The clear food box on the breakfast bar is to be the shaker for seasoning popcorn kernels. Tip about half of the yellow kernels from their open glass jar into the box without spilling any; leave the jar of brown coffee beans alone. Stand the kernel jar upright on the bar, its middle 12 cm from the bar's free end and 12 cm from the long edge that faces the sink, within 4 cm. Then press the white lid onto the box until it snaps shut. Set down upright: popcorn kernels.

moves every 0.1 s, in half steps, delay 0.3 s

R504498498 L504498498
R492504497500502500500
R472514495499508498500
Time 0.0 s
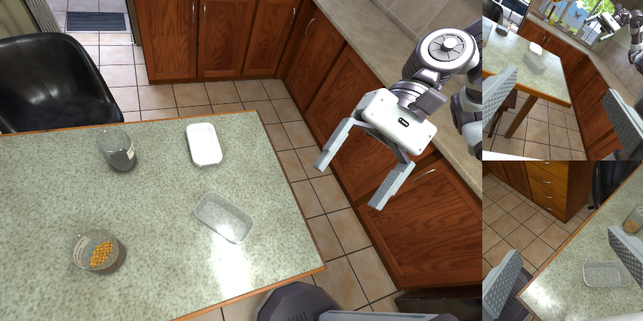C556 R558571294455558432411477540104e646561344 L545586166490507599594468512104e615595085

R446526491497514497500
R423538489495520498500
R407544489495524498500
R400548488496526495500
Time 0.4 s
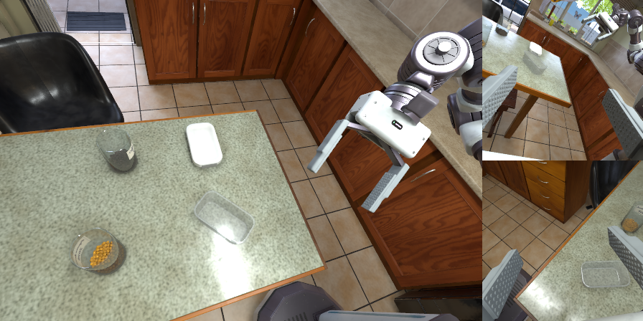C556 R553574293452558434413479544104e643562344 L546586166490507599594468512104e615595084

R398548487496526495500e427506508
R398550487494526496500e423508510
R398550487495528498500
R398552488494528496500
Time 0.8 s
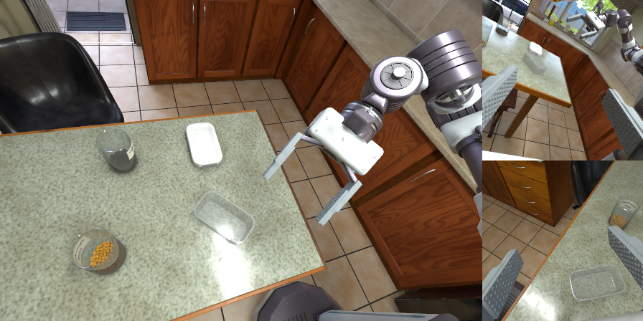C556 R533584291444557440420483558104e631564347 L545586166490507599594468512104e615595085

R398550488494528496500
R398550487494528496500
R398550487497528497500
R398550488497528497500
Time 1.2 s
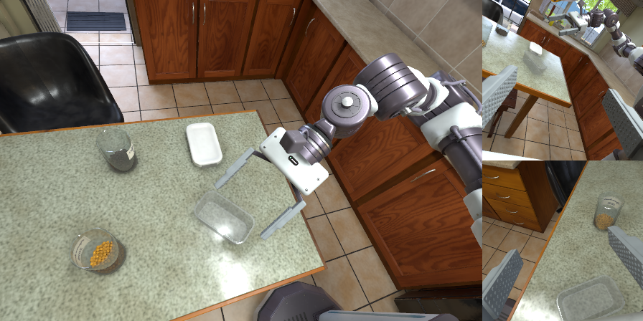C556 R511595288435557449433489573104e616563347 L545586166490507599594468512104e615595084

R398550488494528496500
R398550488494528496500
R398552488494528496500
R398550487497528497500
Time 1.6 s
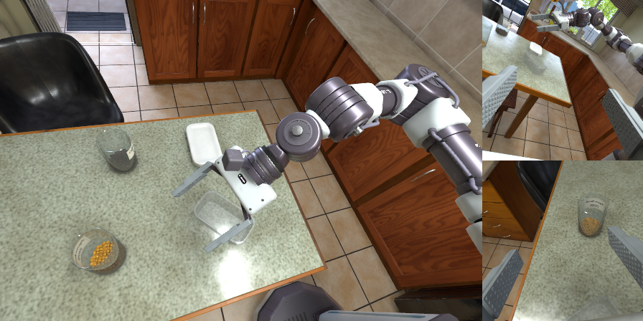C556 R491605286429557459446494584104e599562345 L545586166490507599594468512104e615595084

R403550489497526497500
R409544488497524497500e405504455
R426538491497520497500
R444524492497516499500
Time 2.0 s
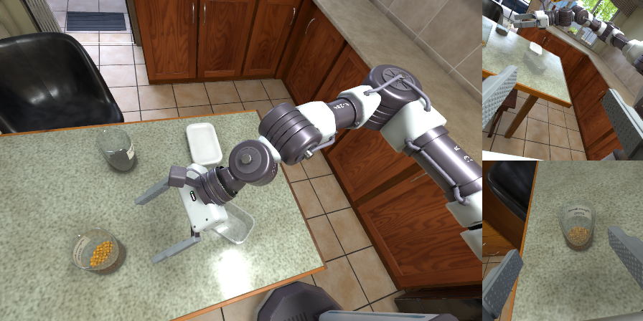C556 R473614284425558468459497591104e580562338 L545586166490507599594468512104e615595084

R468516497497510499500
hold
R500498500500502500500
hold
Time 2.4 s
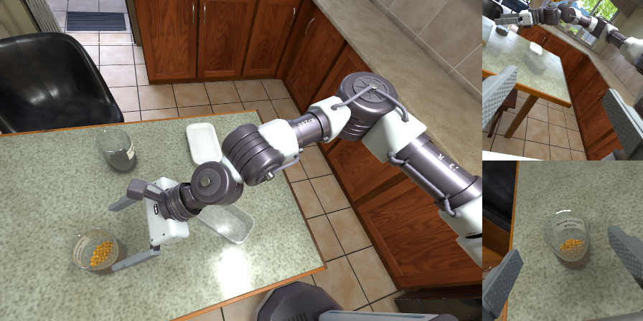C556 R461621282423559475469500595104e569563332 L545586166490507599594468512104e615595084

hold
L502500499
hold
hold
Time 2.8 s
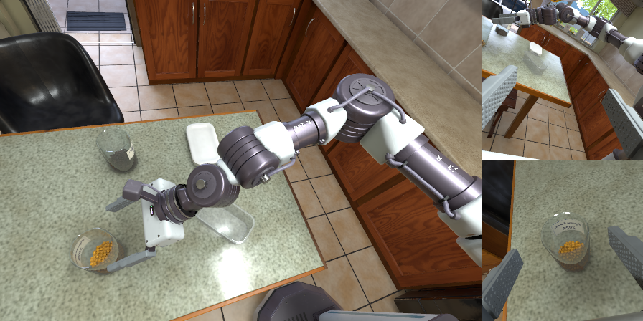C556 R460621282423559476470500595104e569563331 L545586166490507599594468512104e615595084

R504496498
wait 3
R492518497
R479540492
R464570488
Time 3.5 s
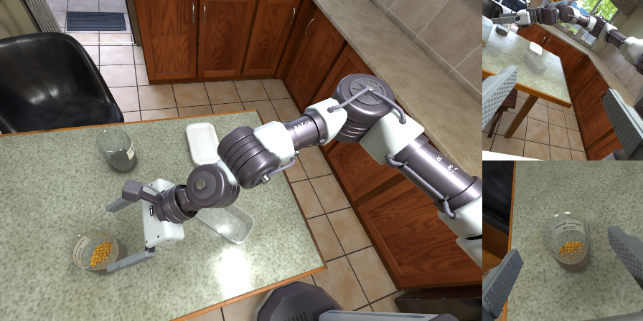C556 R460620282423559476470500595104e569563331 L545586166490507599594468512104e615595084

R454584485
R454588485
R459574487
R466556489
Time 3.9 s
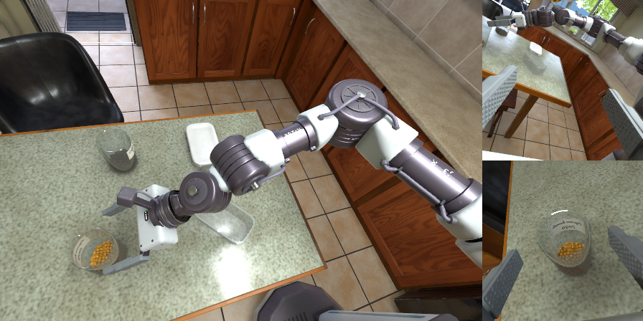C556 R455630281423559476470500595104e562567326 L545586166490507599594468512104e615595084

R474538492
R486520493
hold
hold
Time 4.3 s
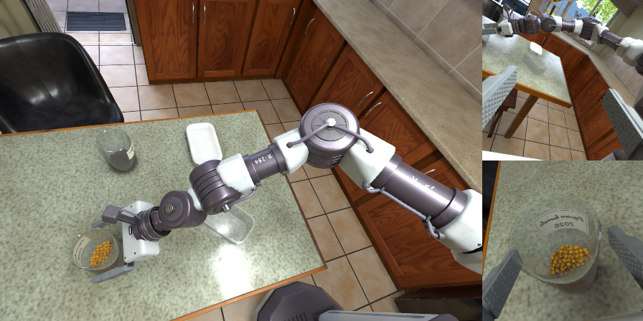C556 R446644278423559476470500595104e555574318 L545586166490507599594468512104e615595084

R503496501501500502460
R503496501501500502460
R502498499501500502460
R504498498500500500460
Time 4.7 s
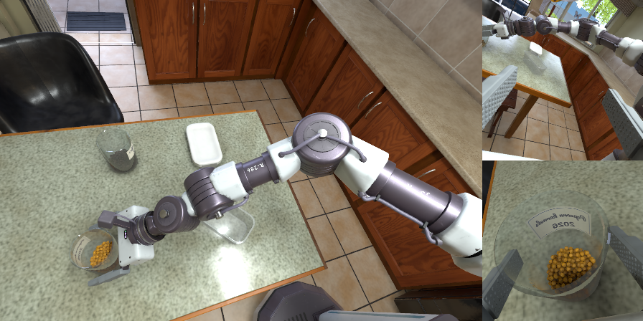C556 R445646278423559476470500595101e554575317 L545586166490507599594468512104e615595084

R504498498500500500460
R504496498500500500460
R504496498500500500490
R502496499500500500490
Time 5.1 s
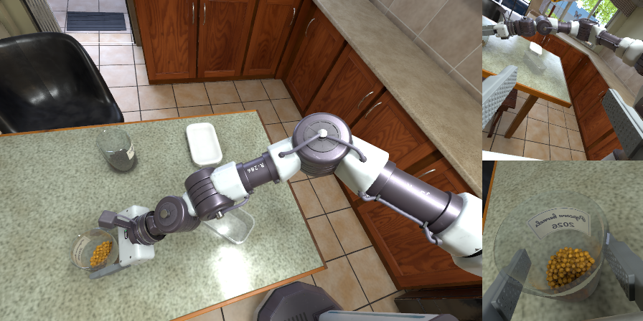C556 R445646278423559476470500595078e554575317 L545586166490507599594468512104e615595084

R502496499500500500490
hold
hold
hold
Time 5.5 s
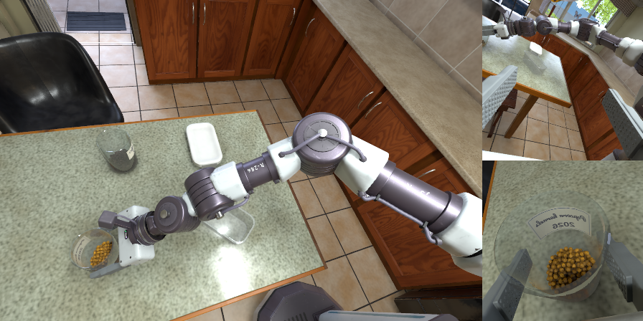C556 R445646278423559476470500595077e554575317 L545586166490507599594468512104e615595084

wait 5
R504472498
R506446499e501470508
R512414501497500499500
R526404504496500495500
R558418511488498488500
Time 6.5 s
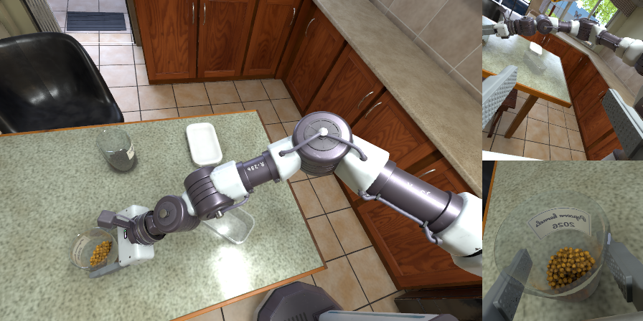C556 R446640278423559476470500595077e555573318 L545586166490507599594468512104e615595084

R593448517482498480500
R619478526477496473500
R626492527476496471500
R630502525475496468500
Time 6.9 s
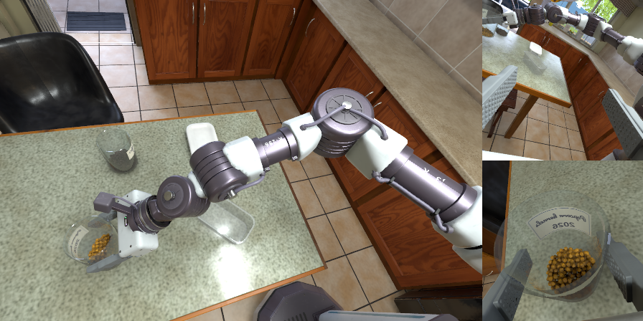C556 R455628280427563472470508595077e562565327 L545586166490507599594468512104e615596084

R630502521473496468500
R630502516472494467500
R629500515472494467500
R628500511472494467500
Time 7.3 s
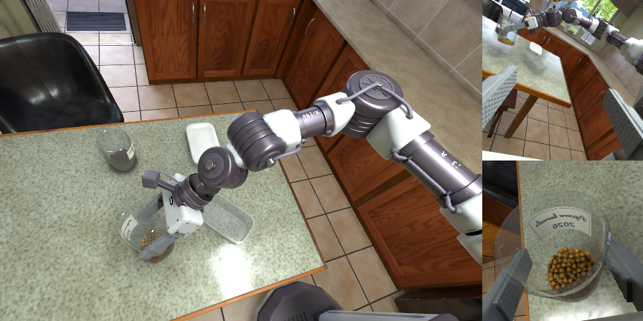C556 R478627285441570459472529591077e578563337 L545586166490507599594468512104e615595084

R624500508473496468500
R622498504472496467500
R619498502472496467500e556504517
R615496501472494467500e550506513
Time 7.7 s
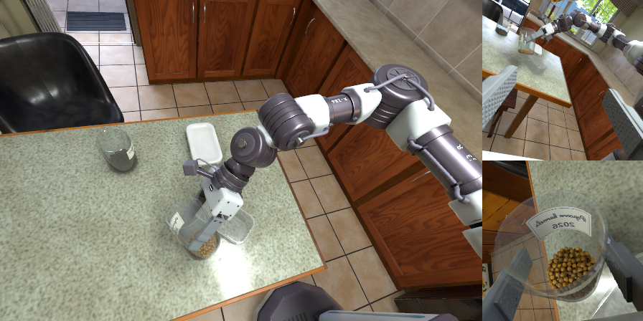C556 R505627288459572443479553582077e593562343 L545586166490507599594468512104e615595084

R607496500472494467500e542506510
R590498501474496466500
R572502500474496466500
R547504501474498466500
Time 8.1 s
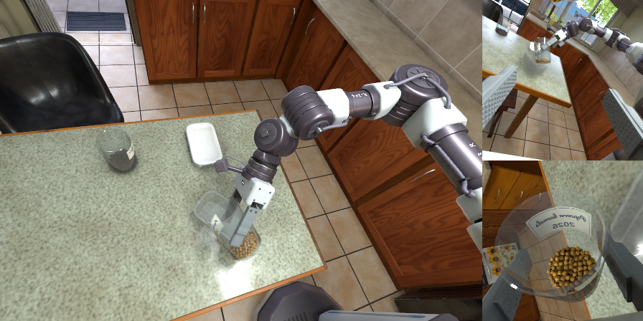C556 R523627288474568431489569572077e604562346 L545586166490507599594468512104e615595084

R527508501474498466500
R510508502474498466500
R503508501474500466500
R501506502477500469500
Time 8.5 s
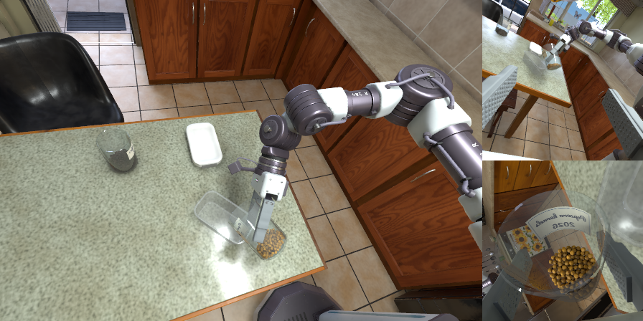C556 R534628289491557418507582557077e603562346 L545586166490507599594468512104e615596084

R501506502479500472500
R500502500483500477500
R500502500487500482500
hold
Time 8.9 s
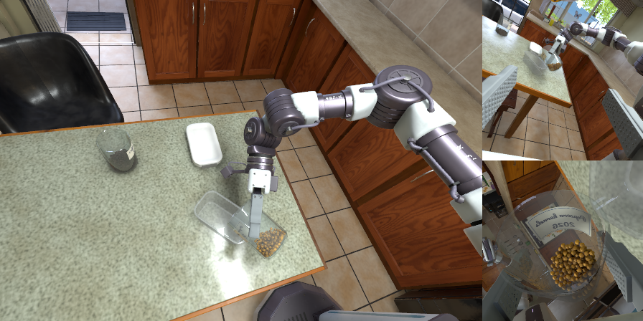C556 R533630290502544410525587544077e592563343 L545586166490507599594468512104e615596084

R504498498497500497500
hold
hold
hold
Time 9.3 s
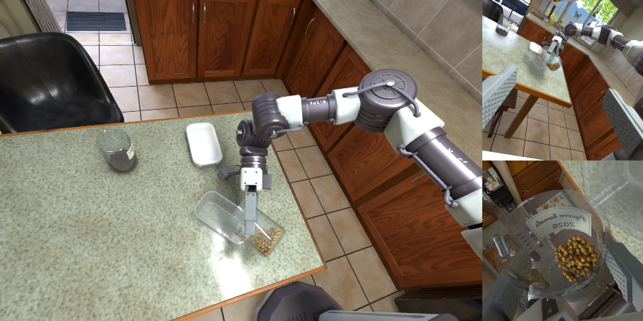C556 R533631290505541409530587540077e587565341 L545586166490507599594468512104e615596084

hold
hold
hold
hold
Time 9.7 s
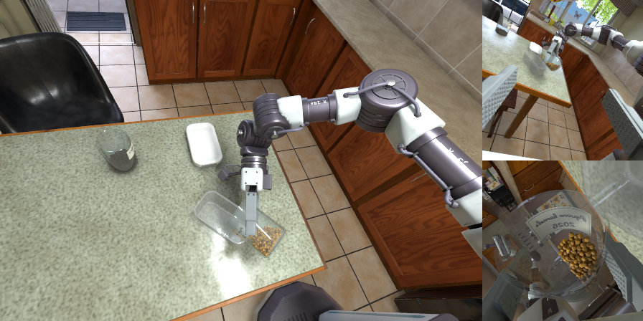C556 R533631290504540409530587540077e587565341 L545586166490507599594468512104e615596084

hold
hold
hold
hold
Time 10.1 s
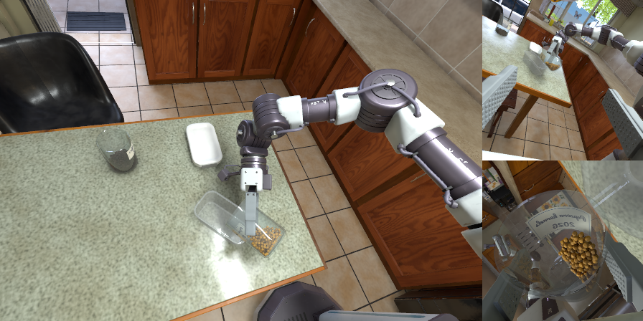C556 R533631290504540409530587540077e587565341 L545586166490507599594468512104e615596084

R499502503492498486500
R494506505482498475500e425516465
R489506505478498470500e415518457
R491500504482500475500e430514461
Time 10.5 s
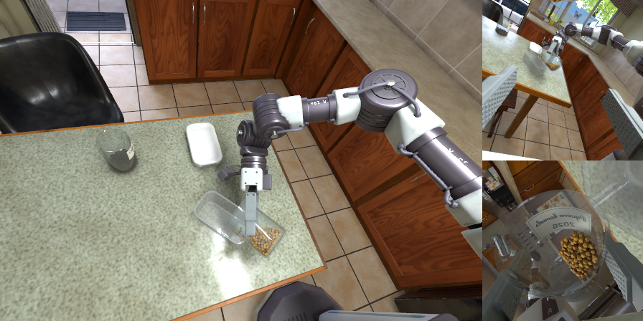C556 R533631290507537407534586537077e585565341 L546586166490507599594468512104e615596084

R497496503487500482500
R501496502492500488500
hold
hold
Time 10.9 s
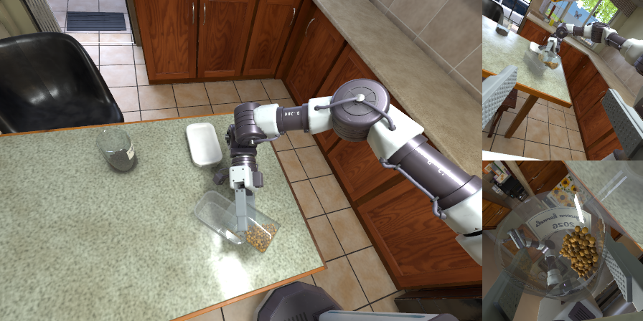C556 R530632291511526404546584528077e572568334 L545586166490507599594468512104e615595084

hold
hold
hold
hold
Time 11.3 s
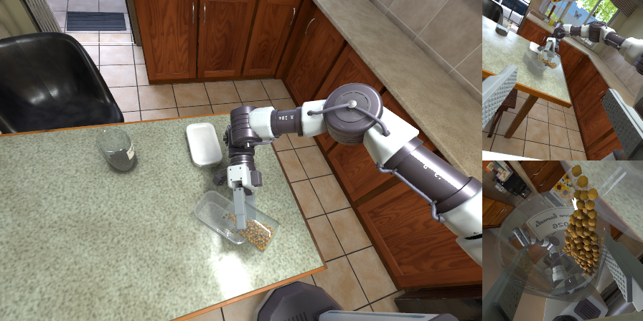C556 R530632292512524404548583527077e571568332 L545586166490507599594468512104e615595084

R505498498
hold
R504498498
hold
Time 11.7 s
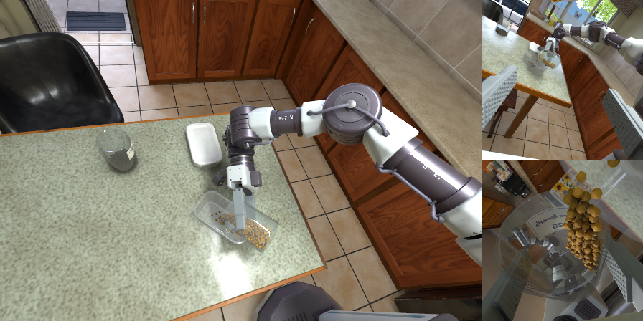C556 R530632292512524404548583527077e571568332 L545586166490507599594468512104e615595084

hold
hold
hold
hold
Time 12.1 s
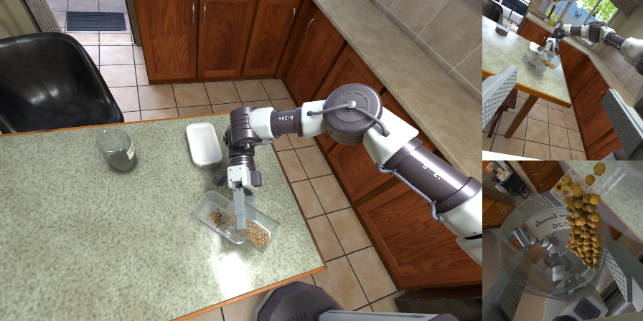C556 R530632292512524404548583527077e571568332 L545586166490507599594468512104e615595084

hold
hold
hold
hold
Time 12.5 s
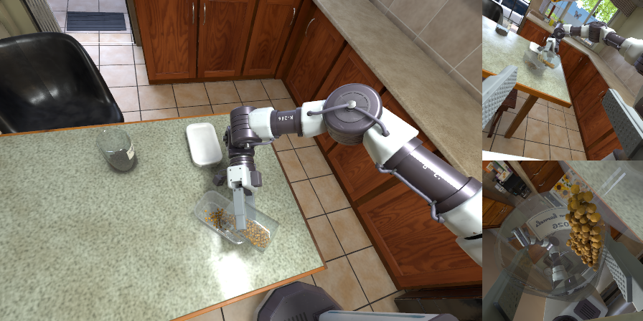C556 R530632292512524404548583527077e571568332 L545586166490507599594468512104e615595084

hold
hold
hold
hold
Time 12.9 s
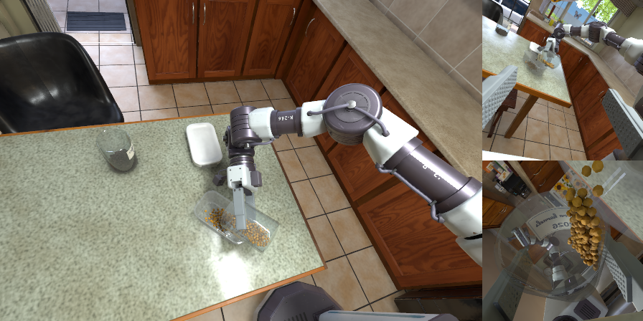C556 R530632292512524404548583527077e571568332 L545586166490507599594468512104e615595084

hold
hold
hold
hold
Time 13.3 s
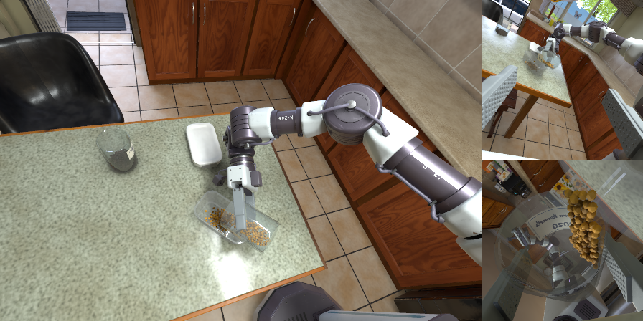C556 R530632292512524404548583527077e571568332 L545586166490507599594468512104e615595084

hold
hold
hold
hold
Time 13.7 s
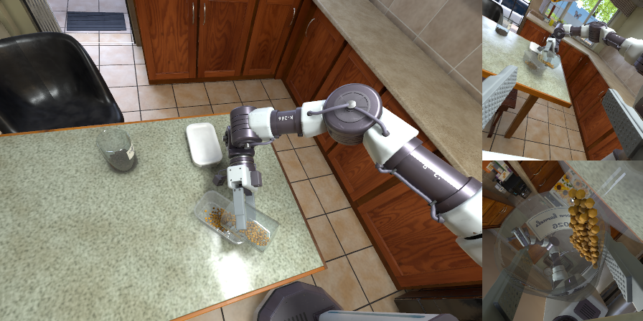C556 R530632292512524404548583527077e571568332 L545586166490507599594468512104e615595084

hold
hold
hold
hold
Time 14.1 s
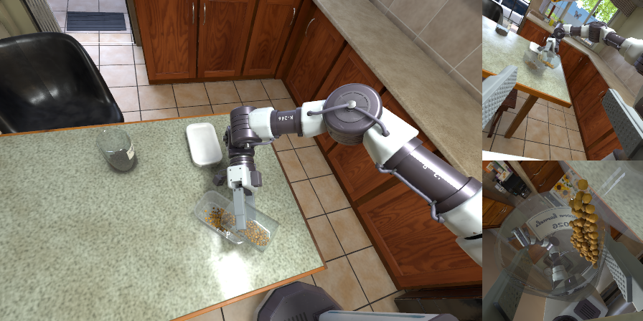C556 R530632292512524404548583527077e571568332 L545586166490507599594468512104e615595084

hold
hold
hold
hold
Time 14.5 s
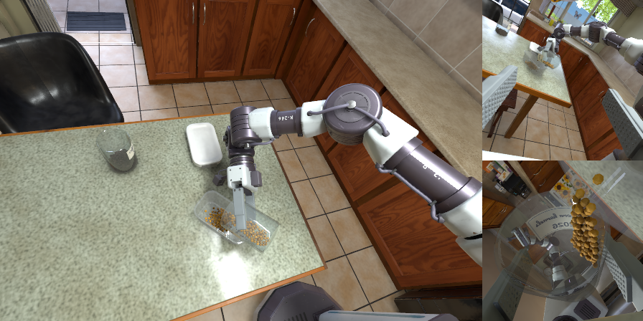C556 R530632292512524404548583527077e571568332 L545586166490507599594468512104e615595084

hold
hold
hold
hold
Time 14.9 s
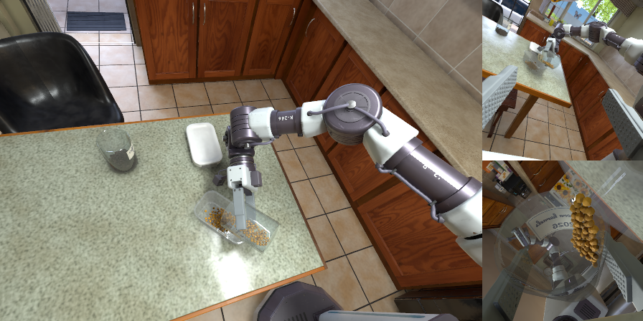C556 R530632292512524404548583527077e571568332 L545586166490507599594468512104e615595084

hold
R504494498497502499500
R502490499497502497500
hold
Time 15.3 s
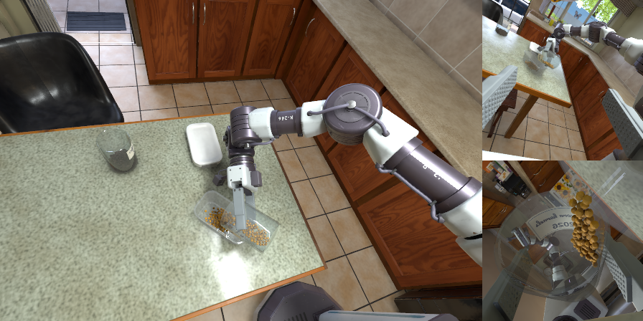C556 R530632292512524404548583527077e571568332 L545586166490507599594468512104e615595084

hold
hold
R506498495508498512500
R512500492513498520500
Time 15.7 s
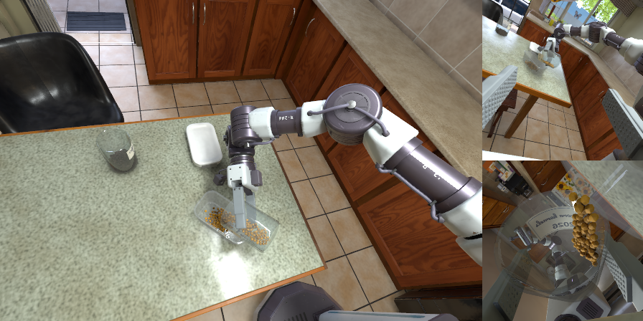C556 R530631292512523403549583526077e571569332 L545586166490507599594468512104e615595084

R512498492516500521500
R511498495511500515500
R509496496513500518500
R507496492518500525500
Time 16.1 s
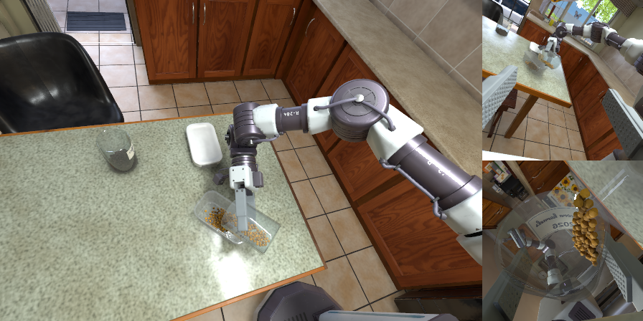C556 R531631291510531405541586532077e576567336 L545586166490507599594468512104e615595084

R508496494523502531500
R510494493526500534500
R514494496524500535500
R515496495523498536500
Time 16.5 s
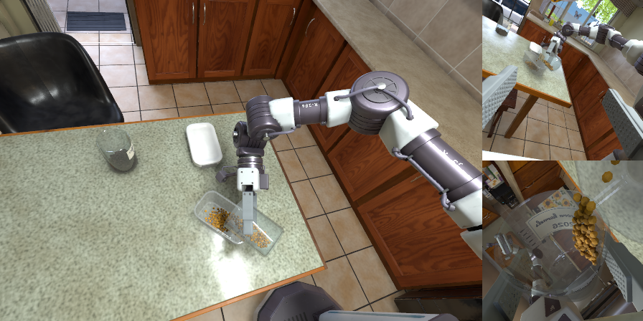C556 R532632290505542409528587542077e587564341 L545586166490507599594468512104e615595084

R519498498520496535500
R522500499520494535500
R528504503518492536500
R530506504519490538500
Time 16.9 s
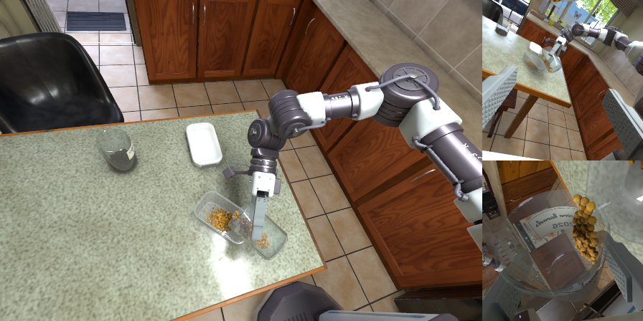C556 R535631289493557418504582557077e599561345 L545586166490507599594468512104e615595084

R533506505516490537500
R532504503516490537500e559500504
R532504503516490537500e560500502
R530504504516488537500
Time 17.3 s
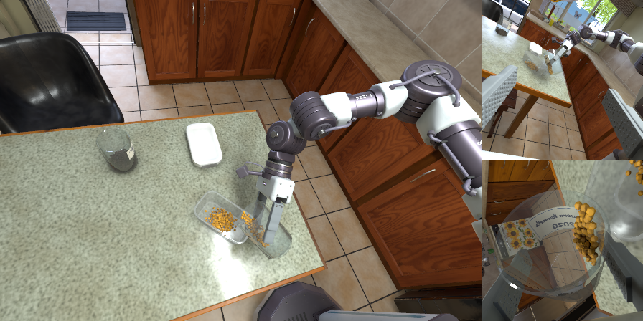C556 R540633290484563424484574565077e611559347 L545586166490507599594468512104e615595084

R533504505516488537500
R532506503516488537500
R532506503516490537500
R532504503516490537500
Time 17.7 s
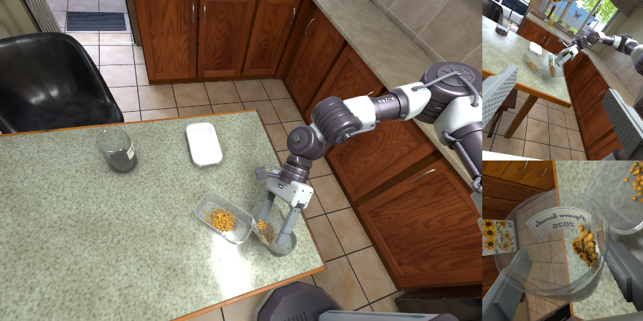C556 R546634291472566431459557571077e623558347 L545586166490507599594468512104e615595084

R533502505518490536500
R532502503518490536500
R530502504516488537500
R532502503516488537500e559508485
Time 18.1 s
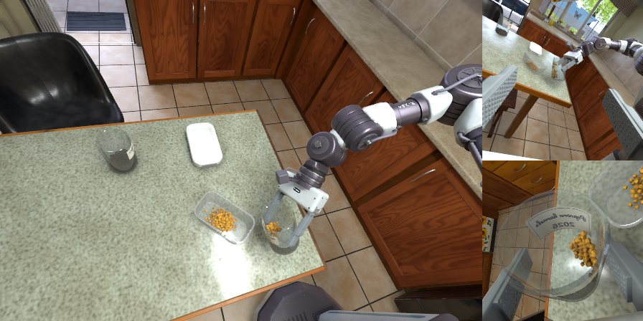C556 R551636292462566435445539573077e634557346 L545586166490507599594468512104e615595085

R530502504516490535500e563514485
R531504501516490535500
R525516502513492529500
R520530500509494520500
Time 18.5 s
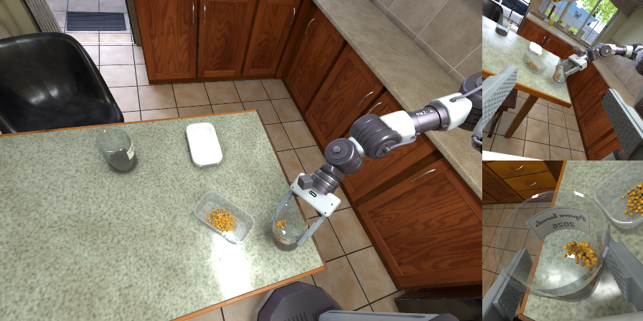C556 R557637293449562440431513572077e646558343 L545586166490507599594468512104e614595085

R511542500505496511500
R504544500502498504527
R503530501
R503512501502500499500
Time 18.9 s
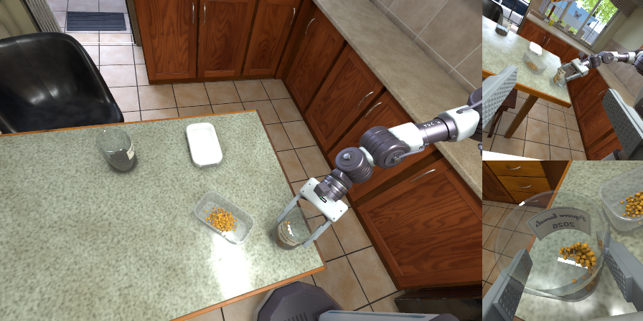C556 R560643293444558441428500569077e652563342 L545586166490507599594468512104e614595085

hold
hold
R504498498
hold
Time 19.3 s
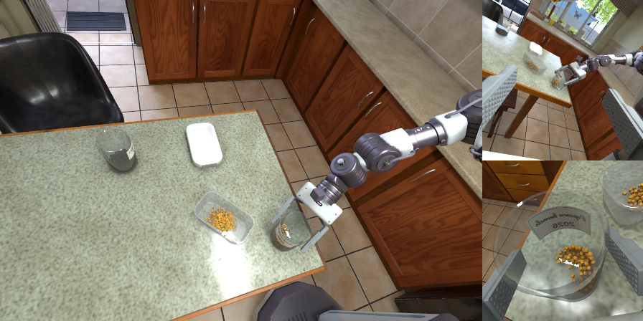C556 R560646293444559442428500569103e651565342 L545586166490507599594468512104e614595085

hold
hold
hold
hold
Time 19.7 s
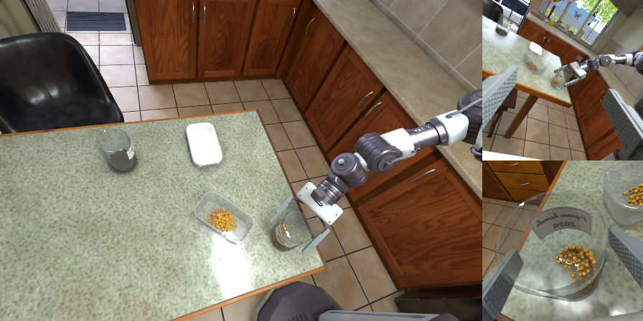C556 R560646293444559442428500569104e651564342 L545586166490507599594468512104e614595085

R503498501
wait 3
R502496499 L504494498
R502484499e500490500 L504484498e500484500
R502468499e500472500 L504466498e500466500
R502450499e500456500 L502450499e498452501
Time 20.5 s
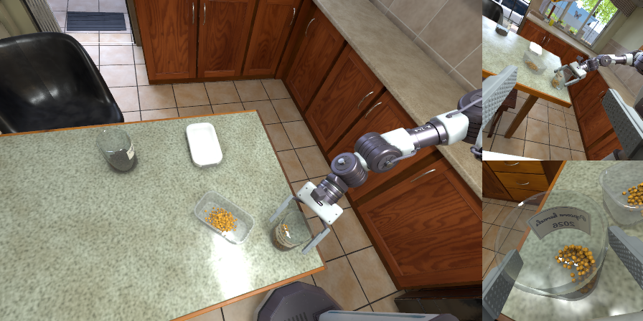C556 R560646293444559442428500569104e651564342 L545586166490507599594468512104e614595085

R502440499e500446500 L504440498e496448500
R502442499e500448500 L502444499e496450502
R502446499e498450501 L504448500e498450501
R504450498e498452501 L503452501e500450500
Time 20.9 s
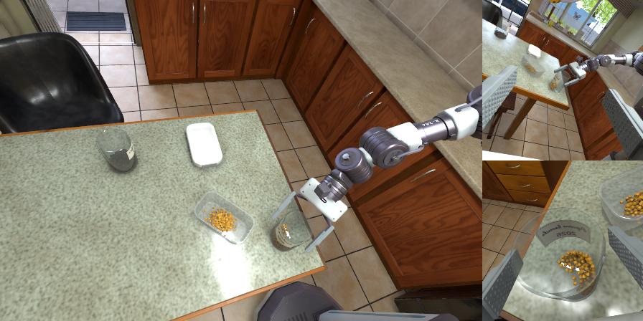C556 R560636293444559442428500569104e651557342 L545576166490507599594468512104e614588084

R502450499e498452501 L504450498e500452500
R502450499e498452501 L504450498e498452501
R502456499e496456502 L504456498e500454500
R504466498e496464502 L503466501e501458502
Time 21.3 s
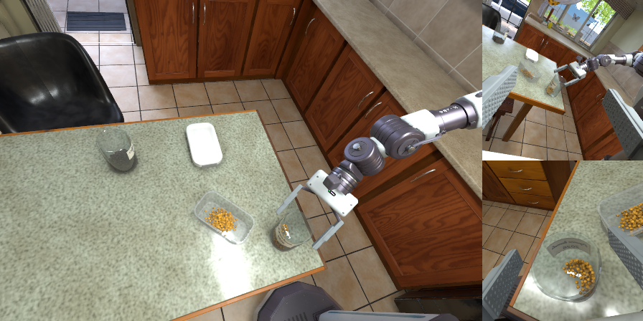C556 R560626293444559442428500569104e651547342 L545566166490507599594468512104e614578084

R504480498e496480502 L502480499e501472502
R502492499e496492502
Re498500501 Le500500500
hold
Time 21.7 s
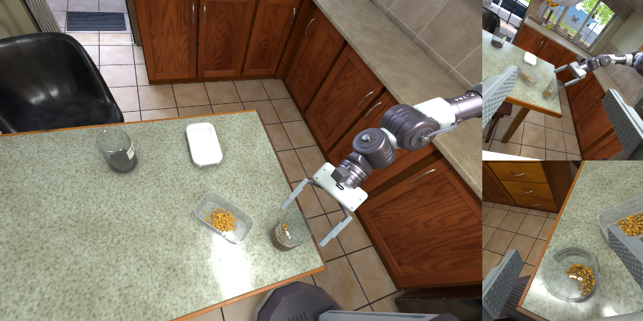C556 R560621293444559442428500569104e651540342 L545561166490507599594468512104e614570085

hold
hold
R493498510500508500500
R481500522499516498500
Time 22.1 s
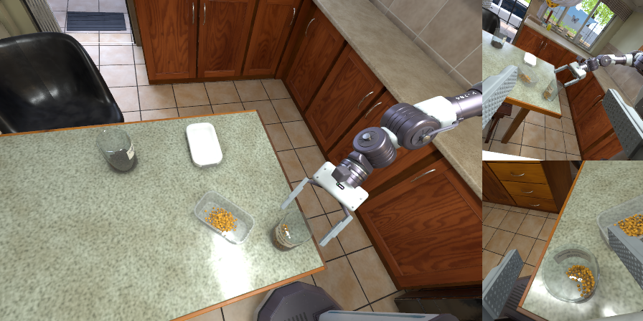C556 R560621293444559442428500569104e651540342 L545561166490507599594468512104e614570085

R468502536498528496500
R460502544498536496500
R455504551498540496500
R454504554498542496500
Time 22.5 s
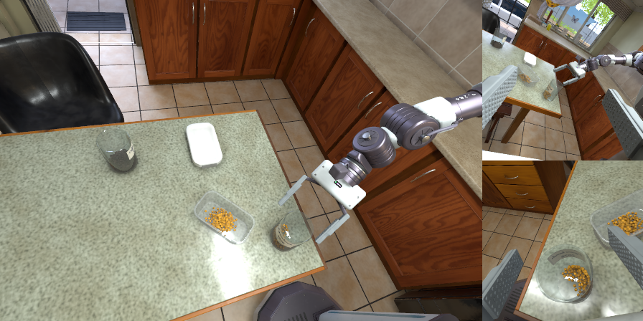C556 R556621297440560447434501575104e651541342 L545561166490507599594468512104e614570085

R453504556500542496500e496524500
R455502555500542496500e491528500
R455502555500542496500
R456504555498544496500
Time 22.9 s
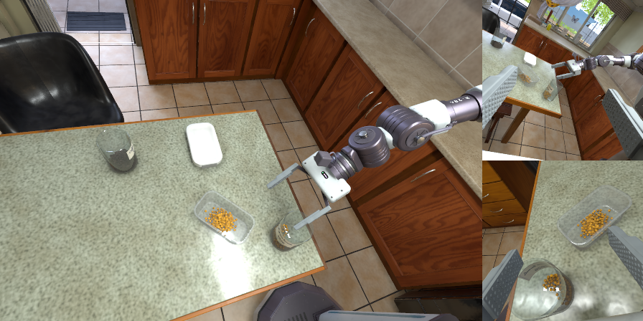C556 R546622308428561467460504592104e651545341 L545561166490507599594468512104e614570085

R456504555498544496500
R456504555500542496500
R457502556499542494500
R456502555499542494500e453512512
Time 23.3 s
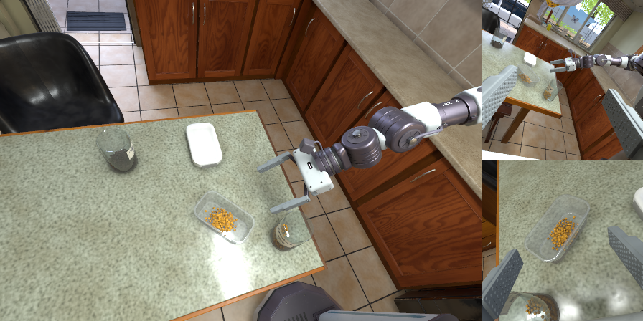C556 R537624319424563487488506599104e648550342 L545561166490507599594468512104e614570085

R459504556498542496500
R461506555500542496500
R463506554500542496500
R462506552499542494500
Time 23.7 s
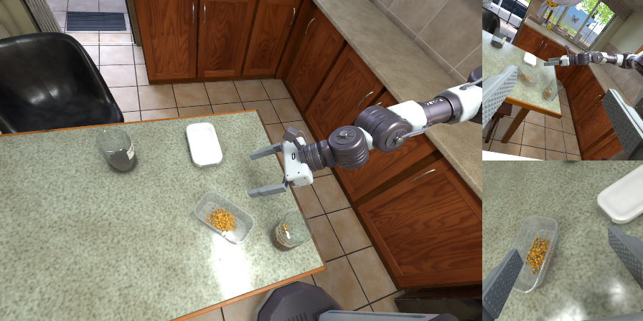C556 R528625330425566508516507598104e639552344 L545561166490507599594468512104e614570085

R462508552498542495500e416492509
R463508554499542494500e411488507
R463508554500542496500e396472503
R465506553500542496500e380452497
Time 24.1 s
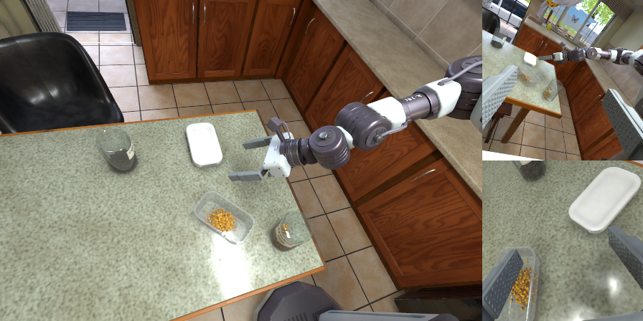C556 R521627339432569525540507591104e625551346 L545561166490507599594468512104e615570084

R466508550500542496500e372448489
R466508550499544494500e368456478
R466510550499544494500
R466508550498542495500
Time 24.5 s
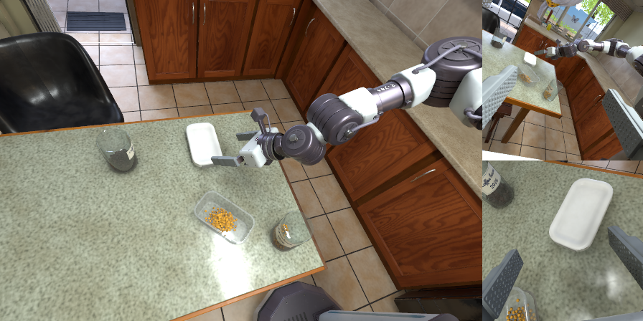C556 R514628350443571542564505577104e605544346 L545561166490507599594468512104e615570084

R469510549499542494500e390488455
R469510549499542494500
R474514545499542494500
R472508541498538495500
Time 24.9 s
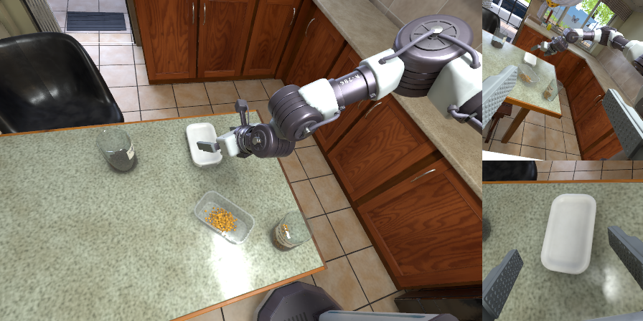C556 R505631362462573557585503553104e583539339 L545561166490507599594468512104e615570084

R481506531498530496500
R487502521499522498500
R499500512499512498500
hold
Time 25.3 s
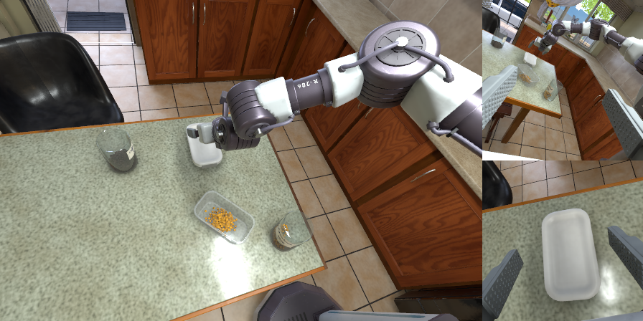C556 R500633368477574563594501534104e566541329 L545561166490507599594468512104e615570084

hold
hold
hold
R500516500502500499500
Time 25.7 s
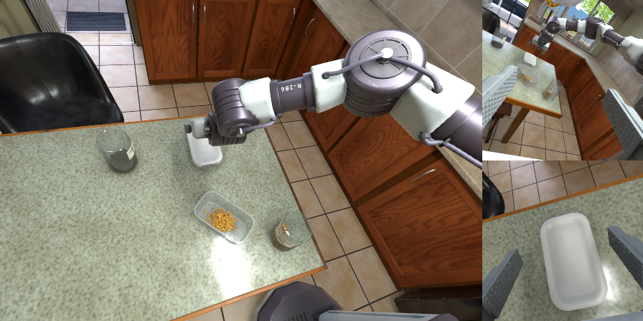C556 R499633370481575564596500528104e563542327 L545561166490507599594468512104e615570084

R499536503
R500558504
R500564504
R502560504503498501500
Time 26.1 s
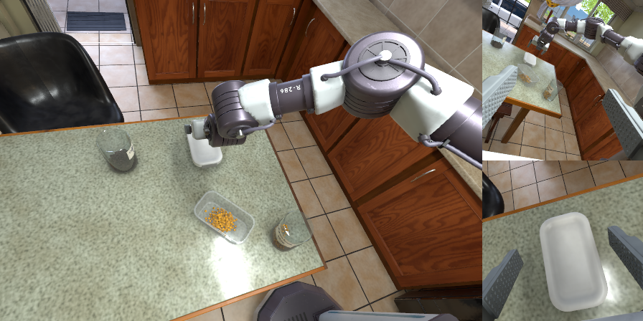C556 R499637370481574564596500528104e561544325 L545561166490507599594468512104e615570084

R503550501
R504540498
R503536497
R504532498
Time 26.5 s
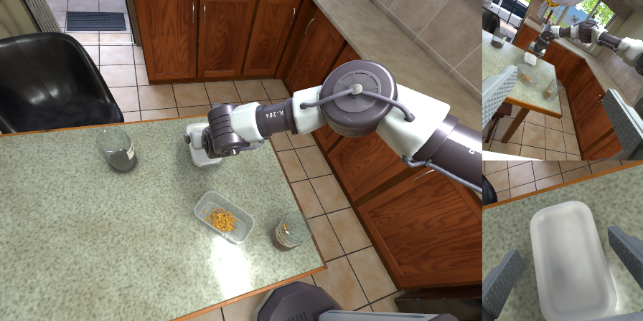C556 R499649372481574565596499529104e557552320 L545561166490507599594468512104e615570084

R502530499
R502518499
hold
hold
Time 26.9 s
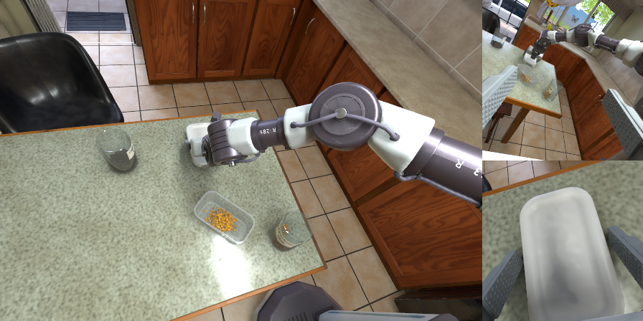C556 R499656372481574565596500529104e556558316 L545561166490507599594468512104e615570084

R505496498500500500460
R504496500500500500460
R504496498500500500460
R504496498500500500460
R504496498500500500490
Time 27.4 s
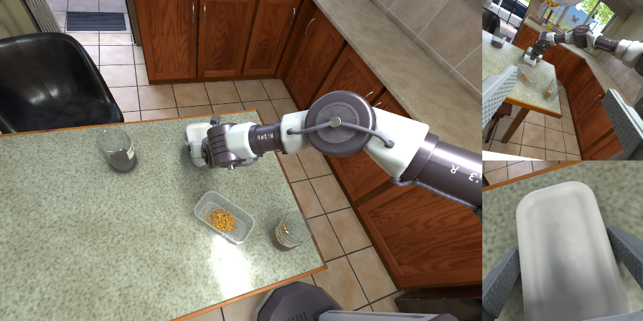C556 R499657372481574565596500529099e555559316 L545561166490507599594468512104e615570084

R504496498500500500490
R504496498500500500490
hold
hold
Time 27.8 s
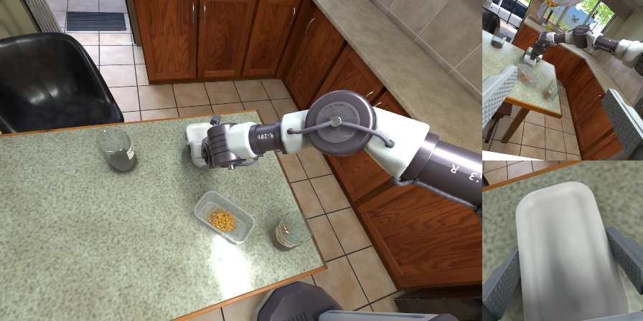C556 R499657372481574565596500529097e555559316 L545561166490507599594468512104e615570084

hold
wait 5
R505472491
R508448483e502454519
R509418472500498500500
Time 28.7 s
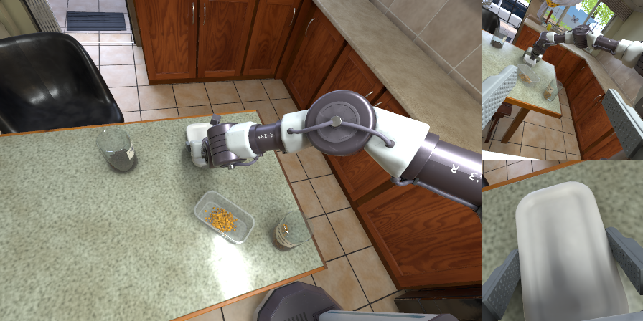C556 R499657372481574565596499529097e555559316 L545561166490507599594468512104e615570084

R516408458500494500500
R521416429501484497500
R526442405500472496500
R528468387501464493500
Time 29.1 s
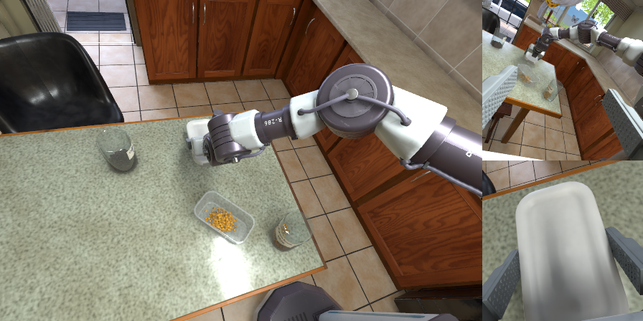C556 R500644367480574564595500531097e559547323 L545561166490507599594468512104e615570084

R530486381500460491500
R530494375500458491500
R530496375500458491500e491494495
R531496374500458491500e482496488
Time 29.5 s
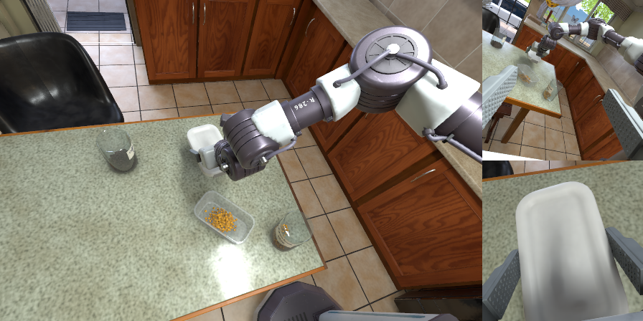C556 R506637344468575558584495553097e566541329 L545561166490507599594468512104e615570084

R534496375500458491500e475498483
R533494378499460492500e471498474
R529496388499464494500
R522504416500472496500
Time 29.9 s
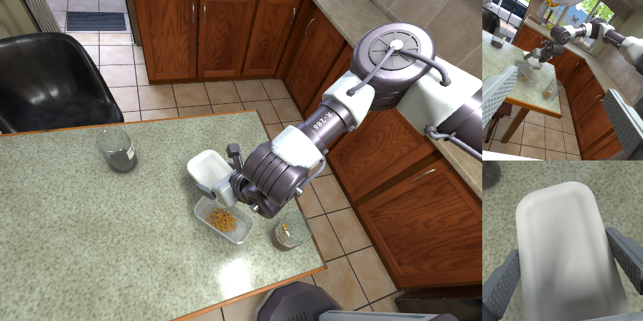C556 R511636320457577547566491575097e565541328 L545561166490507599594468512104e615570084

R517514444500482496500
R508512474
hold
hold
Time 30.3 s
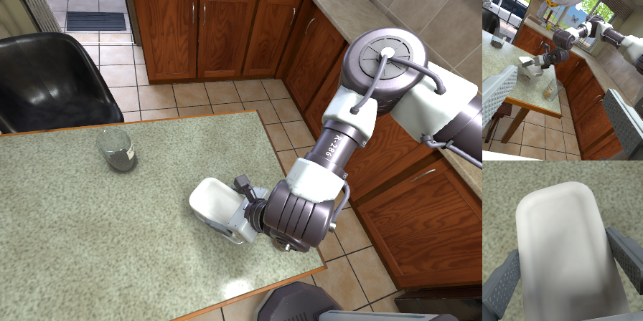C556 R515637307452578540553489584097e559541324 L545561166490507599594468512104e615570084

R504498500
hold
R504506498500498500500
R503520501
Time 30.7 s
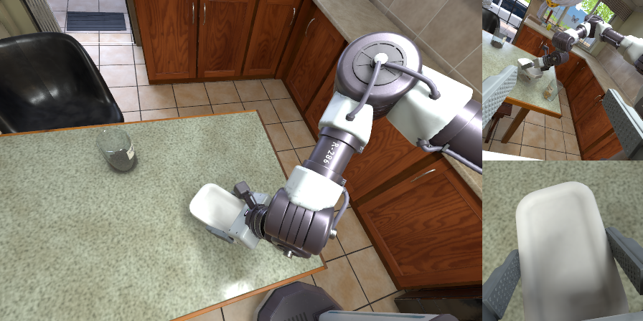C556 R515638305453579539552489585097e559542323 L545561166490507599594468512104e615570084

R507526501501498502500
R514518496e500520500
R516506493502498504500e497518493
R515502493504500505500e487518486
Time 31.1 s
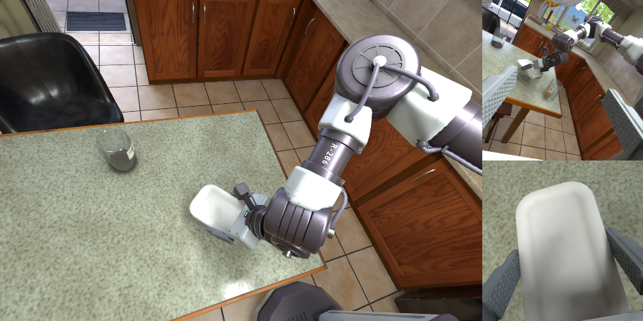C556 R516641306452578539551489585097e559543323 L545561166490507599594468512104e615570084

R508504494508500507500
R503508497510500507500
R503508501509500505500
R505504506
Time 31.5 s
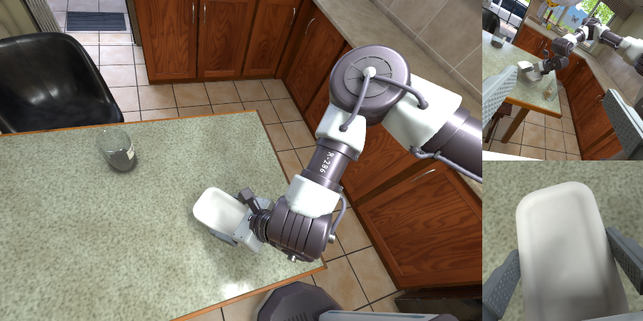C556 R518643304449575541551488585097e557547321 L545561166490507599594468512104e615570084

R509502511499500503500
R509502509492500506500
R510506507488500508500
R508506503484500509500
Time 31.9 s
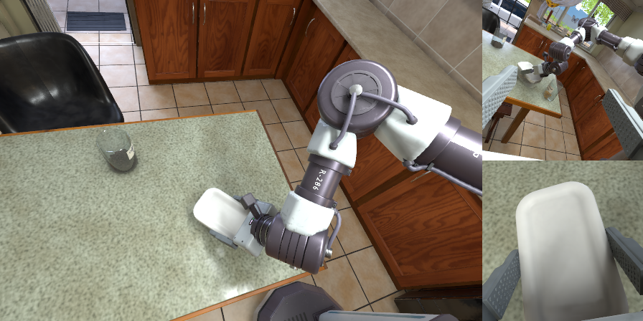C556 R518644306447573543552488585097e556549319 L545561166490507599594468512104e615570084

R503502501488500508500
hold
R499496498497498503500
hold
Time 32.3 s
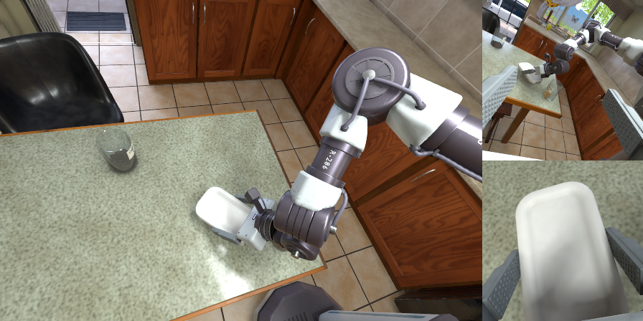C556 R519645307444574537553497585097e564547327 L545561166490507599594468512104e615570084

hold
hold
hold
hold
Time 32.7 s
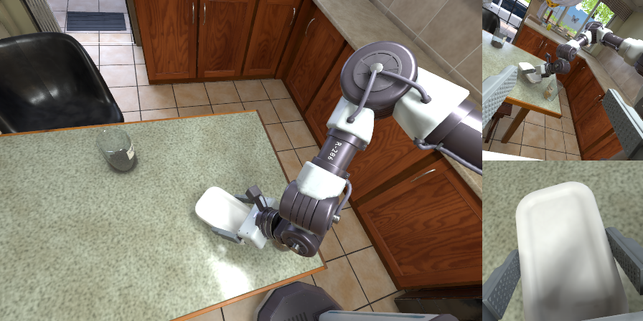C556 R518645307443574536552498585097e566547329 L545561166490507599594468512104e615570084

hold
R502500499
hold
hold
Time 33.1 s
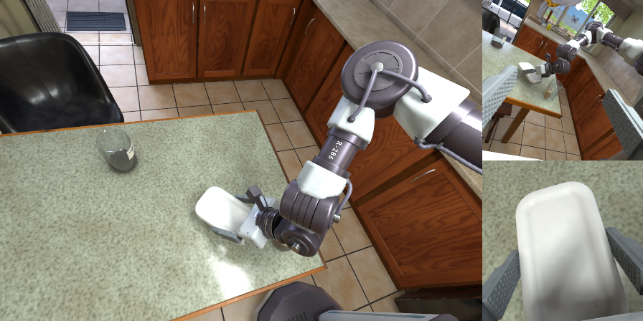C556 R518645307443574536552498585097e566547329 L545561166490507599594468512104e615570084

R503498501
hold
hold
R502502499498502501500
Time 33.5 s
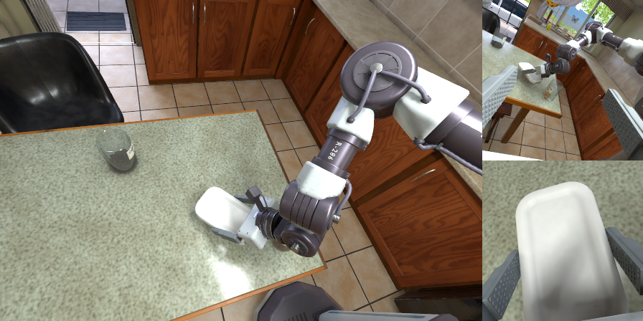C556 R518645307443574536552498585097e566547329 L545561166490507599594468512104e615570084

R500506500496502502500
R500510500
R503510501
R504510498e502510499
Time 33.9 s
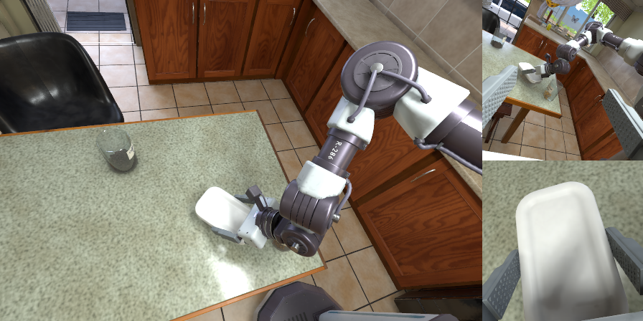C556 R518646307443574536553499585097e567547329 L545561166490507599594468512104e615570084

R504514500e502512499
Re500510496
R504512500 L501500502
hold
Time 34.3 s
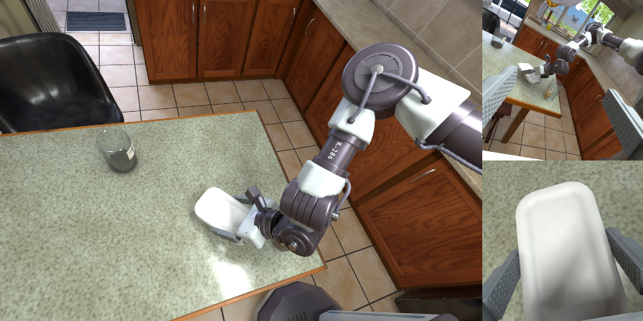C556 R518647307442573536553500585097e568548330 L545561166490507599594468512104e615570084

hold
hold
R504504500
R504498500499500498510
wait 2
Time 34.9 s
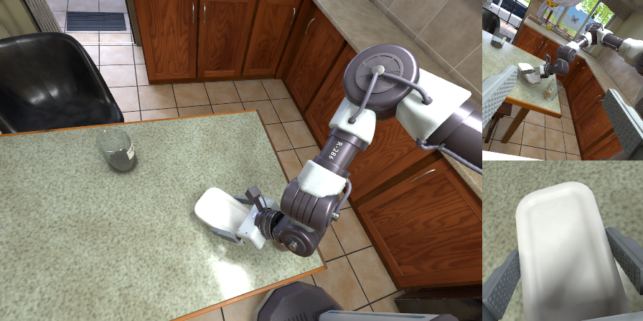C556 R518647307442573536553500585097e568548330 L545561165490507599594468512104e615570084

hold
hold
Re508510503
R502498499e516518511
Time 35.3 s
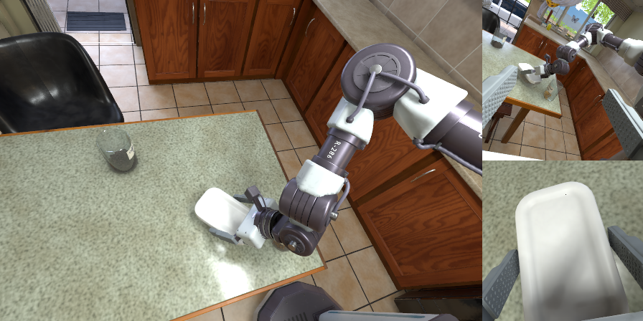C556 R518647307443574536553500585104e568548330 L545561166490507599594468512104e615570084

Re523524512
Re522522510
Re519520509
Re518520507
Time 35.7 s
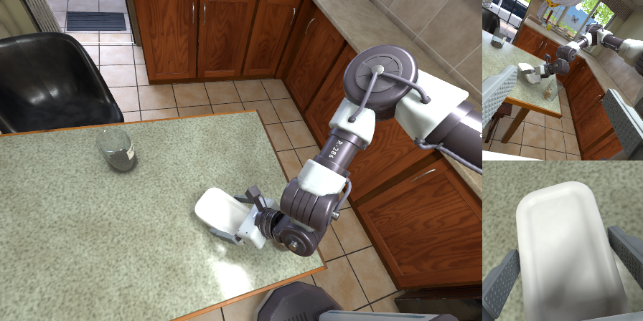C556 R518647307443574536553500585104e571550332 L545561166490507599594468512104e615570084

Re518520507
Re518520505
Re518520505
Re518520505
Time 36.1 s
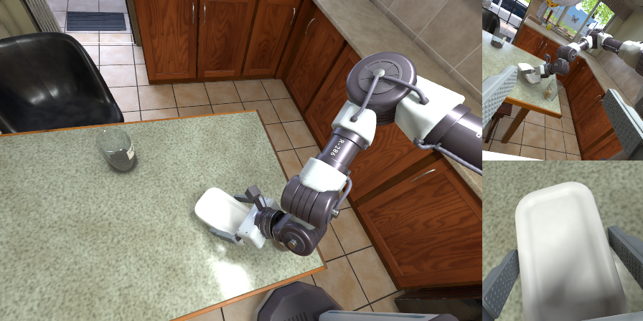C556 R518647307443574536553500585104e575554333 L545561166490507599594468512104e615570084

Re518520505
Re517522503
Re519524503
Re521524504
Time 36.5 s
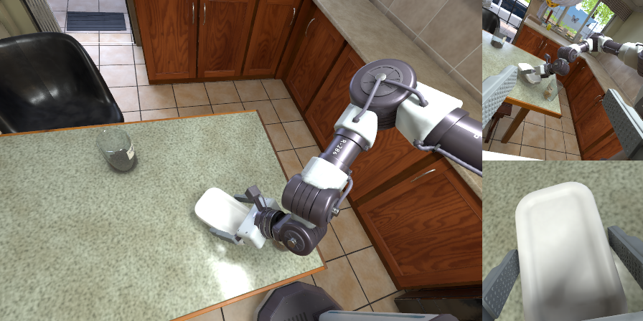C556 R518647307443574536553499585104e579557335 L545561166490507599594468512104e615570084

Re523524503
Re523526503
Re525530502
Re529534500
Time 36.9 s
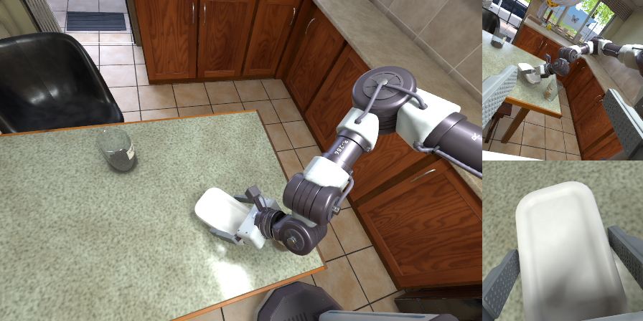C556 R518647307443574536553500585104e583561336 L545561166490507599594468512104e615570084

Re530536500
Re534540498
Re537544494
Re542548492
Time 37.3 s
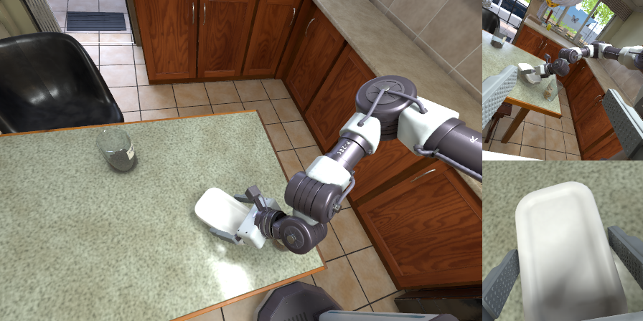C556 R518647307443574536553500585104e589567336 L545561166490507599594468512104e615570084

Re545552489
Re548556485
Re548556481
Re548556476
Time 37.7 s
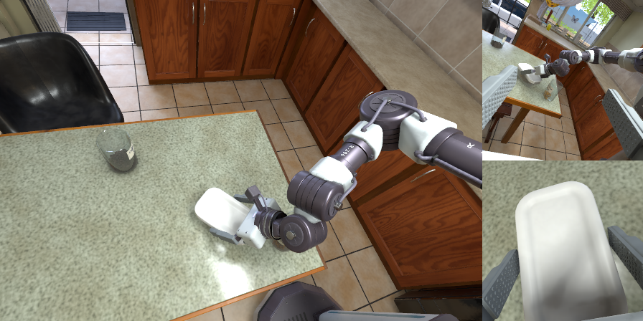C556 R518647307443574536553500585104e597575335 L545561166490507599594468512104e615570084

R502494499e546558471
R503476497e545576454
R504456494e543616406
R503442497e528656343
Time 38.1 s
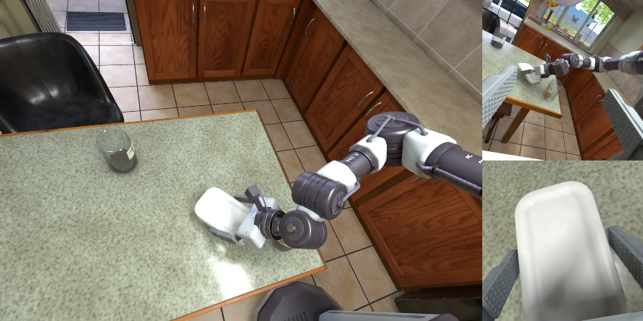C556 R518647307443574536553500585104e607586331 L545561166490507599594468512104e615570084

R506450499501502502500e495662283
R506456499e459636251
R510466493e437590246
R513470490e430544275
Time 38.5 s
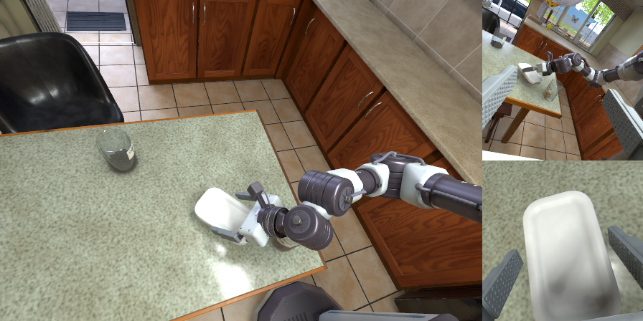C556 R518639306442574535552500585104e613611305 L545561166490507599594468512104e615570085

R514468492e437510329
R511460495502502499500e444494370
R514442496e439478378
R516422493e424460379
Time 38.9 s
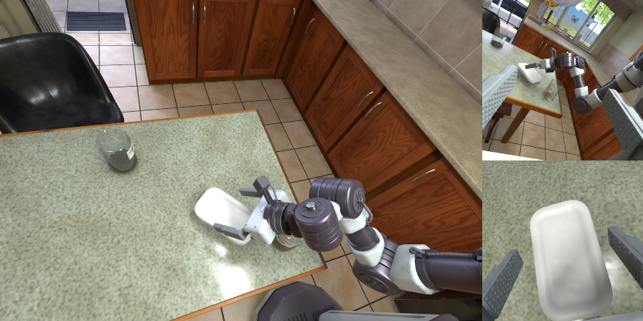C556 R520634305442574535552500585104e602623261 L545561165490507599594468512104e615570084

R517414490e419452398
R516422491e435458437
R514444496500500500500e458474470
R507466501e479488492
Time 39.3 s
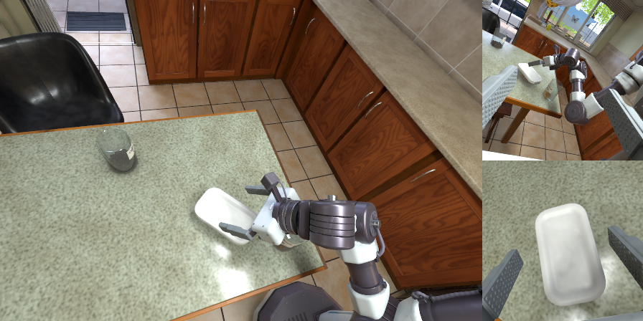C556 R523621303443574535553500585104e588617237 L545561166490507599594468512104e615570084

Re493498503
hold
R502496504
hold
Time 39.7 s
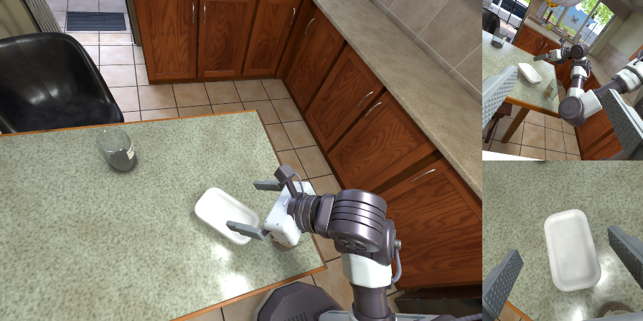C556 R525615302443574535552500585104e583613233 L545561165490507599594468512104e615570084

hold
hold
R502496505
hold
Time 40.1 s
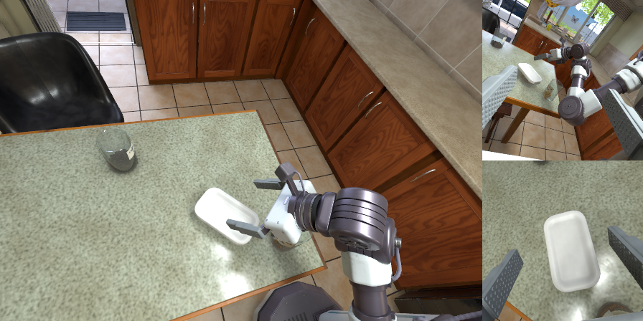C556 R525614302443574535553500585104e583613233 L545561165490507599594468512104e615570084

hold
hold
hold
hold
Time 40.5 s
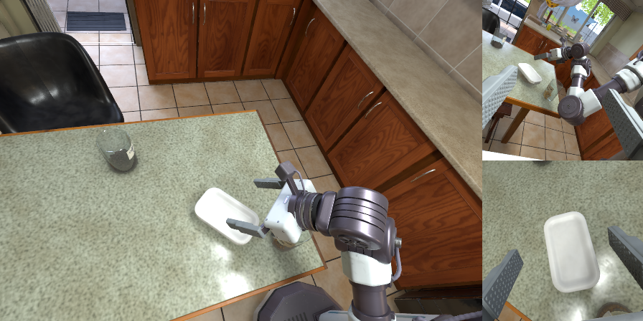C556 R524614303443574535553500585104e583613233 L545561166490507599594468512104e615570084

hold
hold
hold
hold
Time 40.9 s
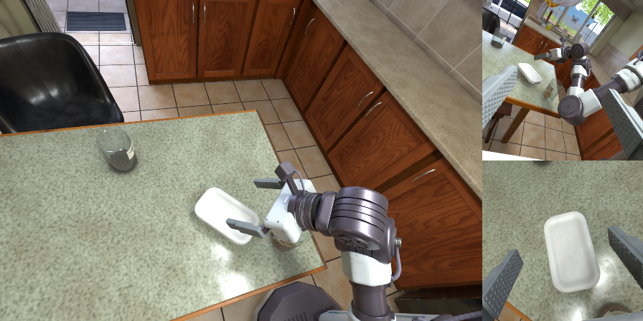C556 R524614303443574535553500585104e583613233 L545561165490507599594468512104e615570084

hold
hold
hold
hold
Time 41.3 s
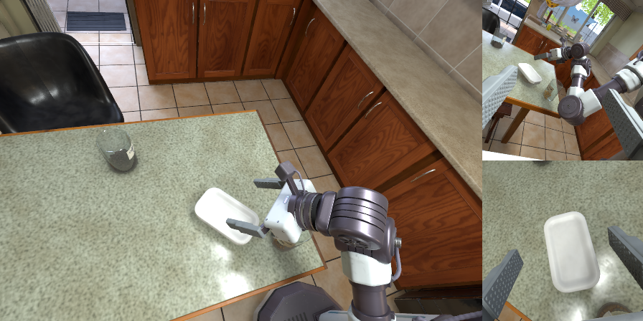C556 R524614303443574535553500585104e583613233 L545561165490507599594468512104e615570084

done
